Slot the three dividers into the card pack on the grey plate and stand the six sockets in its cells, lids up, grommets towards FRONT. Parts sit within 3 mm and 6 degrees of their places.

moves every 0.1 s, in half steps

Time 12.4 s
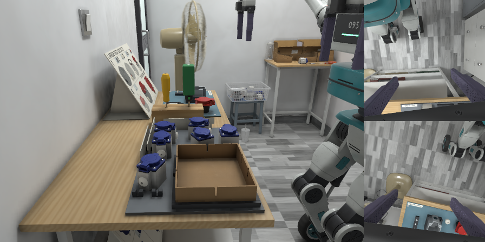C521 R575527582500600500509500400128e647466603 L605533429500600500509500400128e638480362

hold
B504500500
B513500500
B526500500
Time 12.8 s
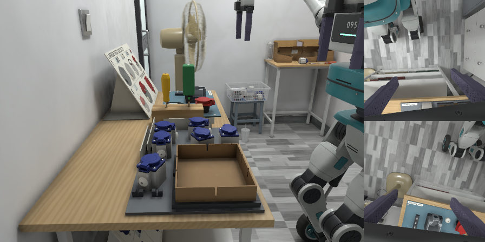C521 R572527582500600500509500400128e645466603 L602532428500600500509500400128e635480362

B539500500
B549500500
B556500500
B561500500
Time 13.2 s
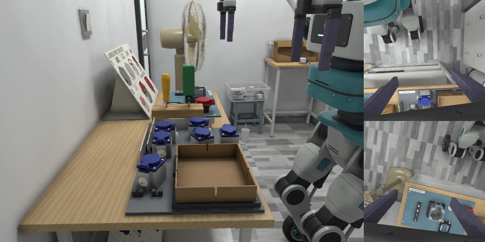C521 R550527580500600500509500400128e625466601 L580533426500600500509500400128e615480360

B563500500
B561500500
B556500500
B549500500
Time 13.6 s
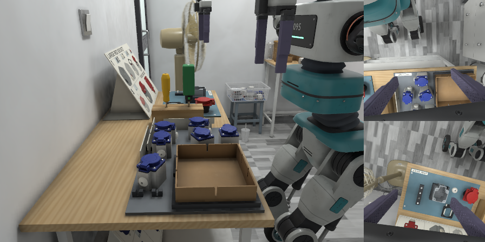C521 R523528578500600500509500400128e598466599 L553533424500600500509500400128e589480358

B540500500
B529500500
B516500500
hold
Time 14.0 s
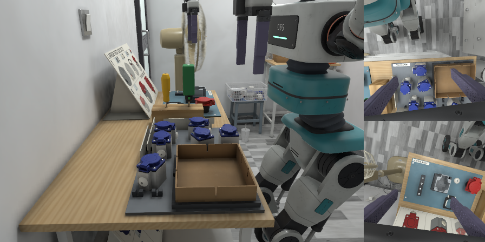C521 R512528577500600500509500400128e585466598 L542533423500600500509500400128e575480357

hold
hold
hold
hold
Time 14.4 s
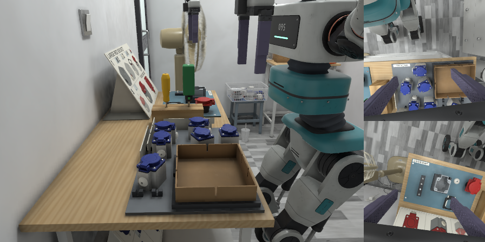C521 R513527577500600500509500400128e585466598 L543533423500600500509500400128e576480357

hold
hold
L495500503500496500460
L485500508500492500460
L465500519500480500460
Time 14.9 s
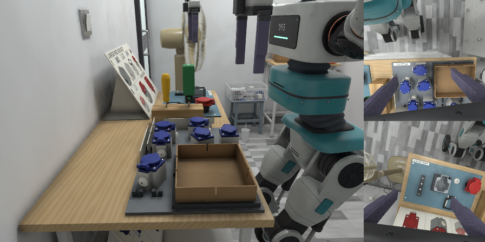C521 R513527577500600500509500400128e585466598 L542533424500600500512500401128e575480358

L446502528500466500500
L431504536500458500460
L423510540500454500460
L420526543499452502460e452486555
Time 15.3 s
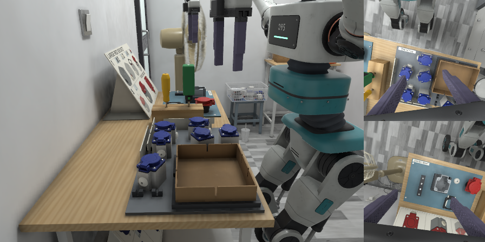C521 R513527577500600501509501400128e585466598 L527534431501600500540500409079e565476367

L420544543499452502460e452494555
L421556541499452502460e450506554
L419564541501450502467e450516554
L418566542501450502500e452522557
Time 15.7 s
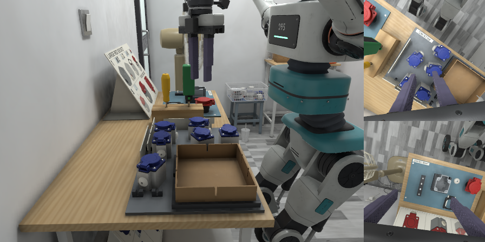C521 R513527577500600501509501400128e585466598 L510545440501600500571499429029e553477379

L421566541501452502500e453526561
L420566543501452502500e453530567
L420566543499452502500
L421566541499452502500
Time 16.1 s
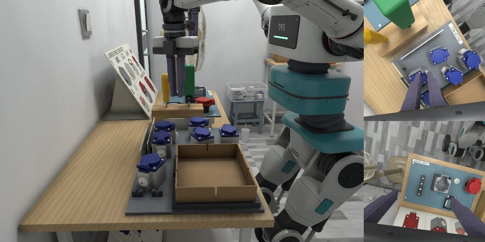C521 R513527577500600501509501400128e585466598 L492559449501600499592498460015e542484394

L421564541501452502500
L426562538501456504500
L436556533501462504500
L458540523501474502500
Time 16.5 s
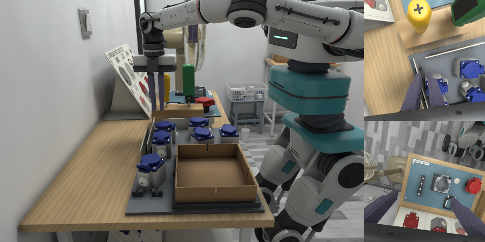C521 R513527577500600501509501400128e585466598 L477572456501600500600499492015e535496411

L478522512499486502500
L491508503499494502500
hold
L498500499
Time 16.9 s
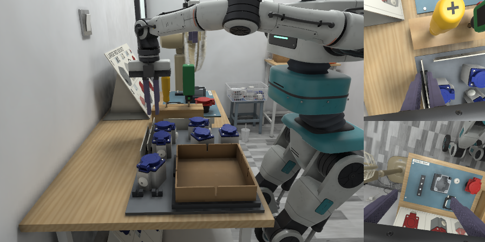C521 R513527577500600500509500400128e585466598 L474575458501600500600499498015e534499415

hold
L500502500
L498514499
L497526497
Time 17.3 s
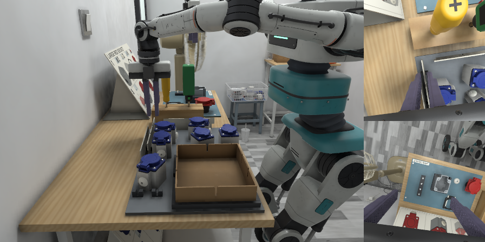C521 R513527577500600500509500400128e585466598 L473577458500600500600500498015e534499415

L496534499e499514502
L498538499e499514502
L500534500e499512502
L500524500
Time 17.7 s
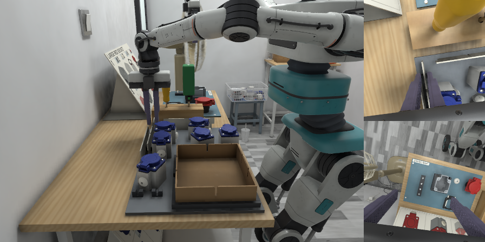C521 R513527577500600500509500400128e585466598 L473585457500600500600500498015e534503416

L502514501
L500508500500498500485
L500506500
hold
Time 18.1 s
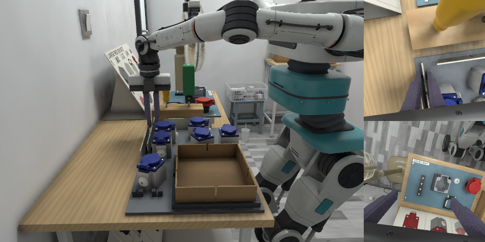C521 R513527577500600500509500400128e585466598 L473587457500600500600500499004e533504416

hold
hold
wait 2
L500482500
L500462500
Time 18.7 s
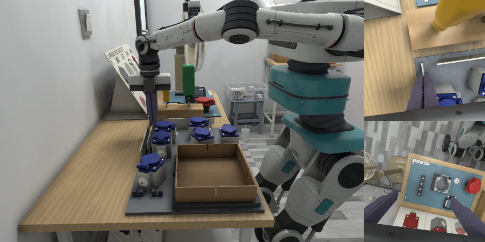C521 R513527577500600500509500400128e585466598 L473585457500600500600500499002e533503416

L500438500
L500422500
L503420497
L507432490
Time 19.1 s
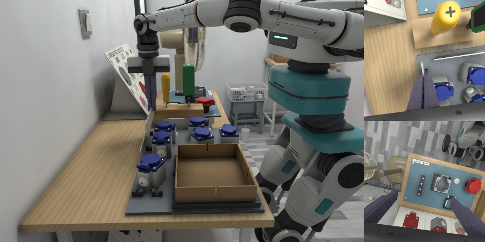C521 R513527577500600500509500400128e585466598 L473570457500600500600500499002e535496415

L522460467e513460456
L539486445
L553500428
L560502418
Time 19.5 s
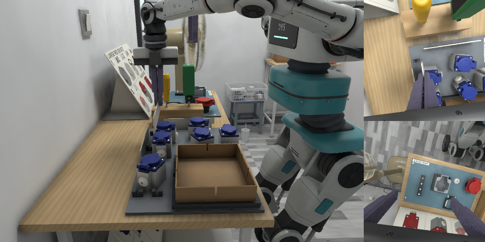C521 R513527577500600500509500400128e585466598 L481565447499600500600501499002e539488400

L563500414e542476400
L563498414e548480408
L563500414e553486412
L563500414
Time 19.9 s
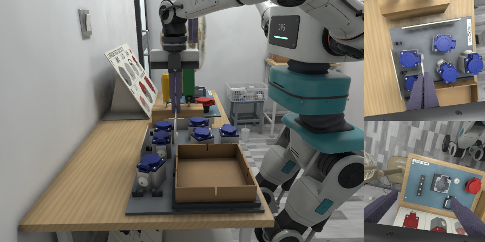C521 R513527577500600500509500400128e585466598 L495565429499600500600501499002e550484378

L564500413
L561502414
L558504419
L551508428e561510443
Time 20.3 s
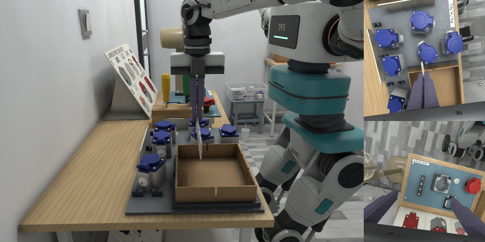C521 R513527577500600500509500400128e585466598 L509565411499600500600501499002e565486361

L536524450
L518540474
L507540492
L501528496
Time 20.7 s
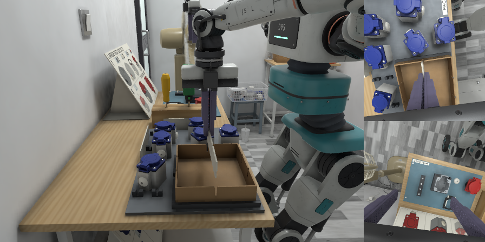C521 R513527577500600500509500400128e585466598 L514572404501600500600499499002e570489356

L500514500
hold
hold
hold
L500504500
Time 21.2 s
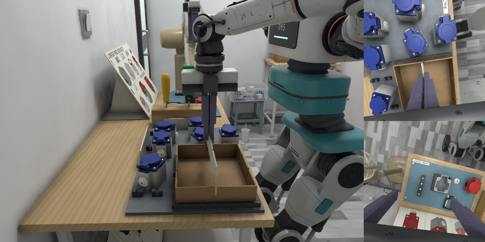C521 R513527577500600500509500400128e585466598 L514574404500600500600500499002e570490356

L501508498
L501514498
L500516500
L500522500
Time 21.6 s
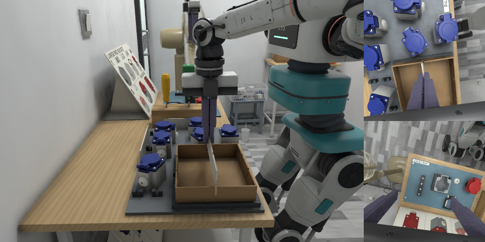C521 R513527577500600500509500400128e585466598 L514576403500600500600500499002e569491356

L500526500
L500528500
L500528500e497520495
L500526500e495524496
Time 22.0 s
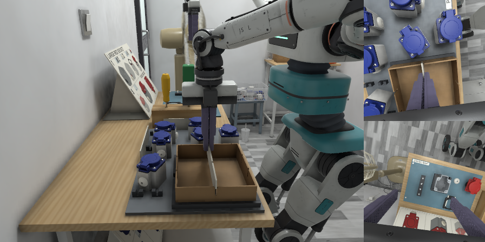C521 R513527577500600500509500400128e585466598 L514582403500600500600500499002e568494356

L500522500
L500518500
L500514500
hold
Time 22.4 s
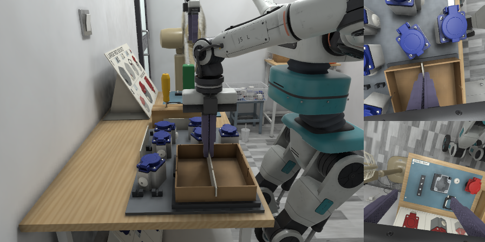C521 R513527577500600500509500400128e585466598 L514586403500600500600500499002e567496356

hold
hold
L500500500500500500512
hold
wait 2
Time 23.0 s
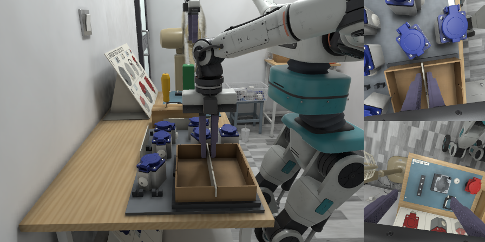C521 R513527577500600500509500400128e585466598 L514586403500600500600500499014e567496356

hold
hold
L500492500
L500476500
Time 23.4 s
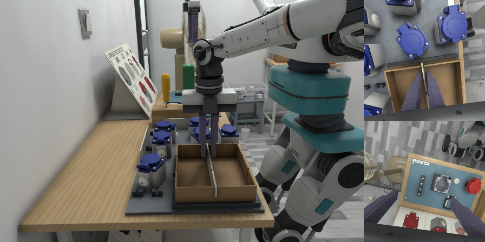C521 R513527577500600500509500400128e585466598 L514586403500600500600500499014e567496356

L500452500
L500428500
L502420513500510500500
L505426533500524500500e498466514
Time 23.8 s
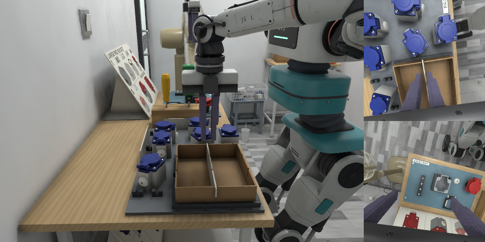C521 R513527577500600500509500400128e585466598 L514572404500600500600500496014e570492355

L506448558500542500500e479466529
L508476584500562500500
L510494599500574500500
L510500605500576500500
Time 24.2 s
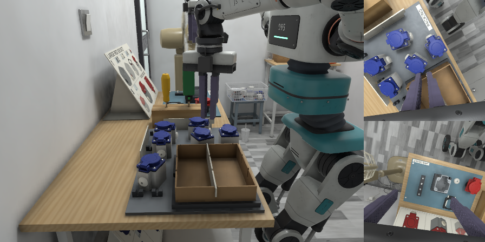C521 R513527577500600501509501400128e585466598 L516565421500600500589500455014e562487363

L512502606501578498500
L512502606501578498500e449490566
L511500603502576501500
L511498603502576501500
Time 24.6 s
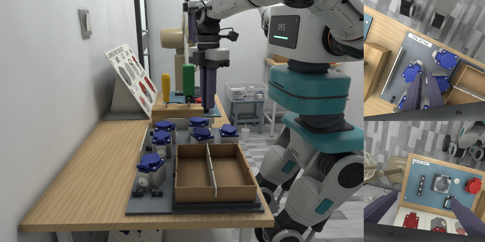C521 R513527577500600501509501400128e585466598 L518565444500600499549500413014e550485378

L510504599502574501500
L509510588500566500500
L506516564500548500500
L504520535502526501500
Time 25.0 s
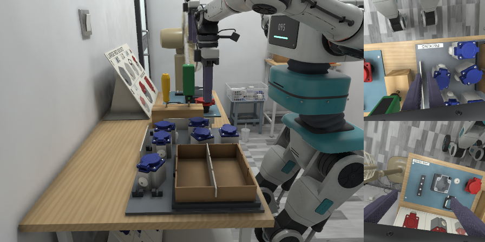C521 R513527577500600501509501400128e585466598 L519567463500600499503499400014e541488393

L500518513e496504507
L499510502502502501500
hold
hold
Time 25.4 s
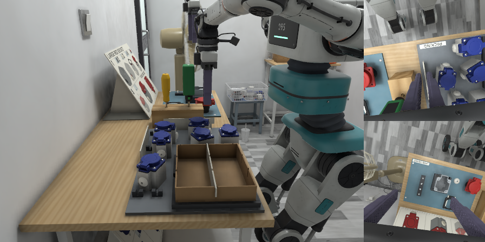C521 R513527577500600500509500400128e585466598 L519569465500600500499500400014e541489394

hold
L502512499
L504526499
L502540501
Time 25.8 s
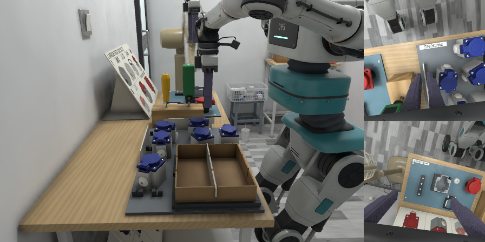C521 R513527577500600500509500400128e585466598 L520573465500600500499500400014e540490394

L500550500
L500552500
L500548500
L500538500
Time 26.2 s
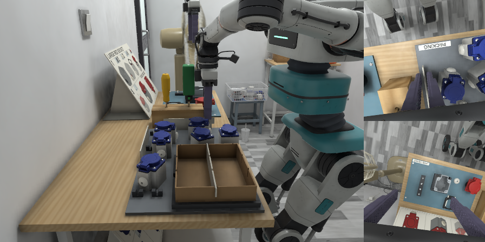C521 R513527577500600500509500400128e585466598 L520584464500600500499500400014e539496394

L500526500e497510503
L498516499e498500506
L500508500500500500486
L499504502
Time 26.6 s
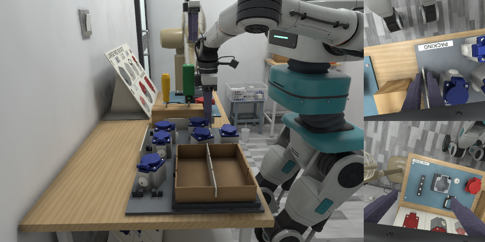C521 R513527577500600500509500400128e585466598 L520587465500600500499500400014e538497395

L500504500
hold
hold
hold
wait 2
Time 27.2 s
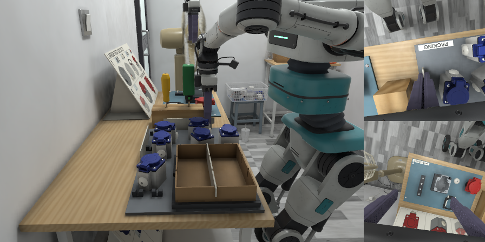C521 R513527577500600500509500400128e585466598 L520587465500600500499500400002e538497395

L500484500
L500464500
L500440500
L500422500
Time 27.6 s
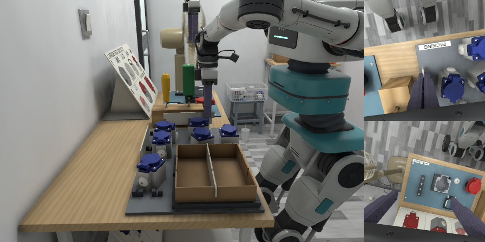C521 R513527577500600500509500400128e585466598 L520580465500600500499500400002e539494394

L501418498
L500428492
L502456471e520472475
L506482445e524486453
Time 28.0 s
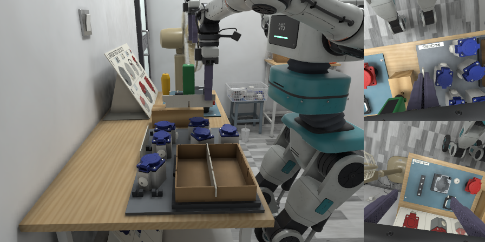C521 R513528577500600500509500400128e585466598 L520565462500600500499500400002e543487391

L508496419e532502428
L508500404e542508416
L511500399e551508413
L512500397
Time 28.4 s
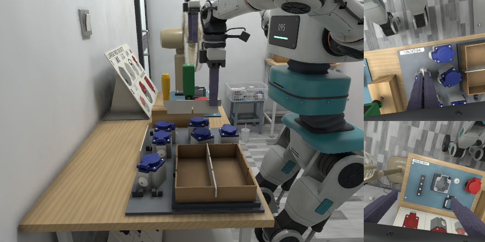C521 R513527577500600500509500400128e585466598 L523565442500600501499501400002e552488373

L510500397
L510500397
L512500397
L512500397e572520440
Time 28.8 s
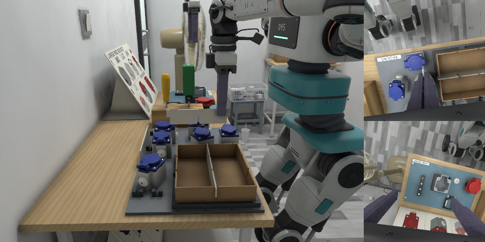C521 R513527577500600500509500400128e585466598 L526565420500600501499501400002e567493357

L509500398e572520448
L509500398e572524455
L510500397
L509500398
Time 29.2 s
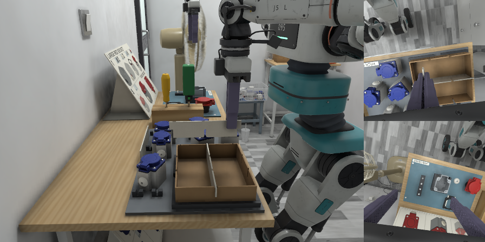C521 R513528577500600500509500400128e585466598 L528565397500600501499501400002e584499346

L510504405
L508508417
L506526445
L502540471
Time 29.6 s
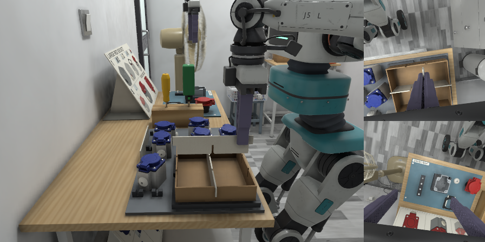C521 R513527577500600500509500400128e585466598 L531567380500600501499501400002e595505342

L499538489
L499528498
L500514500
hold
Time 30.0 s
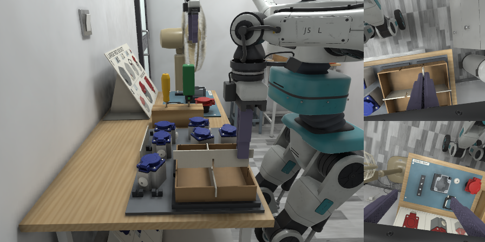C521 R513527577500600500509500400128e585466598 L531574379500600500499500400002e596506342

hold
L498502501
L498508501
L500514500
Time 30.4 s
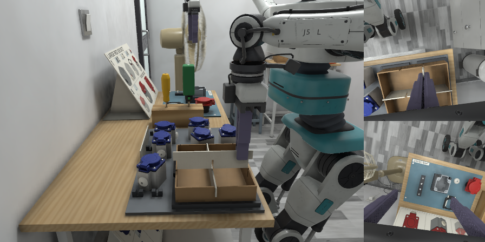C521 R513527577500600500509500400128e585466598 L530575379500600500499500400002e596507342

L500518500
L500520500
L500524500
L500526500
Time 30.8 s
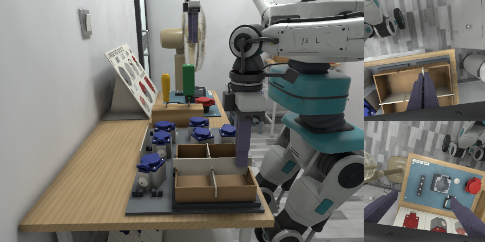C521 R513527577500600500509500400128e585466598 L530580379500600500499500400002e596507342

L500528500e498496501
L500528500e498496501
L498522499
L500518500
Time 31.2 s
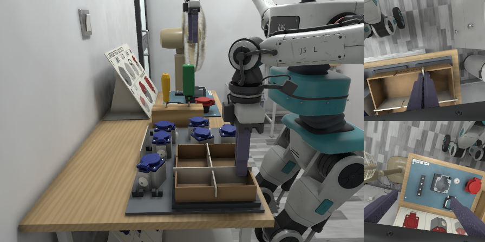C521 R513527577500600500509500400128e585466598 L530585379500600500499500400002e595507342

L500512500
hold
L500502500
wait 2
L500500500500500500512
hold
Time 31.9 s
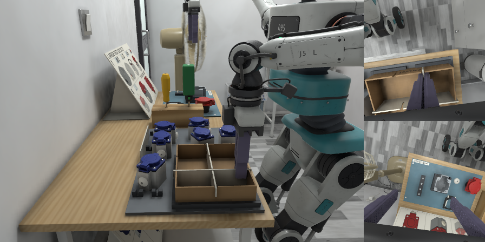C521 R513527577500600500509500400128e585466597 L530586379500600500499500400002e595508342

hold
hold
hold
hold
L500498500
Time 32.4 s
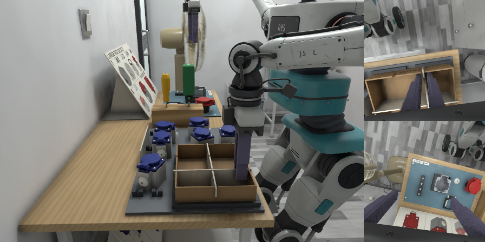C521 R513527577500600500509500400128e585466598 L530586379500600500499500400014e595508342

L500484500
L500464500
L500442500
L497430503500502500500
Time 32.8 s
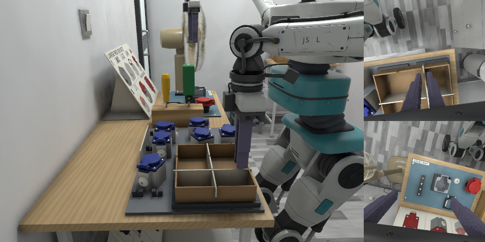C521 R513527577500600500509500400128e585466598 L530577379500600500499500400014e596507342

L483446514500512500500
L465472527500526500500
L441490543499544498500
L425498557501556498500
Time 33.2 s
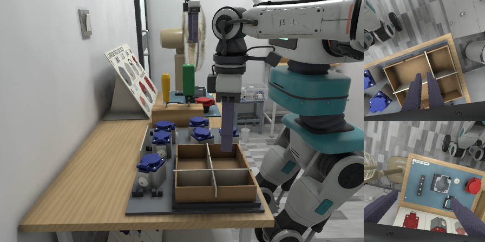C521 R513527577500600501509501400128e585466597 L520571386500600500474500403014e587502345

L417500563500562500500
L416500565499562502500e411478553
L416500565499562502500e416482558
L417502563501562502500e421492562
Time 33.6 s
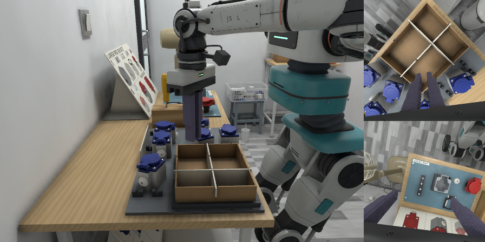C521 R513527577500600501509501400128e585466598 L502571399501600500433500426014e566498356

L417502563501562502500
L417500563501562502500
L416500565499564502500
L415500562499562502500
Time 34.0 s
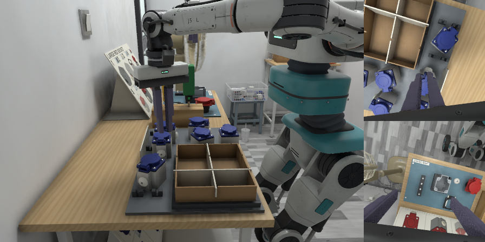C521 R513527577500600501509501400128e585466598 L484571413501600500406501465014e549499372

L420504560499560502500
L428508554501554502500
L447516536501538502500
L470520518499520504500
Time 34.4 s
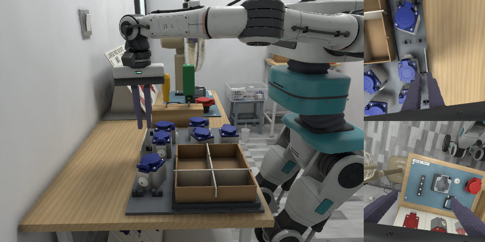C521 R513528577500600501509501400128e585466598 L470574423501600500400501499014e538503391

L486514504499508504500e494502513
Le499492502
hold
hold
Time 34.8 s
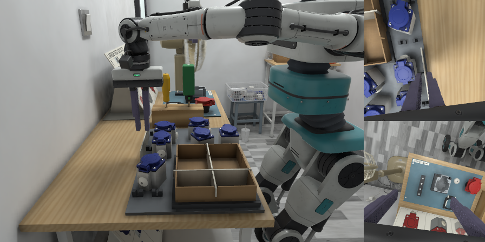C521 R513527577500600500509500400128e585466598 L469575423500600500400500501014e538503393

hold
hold
L498514499
L498530499
L500542500
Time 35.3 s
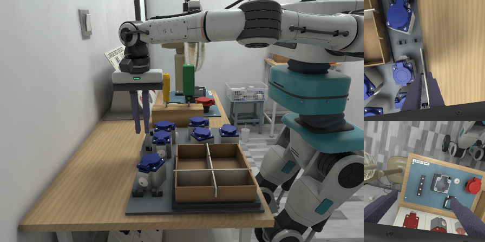C521 R513527577500600500509500400128e585466598 L469578423500600500400500501014e538505393

L500544500
L500536500
L500526500
L500516500
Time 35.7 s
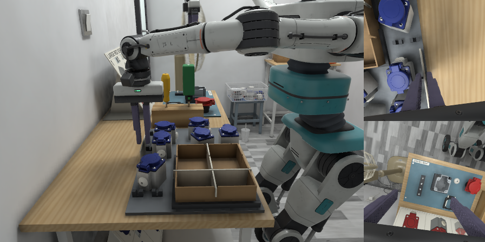C521 R513527577500600500509500400128e585466598 L469586423500600500400500501014e537509393

L500510500500500500486
L500506500
L500504500
hold
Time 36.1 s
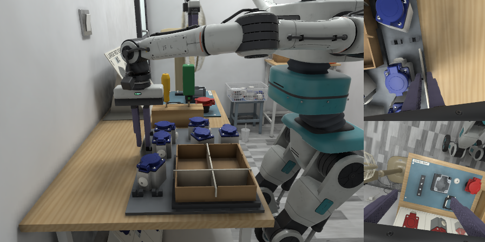C521 R513527577500600500509500400128e585466598 L469587423500600500400500501014e537510393

hold
hold
hold
hold
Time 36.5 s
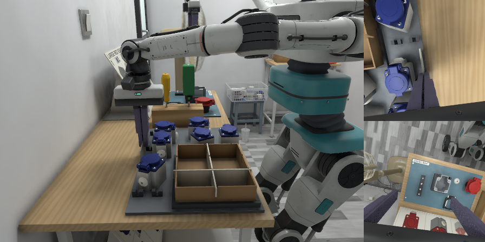C521 R513527577500600500509500400128e585466598 L469587423500600500400500501002e537510393

L500484500
L500466500
L500442500
L500424500
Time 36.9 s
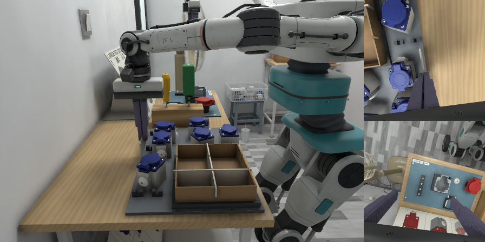C521 R513527577500600500509500400128e585466598 L469580423500600500400500500002e537507392

L502418501500502500500e506456502
L506426495500506500500e507458498
L521452485501524498500
L540480472501546498500
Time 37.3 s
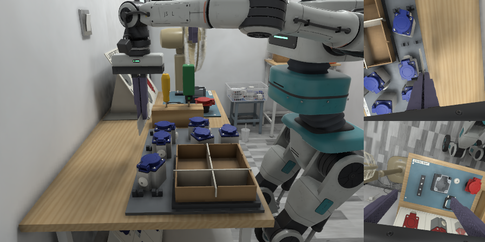C521 R513527577500600500509500400128e585466598 L471565422500600500400500509002e539499390

L559496455500568500500
L572498446500582500500e550494409
L580500442501588498500e558498411
L580502442499590498500e559502420
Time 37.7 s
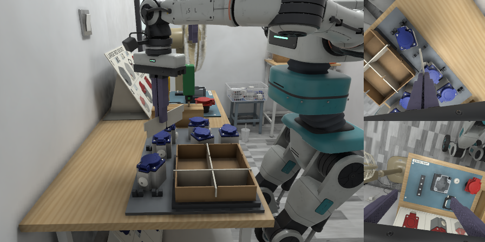C521 R513527577500600500509500400128e585466598 L486565411499600500422499562002e550498371

L580500442501592498500e564504425
L580500442501590496500
L574504447499584498500
L564510454499572498500
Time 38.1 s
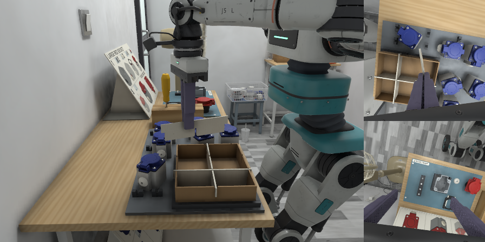C521 R513527577500600500509500400128e585466598 L503565400499600500477500597002e565500356

L543528469499548498500
L521542485501524498500
L508540494
L501526498500502500500
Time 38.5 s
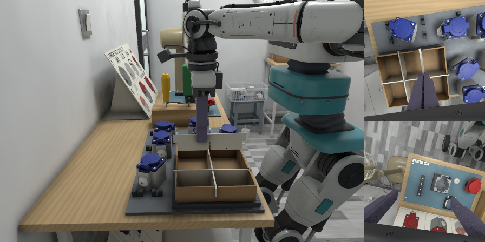C521 R513527577500600500509500400128e585466598 L509572395500600500501500600002e571504352

L500512500
hold
hold
hold
L500504500
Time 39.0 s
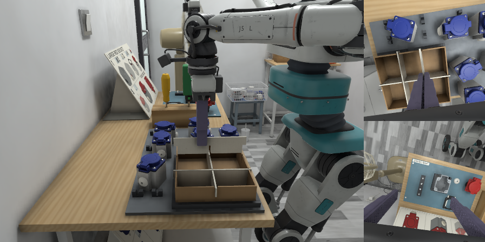C521 R513527577500600500509500400128e585466598 L509574395500600500501500600002e571505352

L500508500
L500514500
L500518500
L502522501e500500500
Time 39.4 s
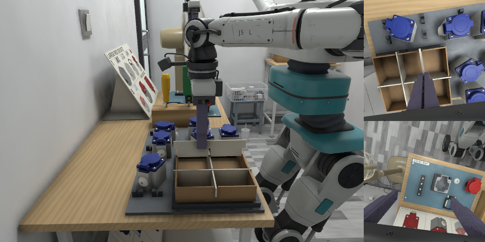C521 R513527577500600500509500400128e585466598 L509576395500600500501500600002e570506352

L502524501
L499526502
L500530500
L498528499
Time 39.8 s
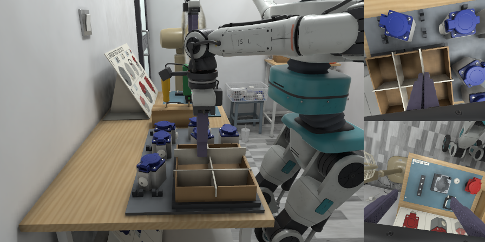C521 R513527577500600500509500400128e585466598 L509582395500600500501500600002e570507352

L500524500
L500518500
L500512500
hold
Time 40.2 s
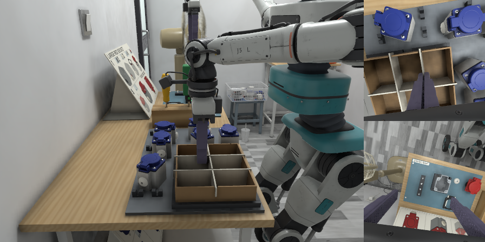C521 R513527577500600500509500400128e585466598 L509586395500600500501500600002e570508352

L500502500
hold
hold
L500502500500500500512
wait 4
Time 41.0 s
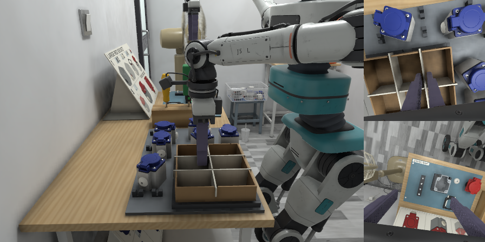C521 R513527577500600500509500400128e585466598 L509587395500600500501500600014e570509352

hold
L500490500
L500476500
L500456500
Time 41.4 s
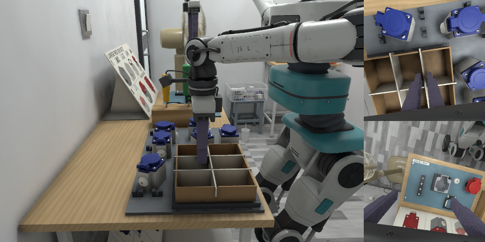C521 R513527577500600500509500400128e585466598 L509584395500600500501500600014e570508352

L500436500
L492436498500492500500
L479456494501478498500e488476511
L460478488501458498500
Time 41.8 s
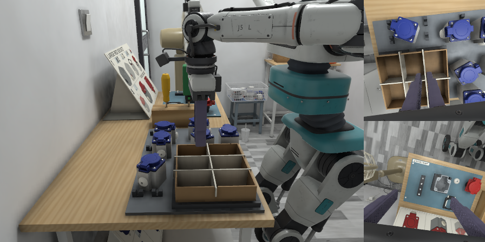C521 R513527577500600500509500400128e585466598 L507572395500600500493500600014e570503353

L434492482500434500500
L421498478500420500540
L415500477500414500540
L417504477498414501540e451498546
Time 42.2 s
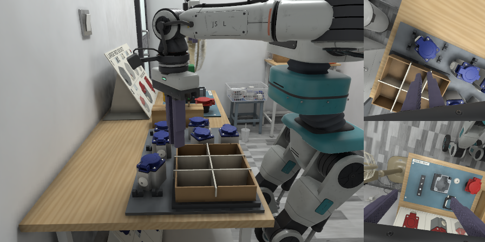C521 R513527577500600501509501400128e585466598 L492571390501600501441500581014e560503360

L423508477498418501540e452498548
L439512482498436501540
L462520489499460502525
L481518494499482502500
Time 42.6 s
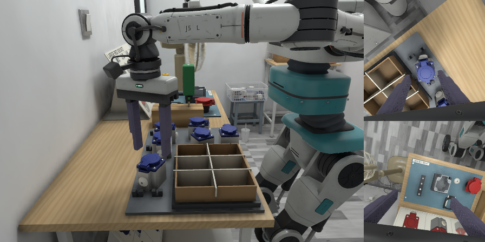C521 R513527577500600501509501400128e585466598 L479574386501600501411500545066e551504368

hold
hold
L500500500499500502500
hold
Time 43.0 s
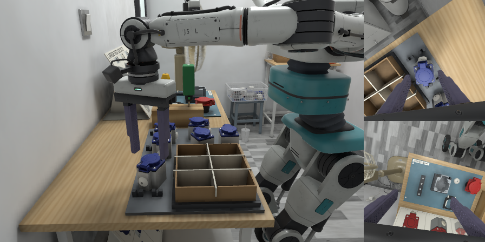C521 R513527577500600500509500400128e585466598 L478575386500600500409500542066e551504369

hold
L500514500
L500526500
L501532498500498500500
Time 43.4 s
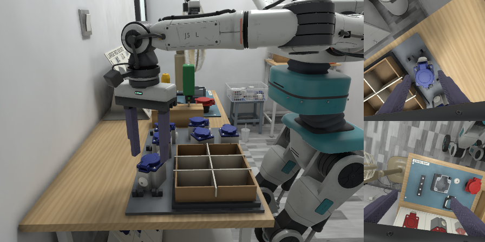C521 R513527577500600500509500400128e585466598 L478577386500600500409500542066e551506368

L500528500
L500520500
L500512500500500500460
L500506500500500500460
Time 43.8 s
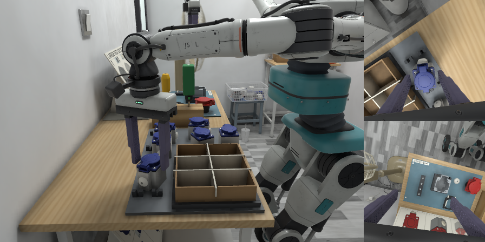C521 R513527577500600500509500400128e585466598 L478582386500600500409500542066e551508368

L500504500500500500460
L500502500500500500460
L500502500500500500490
L500502500500500500490
L500502500500500500490
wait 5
L500486500
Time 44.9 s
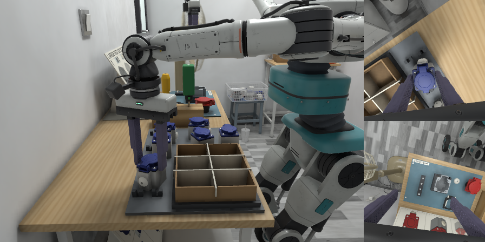C521 R513527577500600500509500400128e585466598 L478582386500600500409500542053e551508368

L500466500
L498440499e501470502
L500420500e500458506
L499416502
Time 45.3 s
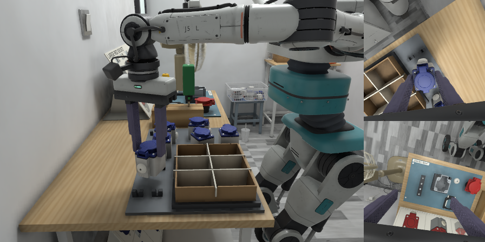C521 R513527577500600500509500400128e585466598 L478571385500600500409500542053e551502369

L502424499500494500500
L510452495500476500500
L518480489500456500500
L529494481501434498500
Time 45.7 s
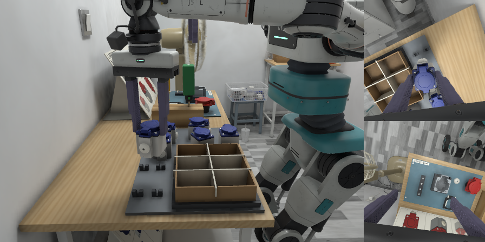C521 R513527577500600500509500400128e585466598 L480560384499600500403499525053e553498367

L536498477501416498500e530490469
L538500476500410500500
L538500476500410500500
L538500476501408498500
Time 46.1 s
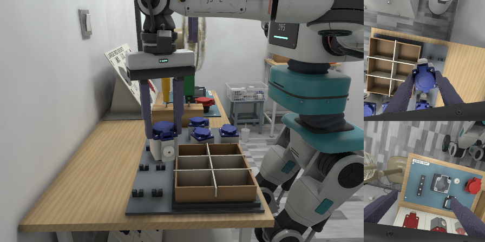C521 R513527577500600500509500400128e585466598 L488560379499600500408499461053e561497360

L538498476501408498500
L540498477501408498500e537494474
L540500477501408498500e537494475
L536500477500412500500e534500477
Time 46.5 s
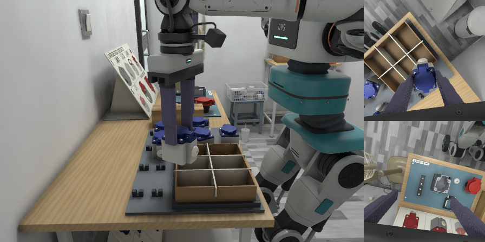C521 R513527577500600500509500400128e585466598 L497560374500600500455500411053e569497354

L533504479500420500500e532504478
L525520485501442498500e521506485
L515534492501466498500
L505534497
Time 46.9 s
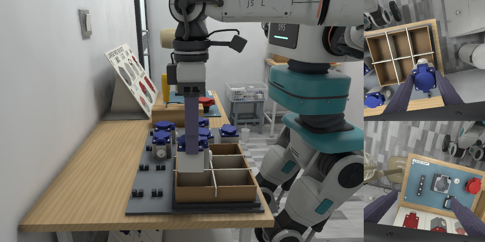C521 R513527577500600500509500400128e585466598 L502564371500600500498500400053e575498351

L501526498
L500514500500500500500
hold
hold
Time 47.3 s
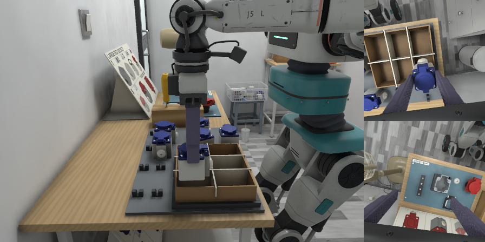C521 R513527577500600500509500400128e585466598 L503567371500600500499500400053e575500350

hold
L500508500
L500518500
L500530500
L500538500
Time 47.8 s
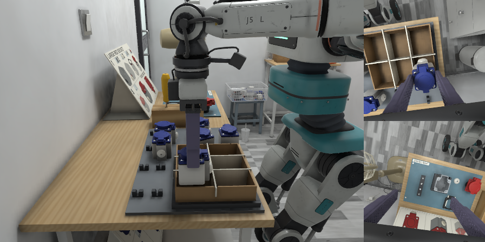C521 R513527577500600500509500400128e585466598 L502571371500600500499500400053e574501350

L500540500
L500538500
L500530500
L500520500
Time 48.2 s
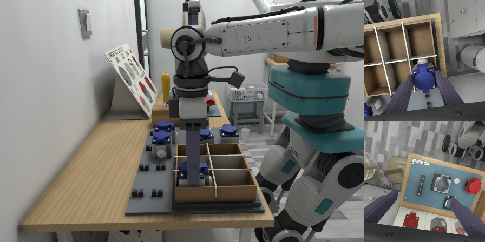C521 R513527577500600500509500400128e585466598 L502579371500600500499500400053e574504350

L500512500
L500508500500500500510
hold
hold
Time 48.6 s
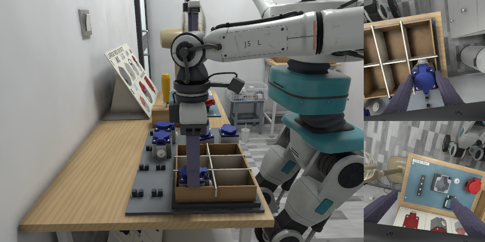C521 R513527577500600500509500400128e585466598 L503581371500600500499500400053e574504350

hold
hold
hold
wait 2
L500486500
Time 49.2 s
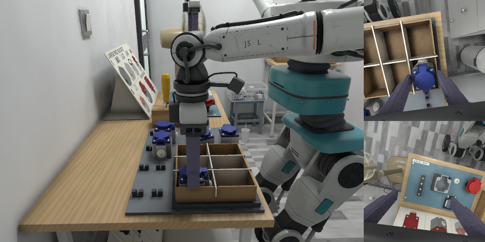C521 R513527577500600500509500400128e585466598 L502581371500600500499500400063e574504350

L500468500
L502456507500504500500e504480501
L504454516500510500500
L508468542500524500500
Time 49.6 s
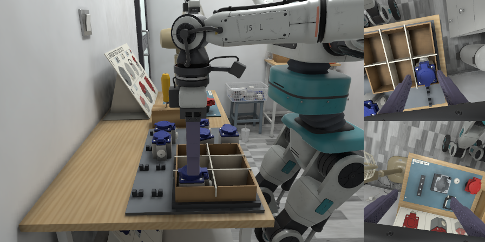C521 R513527577500600500509500400128e585466598 L503573373500600500495500400063e575501350

L514488567500540500503
L516500586500550500500
L518502595500556500500e474492517
L518500599501558498500e468486524
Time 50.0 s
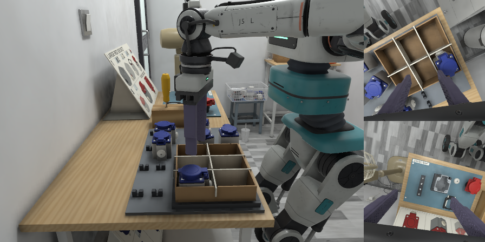C521 R513527577500600501509501400128e585466598 L506571390499600500461499408066e571500352

L518500599501558498500e465488527
L519500597500558500500e464492529
L519500597502558501500e461492534
L518504593502556499500
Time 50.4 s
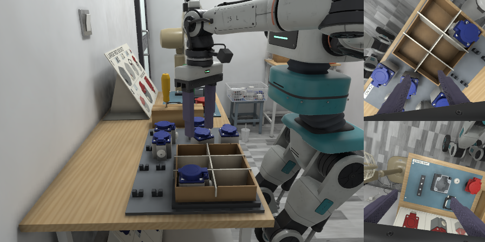C521 R513527577500600501509501400128e585466598 L509571412500600499425499434066e562497359

L517510584501550498500
L512516558500534500500
L505518531502518501500
L503512511
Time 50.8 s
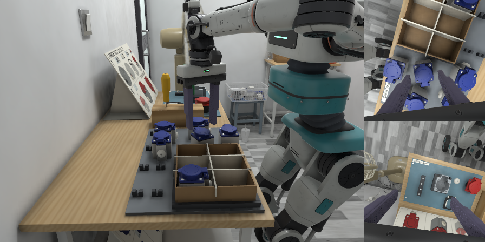C521 R513527577500600500509500400128e585466598 L512574425500600499410500457066e556498365

hold
hold
hold
L498514499
L499526498
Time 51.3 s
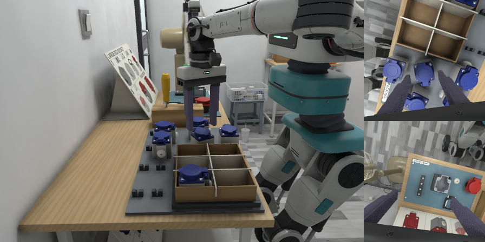C521 R513527577500600500509500400128e585466598 L511576425500600500410500457066e555499365

L501530498
L500528500
L500520500
L500512500500500500460
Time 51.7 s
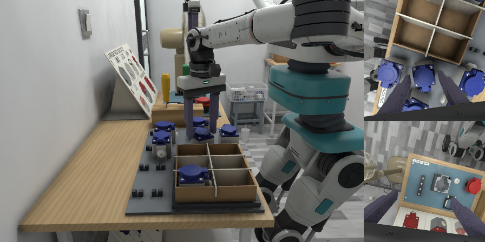C521 R513527577500600500509500400128e585466598 L512582425500600500410500457066e555502365

L500506500500500500460
L500504500500500500460
L500502500500500500460
L500500500500500500490
L500500500500500500490
L500500500500500500490
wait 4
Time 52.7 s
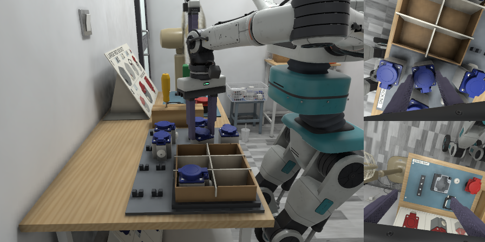C521 R513527577500600500509500400128e585466598 L512582425500600500410500457053e555502365

L500486500e501484502
L500466500e504478501
L500440500e509474497
L500422500e511468497
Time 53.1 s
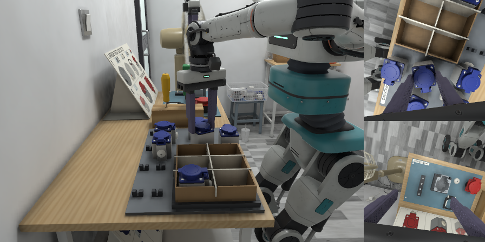C521 R513527577500600500509500400128e585466598 L512575425500600500410500457053e556498365

L501416498500502500500
L502424494500506500500
L505454476500524500500
L509482457498548499500
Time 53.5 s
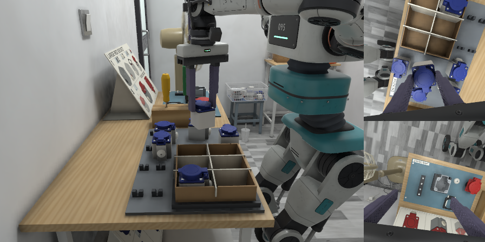C521 R513527577500600500509500400128e585466598 L512560423500600500406500465053e559493364

L511496434500570500500
L514498419500584500500e552514453
L517500413500590500500
L517500415498592499500
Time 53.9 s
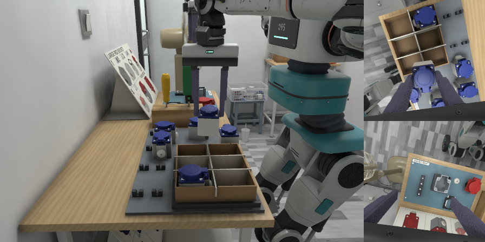C521 R513527577500600500509500400128e585466598 L516560407500600501403499523053e570497354

L515500415498592499500
L516500413498592499500
L517500413500592500500e557518469
L517498415500592500500e554516474
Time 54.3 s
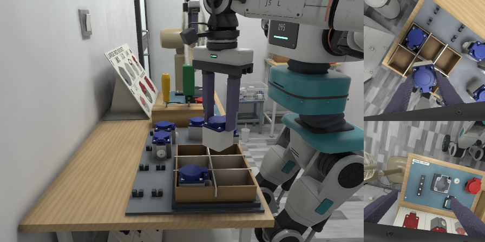C521 R513527577500600500509500400128e585466598 L520560388500600501440500580053e582502347

L516500417498590499500e550512479
L514506425498582499500
L510520447500560500500
L505532468500536500500
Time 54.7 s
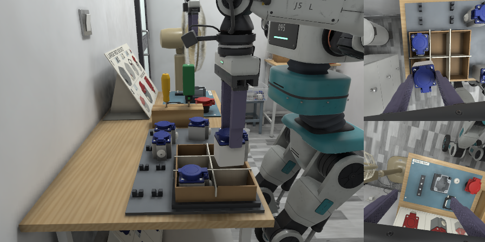C521 R513527577500600500509500400128e585466598 L523562373500600501494499600053e591505343

L502534486
L501526498500504500500
hold
L500502500
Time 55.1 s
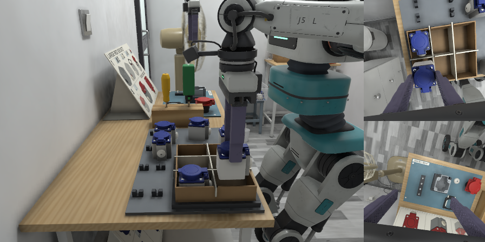C521 R513527577500600500509500400128e585466598 L523567371501600500501500600053e592507343

hold
hold
L500508500
L500518500
L500530500
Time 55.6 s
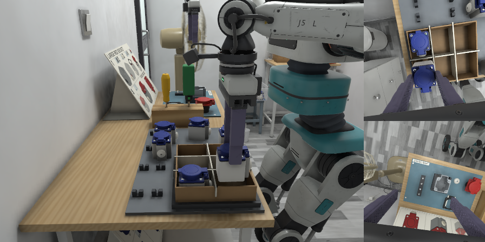C521 R513527577500600500509500400128e585466598 L523569371500600500501500600053e593507343

L500540500
L500542500
L500538500
L500528500
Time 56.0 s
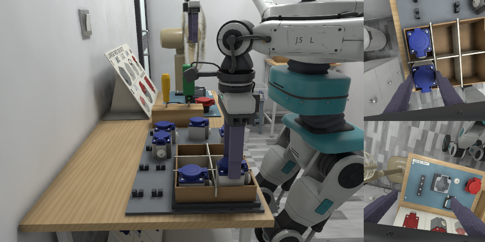C521 R513527577500600500509500400128e585466598 L523578371501600500501500600053e593509342

L500520500
L500512500
L500508500499500502510
hold
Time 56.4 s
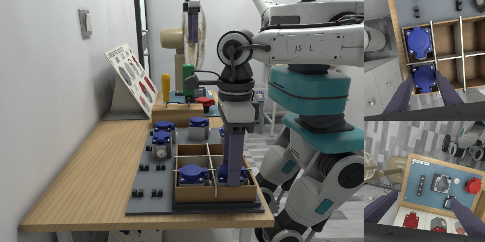C521 R513527577500600500509500400128e585466598 L523581371500600500501500600053e593510342

hold
hold
hold
hold
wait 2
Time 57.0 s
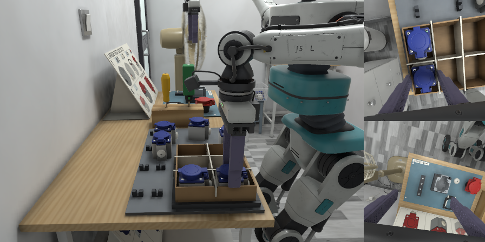C521 R513527577500600500509500400128e585466598 L523581371500600500501500600063e593510342

L500484500
L499468502
L498456508
L491454516
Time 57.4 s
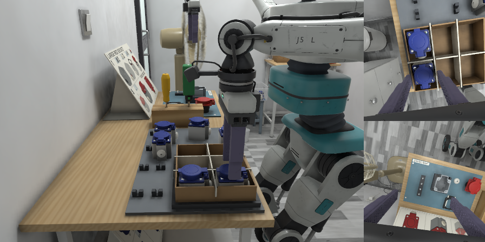C521 R513527577500600500509500400128e585466598 L523575371499600500501500600063e593509342

L478470539501502498500e461478513
L464488564501502498503
L455498582500502500500
L452502590500504500500
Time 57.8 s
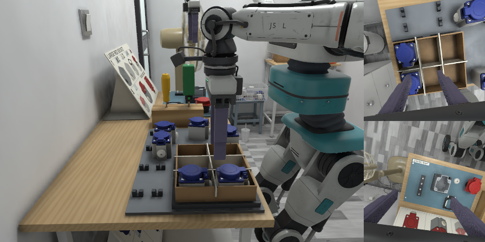C521 R513527577500600501509501400128e585466598 L516571384500600500502500600063e581505346

L452500592500504500500
L450500591500504500500e425484549
L450500591499504502500
L450500591499504502500
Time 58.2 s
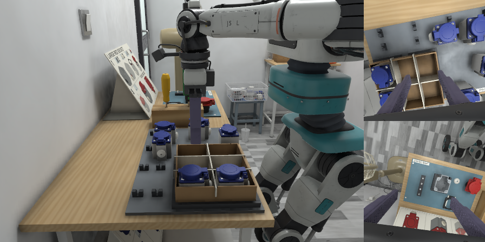C521 R513527577500600501509501400128e585466598 L504571404501600500505500600066e563502357

L452500590502504501500
L452500590502504501500
L452500592e442494577
L450500591501504502500e447492580
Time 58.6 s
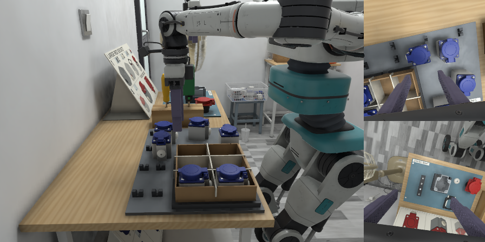C521 R513527577500600501509501400128e585466598 L493571423501600500508500600066e548502373

L451502586
L458508577499504502500
L471516554
L483520530
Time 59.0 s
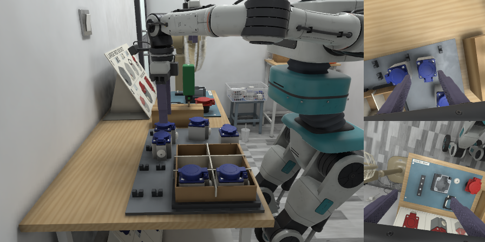C521 R513528577500600501509501400128e585466598 L484573440501600499510500599066e539503389

L493514510
hold
hold
hold
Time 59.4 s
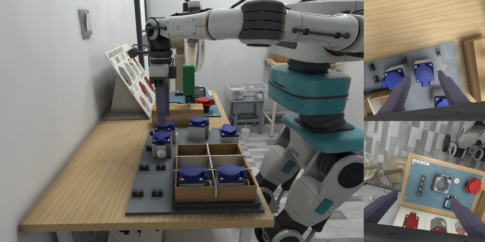C521 R513527577500600500509500400128e585466598 L484575441500600500510500599066e538504390

L500512500
L500526500
L500532500
L500528500
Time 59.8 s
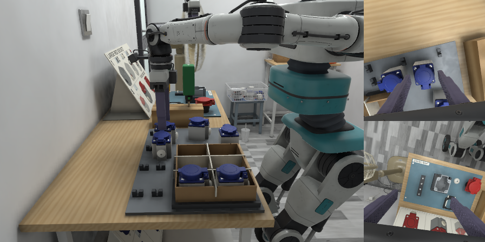C521 R513527577500600500509500400128e585466598 L483579441500600500510500599066e538506390

L500520500
L500512500500498500460
L500506500500498500460
L500504500500500500460
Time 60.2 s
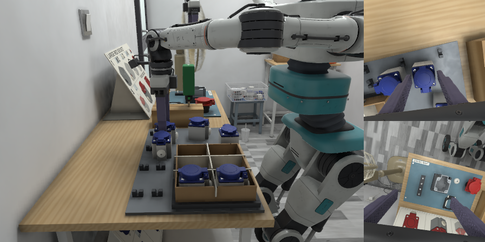C521 R513527577500600500509500400128e585466598 L484582441500600500509500600053e538508390

L500502500500500500460
L500502500500500500490
L500502500500500500490
L500502500500500500490
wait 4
L500486500e502486499
L500466500e502478501
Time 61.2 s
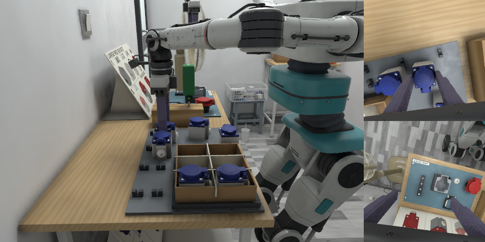C521 R513527577500600500509500400128e585466598 L484582441500600500510500600053e538507390

L500438500e504468499
L500422500e506462500
L501416498e505460504
L504426495e509466498
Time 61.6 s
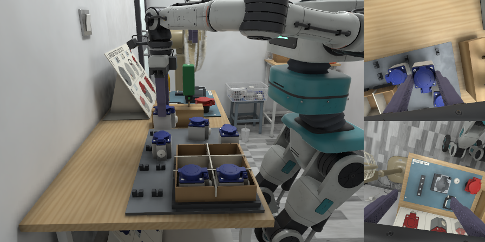C521 R513527577500600500509500400128e585466598 L484566441500600500509500600053e539499390

L511452476
L523478452500498500500
L533494431500494500500
L540498416500494500500
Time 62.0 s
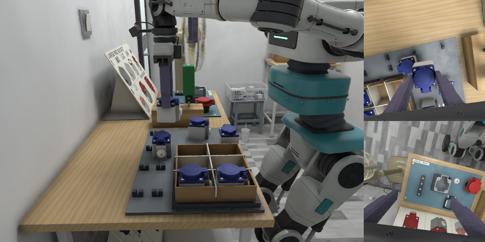C521 R513527577500600500509500400128e585466598 L488560431499600500507500600053e544497381

L544500409501494498500e551500419
L546500409501494498500e556500423
L543502413501494498500e556504431
L539504420499494498500
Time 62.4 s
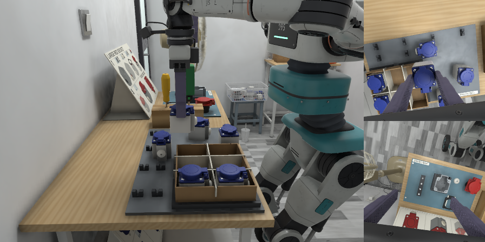C521 R513527577500600500509500400128e585466598 L498560412499600501503499600053e557497364

L530520442499496498500
L516534467
L506534485
L501526496500498500500
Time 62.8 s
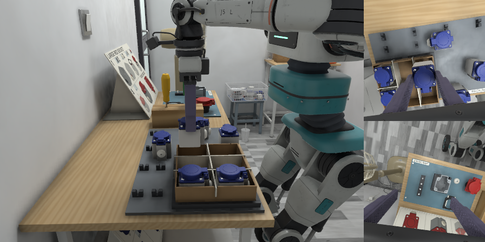C521 R513527577500600500509500400128e585466598 L503566403500600500501500600053e562501358

hold
L500504500
L500500500
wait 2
L500508500
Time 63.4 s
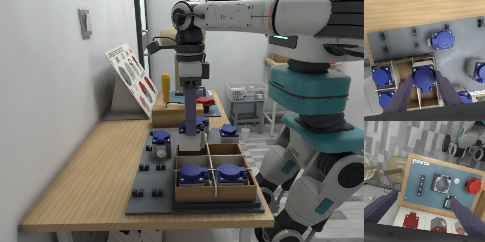C521 R513527577500600500509500400128e585466598 L503567403500600500500500600053e563502358

L500518500
L500530500
L500538500
L500540500
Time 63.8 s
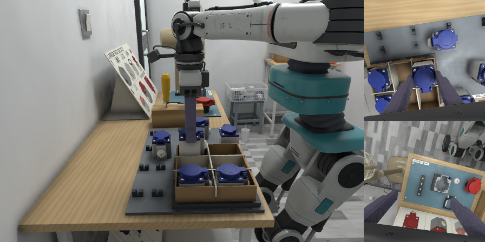C521 R513527577500600500509500400128e585466598 L503573403500600500500500600053e562504358

L500538500e498506501
L500530500e498506501
L499520502e498506501
L500512500
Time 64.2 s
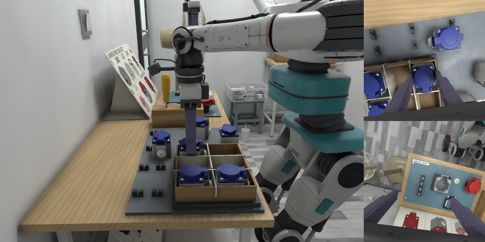C521 R513527577500600500509500400128e585466598 L503580404500600500500500600053e562506358

L500506500500500500510
L500504500
hold
hold
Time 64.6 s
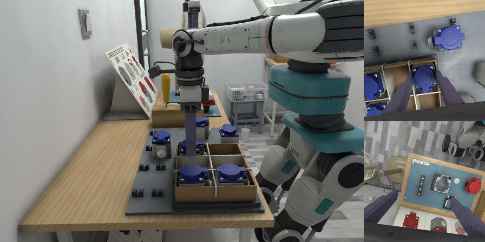C521 R513527577500600500509500400128e585466598 L503581404500600500500500600063e562506358

hold
hold
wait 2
L500482500
L500462500500498500500
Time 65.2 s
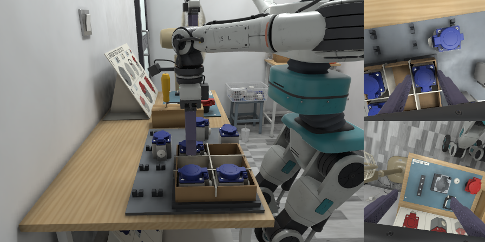C521 R513527577500600500509500400128e585466598 L503579404500600500500500600063e562506358

L497452503500492500500
L491458508500480500500
L478474518500452500500
L467490528500426500503e470488531
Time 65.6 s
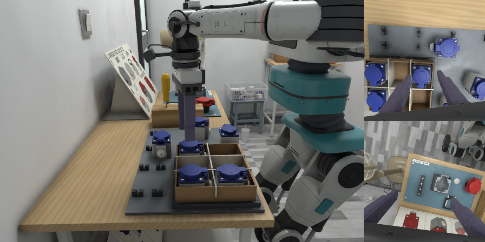C521 R513527577500600501509501400128e585466598 L499571406500600501474500597063e560503360

L461500534500410500500e463488539
L458500536500404500500e463492541
L458500536500402500500e462494545
L458502536499402502500e463496545
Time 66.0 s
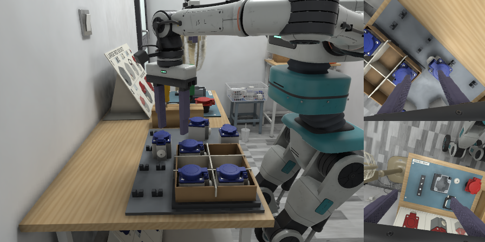C521 R513527577500600501509501400128e585466598 L490571414500600500417500555066e552501369

L458504536499404502500e468496545
L461506532500414500500
L472514523500438500500
L486520512499464502500
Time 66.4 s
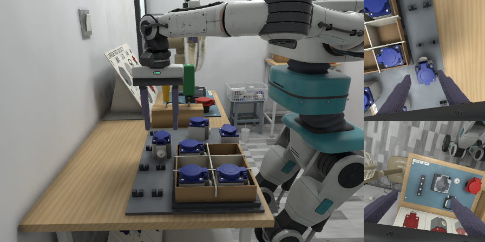C521 R513527577500600501509501400128e585466598 L483574420500600500400500503066e545501377

L494514505499486502500
hold
L500500500500500500500
hold
L501502498
L500514500
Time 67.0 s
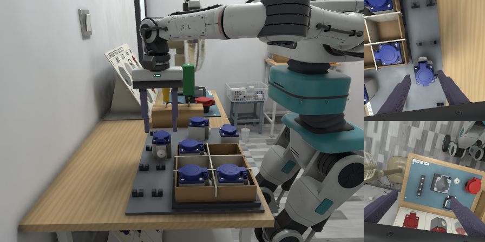C521 R513527577500600500509500400128e585466598 L482575420500600500400500499066e545502378

L500524500
L500530500
L500528500
L500520500
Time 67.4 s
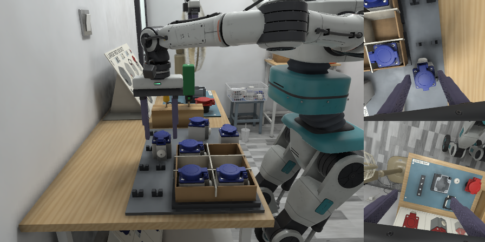C521 R513527577500600500509500400128e585466598 L482581420500600500400500499066e544505378

L500510500500500500460
L500506500500500500460
L500504500500500500460
hold
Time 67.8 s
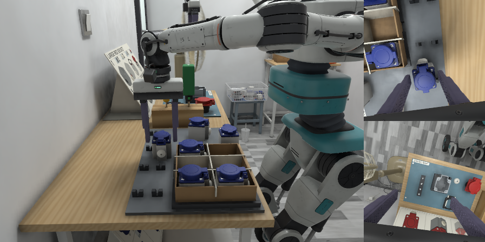C521 R513527577500600500509500400128e585466598 L482582420500600500400500499060e544506378

L500500500500500500460
L500500500500500500490
L500500500500500500490
L500500500500500500490
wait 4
L500482500
L500460500
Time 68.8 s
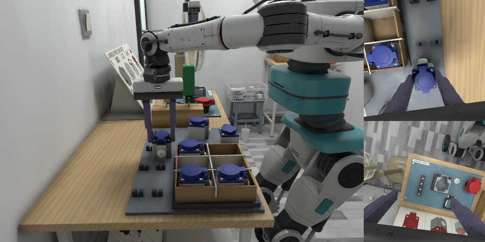C521 R513527577500600500509500400128e585466598 L483581420500600500400500499053e544505378

L500432500e506464500
L500416500e508456502
L502416499500496500500e508460502
L512432495500488500500e510470495
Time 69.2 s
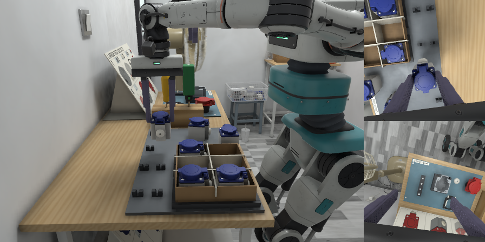C521 R513527577500600500509500400128e585466598 L483565420500600500400500498053e546497378

L534460485500462500500e523478471
L557486475500436500500e538484451
L577498467501418498500e550490438
L586498463501406498500e559492434
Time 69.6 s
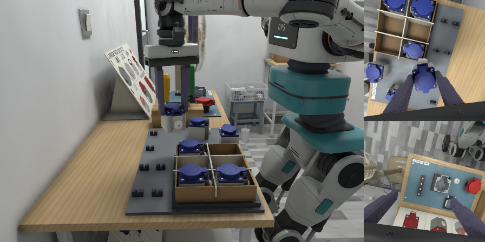C521 R513527577500600500509500400128e585466598 L494560415499600500410499456053e554494369

L591500462501402498500e563494437
L592500463501402498500e565496442
L591500462501402496500e568500445
L584504464501408496500e567506451
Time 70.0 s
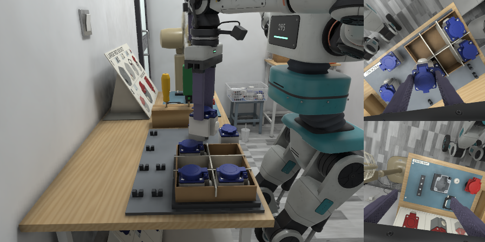C521 R513527577500600500509500400128e585466598 L514560407499600500463499407053e569493356

L564520473501432498500
L541532483501458498500
L519536491499478498500
L505528497
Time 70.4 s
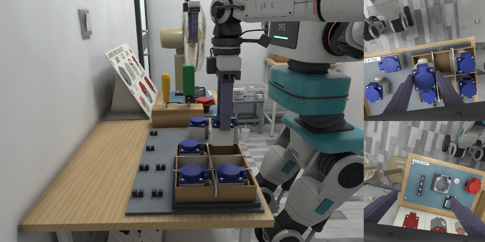C521 R513527577500600500509500400128e585466598 L524565403500600500499500400053e577496350

L500514500
L500504500
hold
hold
L500508500
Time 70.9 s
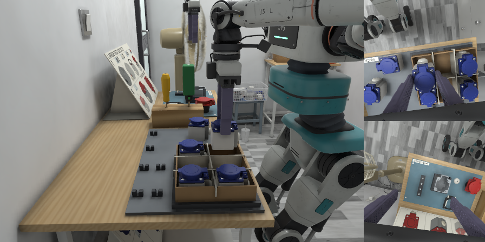C521 R513527577500600500509500400128e585466598 L524567403500600499499499400053e576497350

L498520499
L498532499
L500538500
L500540500
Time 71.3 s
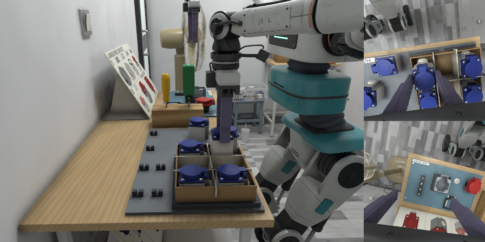C521 R513527577500600500509500400128e585466598 L524574403500600499499499400053e576499350

L500536500
L500528500
L502522501e498500501
L500514500
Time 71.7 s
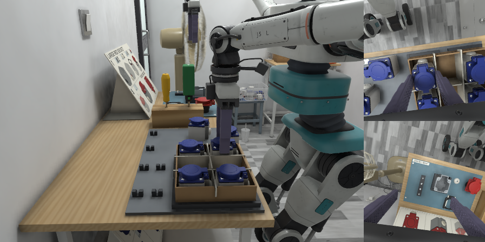C521 R513527577500600500509500400128e585466598 L524581403500600499499499400053e575501350

L499506502502500501510
hold
L500500500
hold
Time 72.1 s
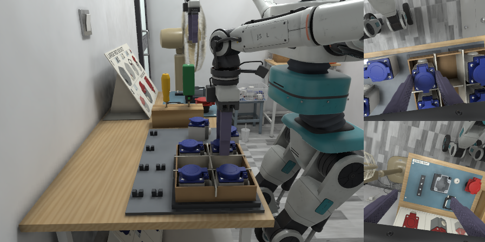C521 R513527577500600500509500400128e585466598 L524581403500600500499500400054e575501350

hold
hold
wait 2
L500482500
L499464502
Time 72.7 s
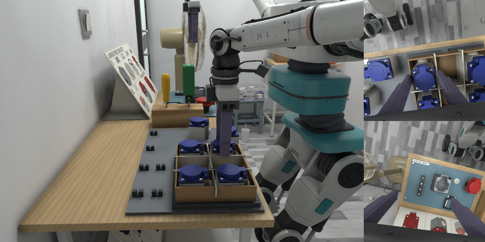C521 R513527577500600500509500400128e585466598 L523580403500600500499500400063e575500350

L502454509
L504454522
L507472552
L511492583498498499514e449474539
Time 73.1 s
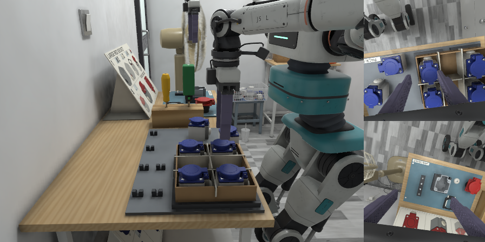C521 R513527577500600501509501400128e585466598 L524571409499600500499500400063e573497352

L515504596e440472549
L514506594
L511514568
L506520537
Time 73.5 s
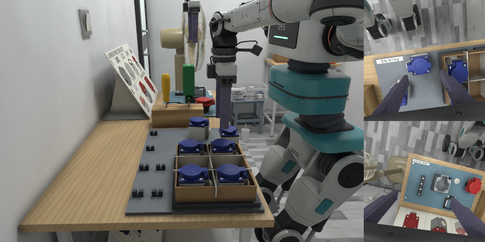C521 R513527577500600501509501400128e585466598 L527573428500600499500499400077e560493362

L502514515
hold
hold
hold
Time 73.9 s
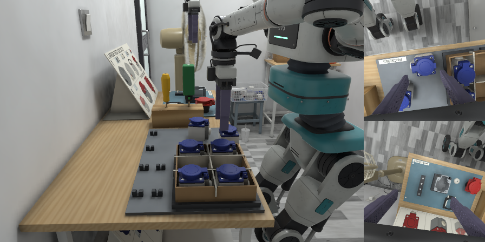C521 R513527577500600500509500400128e585466598 L527575430500600499500499400077e559493364

L500514500
L500526500
L500530500
L500528500
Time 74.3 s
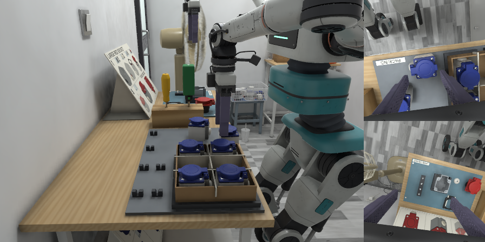C521 R513527577500600500509500400128e585466598 L527580430500600500500500400077e558496364

L500520500
L500512500500498500460
L500506500500498500460
L500502500500500500460
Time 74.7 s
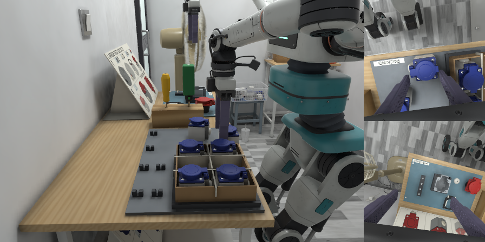C521 R513527577500600500509500400128e585466598 L527582430500600499501499400064e557497364

L500500500502500501460
L500500500502500501490
L500500500500500500490
L500500500500500500490
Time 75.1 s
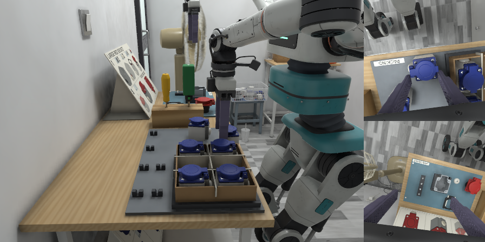C521 R513527577500600500509500400128e585466598 L527582430500600500501500400064e557497363

hold
hold
hold
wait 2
L500482500
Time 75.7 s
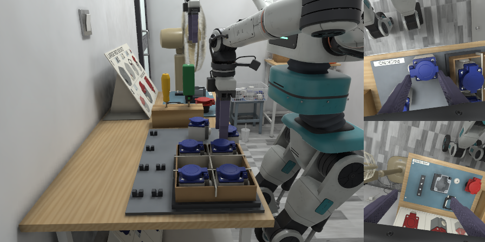C521 R513527577500600500509500400128e585466598 L527582430500600500501500400064e557497363

L500460500
L500434500e513466500
L500416500e514460502
L497416497498504499500e515464500
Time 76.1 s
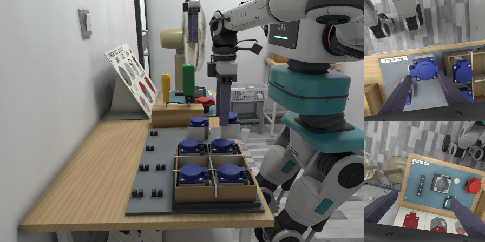C521 R513527577500600500509500400128e585466598 L527569430500600500501500400064e560491363

L493432489498514499500e513476498
L480462469500540500500e517498486
L464486445500566500500e520516477
L454500430501584498500e521526471
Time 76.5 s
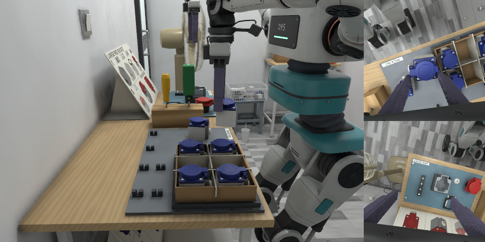C521 R513527577500600500509500400128e585466598 L523560423500600500472500404064e564490360

L448500422500594500500e518526476
L447500419499600502500e516522480
L449500420498600501500e513518485
L446500421498598501500e507518490
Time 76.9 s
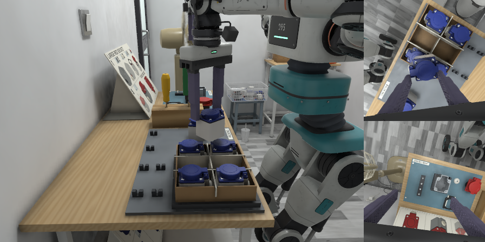C521 R513527577500600500509500400128e585466598 L512560406500600501415501447064e568495356

L451504427499594502500e504514493
L463518443499572502500
L477532464498546501500
L488534484498522501500
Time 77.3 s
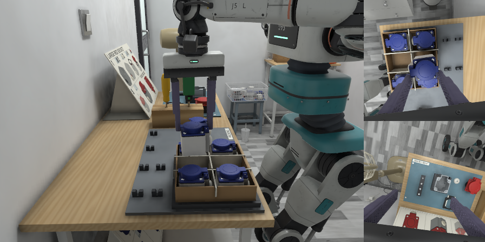C521 R513527577500600500509500400128e585466598 L504563393501600500400501498064e568499354

L495528496
L500516500
hold
hold
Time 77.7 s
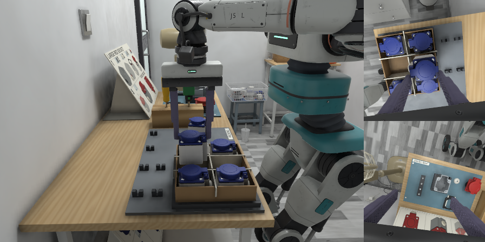C521 R513527577500600500509500400128e585466598 L503567392500600500400500501064e568500354

hold
L500508500
L500518500
L500530500
L500538500
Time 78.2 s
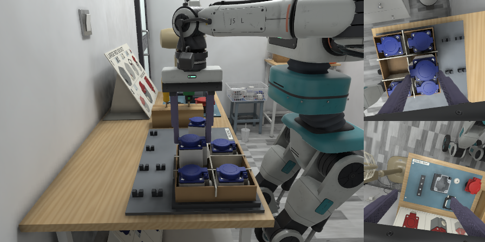C521 R513527577500600500509500400128e585466598 L503571392500600500400500501064e568502354

L500542500
L500538500
L500528500
L500520500
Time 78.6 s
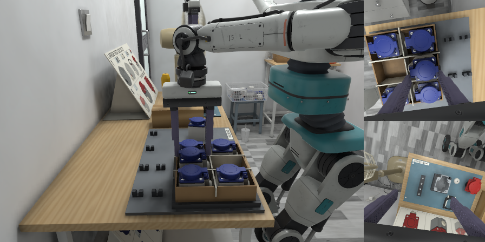C521 R513527577500600500509500400128e585466598 L503579392500600500400500501064e567505354

L500512500
L500506500500500500510
L500502500500500500506
L500502500
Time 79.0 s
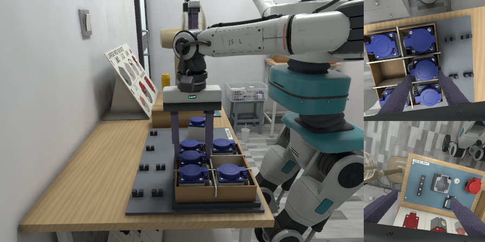C521 R513527577500600500509500400128e585466598 L503581392500600500400500501064e567506354

hold
hold
hold
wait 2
L500482500e502486501
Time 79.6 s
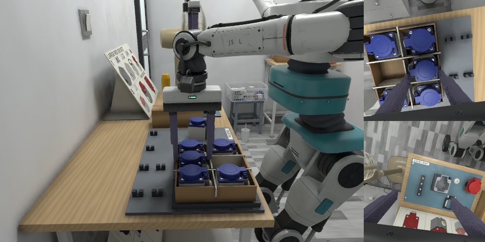C521 R513527577500600500509500400128e585466598 L503581392500600500400500501070e567506354

L499462502
L501452511500502500500
L503456524500504500500
L509474555500506500500
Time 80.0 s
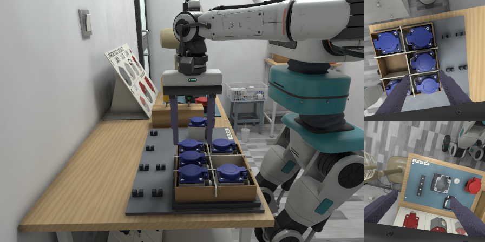C521 R513527577500600500509500400128e585466598 L504572396500600500400500503070e567502355

L513490583500510500507
L518500601500514500500e460488536
L518500608500514500500e456484543
L517500610500514500500e452488550
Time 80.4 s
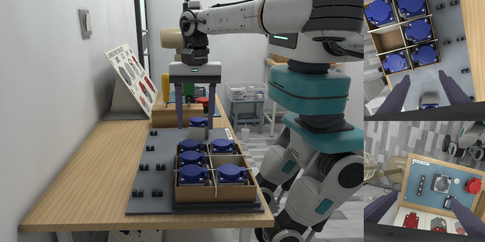C521 R513527577500600501509501400128e585466598 L507571419500600499401500512077e559499362

L518500608502514499500e452490555
L517504603502512499500
L515506596502512501500
L512514570500508500500
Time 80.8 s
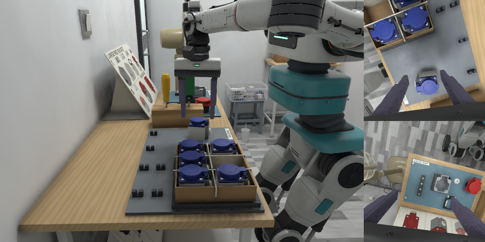C521 R513527577500600501509501400128e585466598 L510572440500600500402500522077e548498374

L506520537500504500500
L502516513502502501500
hold
L500500500
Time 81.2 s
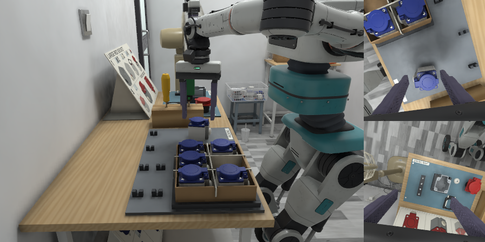C521 R513527577500600500509500400128e585466598 L511575443500600500403500523077e546499377

hold
L500502500
L500512500
L500524500
L500530500
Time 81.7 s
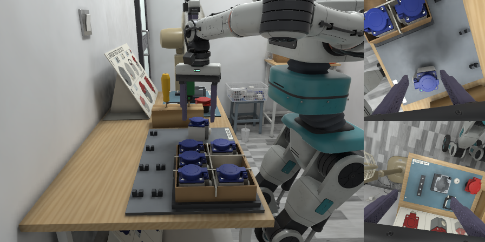C521 R513527577500600500509500400128e585466598 L510578443500600500403500523077e545501377

L498528499
L500520500
L500510500500498500460
L500506500500498500460
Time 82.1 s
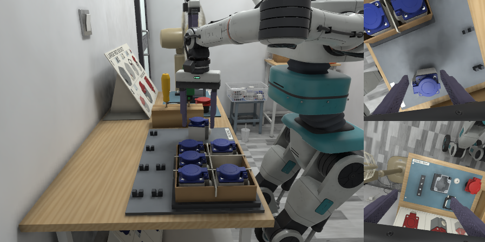C521 R513527577500600500509500400128e585466598 L510582443500600500403500522077e545503377

L500504500500500500460
hold
L500500500500500500460
L500500500500500500490
L500500500500500500490
L500500500500500500490
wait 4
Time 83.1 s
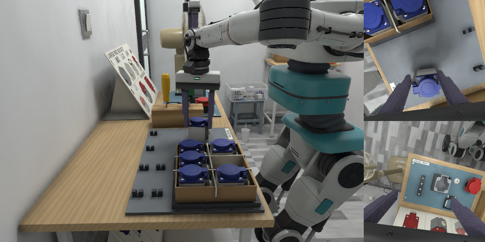C521 R513527577500600500509500400128e585466598 L510582443500600500402500522064e545503377

L500484500e502486501
L500466500e504476499
L500442500
L500424500
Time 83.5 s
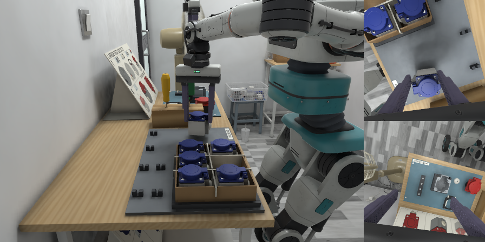C521 R513527577500600500509500400128e585466598 L510576443500600500402500522064e546499377

L501416498
L502426494
L506452475500498500500
L508478452500494500500e527490464
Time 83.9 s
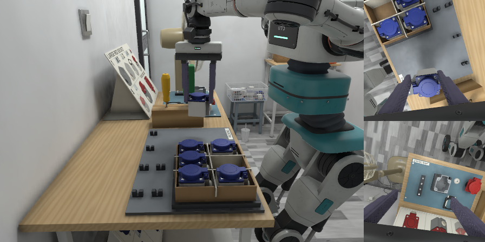C521 R513528577500600500509500400128e585466598 L511560441499600500402499522064e548493375

L513494427501492498500e541498446
L519498410499492498500e550506436
L521500402498490499500e560510430
L519500401500490500500
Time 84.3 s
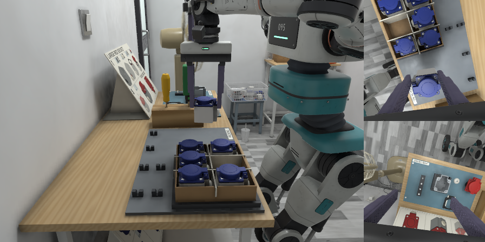C521 R513527577500600500509500400128e585466598 L515560423500600500401500515064e560494362

L519500401500490500500
L519500401498490499500
L519500401498490499500
L521500402498490499500
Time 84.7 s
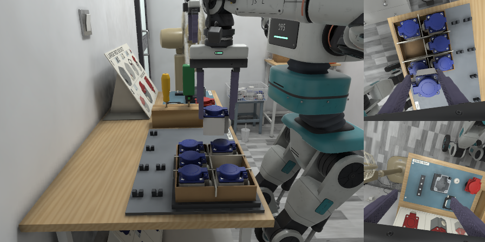C521 R513527577500600500509500400128e585466598 L520560401500600500400500508064e575499350

L520500406500490500500e564516467
L517504415498492499500e558512473
L512520439498494499500
L506534464
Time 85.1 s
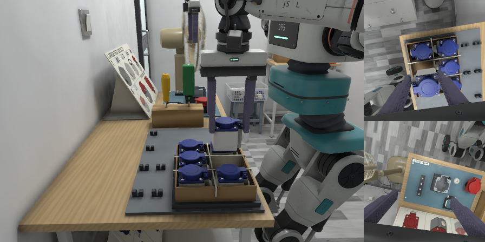C521 R513527577500600500509500400128e585466598 L524562384500600500400500501064e588503344

L502534486
L501524498
L500512500
L500504500
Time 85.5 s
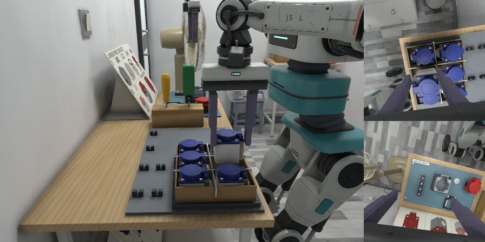C521 R513527577500600500509500400128e585466598 L524567382500600500400500501064e589505344

hold
hold
L499508502
L499518502
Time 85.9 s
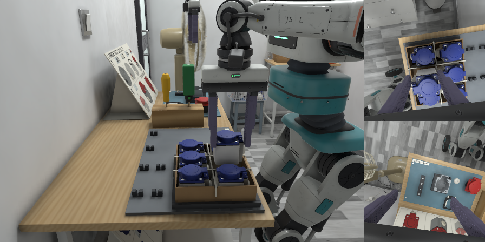C521 R513527577500600500509500400128e585466598 L524569382500600500400500501064e589505344

L500530500
L500538500
L500540500
L500538500
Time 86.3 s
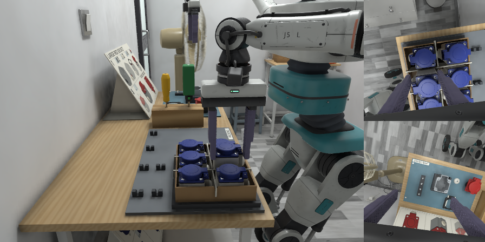C521 R513527577500600500509500400128e585466598 L524577382500600500400500501064e589507344

L500530500
L500520500
L500512500
L500508500500500500510
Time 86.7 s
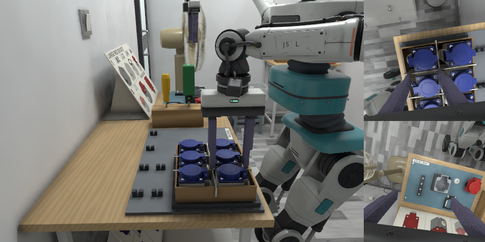C521 R513527577500600500509500400128e585466598 L524581382500600500400500501064e588508344

L500504500500500500506
hold
hold
hold
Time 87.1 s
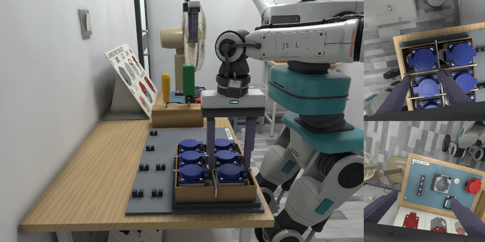C521 R513527577500600500509500400128e585466598 L524581382500600500400500501070e588509344

hold
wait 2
L500490500
L499474502
L498452501
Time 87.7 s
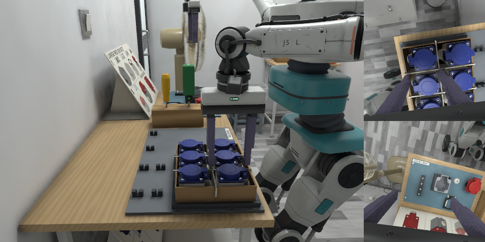C521 R513527577500600500509500400128e585466598 L524579382500600500400500501070e589508344

L493436504e493478504
L477426514e476468512
L462426522
L460426523
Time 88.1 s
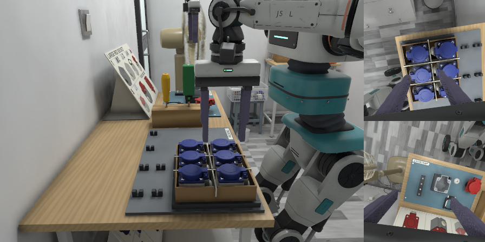C521 R513528577500600500509500400128e585466598 L519564384500600500400500501070e584502346

L465430521500500500540
L480446513500500500540
L493466504500500500540
L498486499500500500540
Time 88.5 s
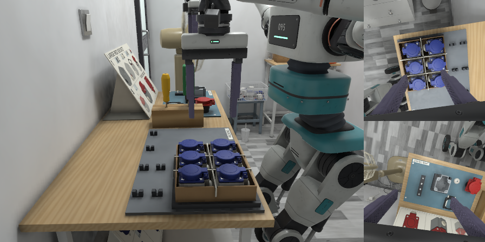C521 R513527577500600500509500400128e585466598 L514552387500600500400500501091e578498349

L498496499500500500537
L500500500
hold
hold
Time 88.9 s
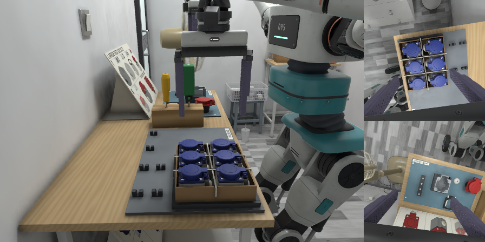C521 R513527577500600500509500400128e585466598 L514551387500600500400500501128e577498349

hold
hold
hold
hold
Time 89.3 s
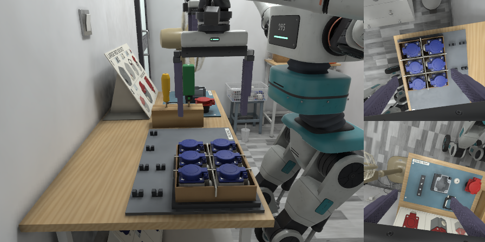C521 R513527577500600500509500400128e585466598 L514551387500600500400500501128e578498349

hold
hold
hold
hold
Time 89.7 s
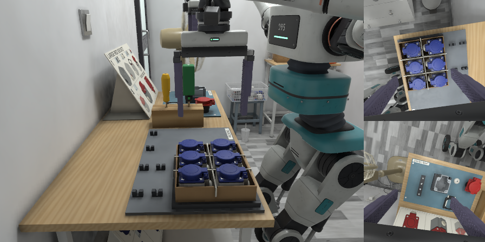C521 R513527577500600500509500400128e585466598 L514551387500600500400500501128e578498349

done
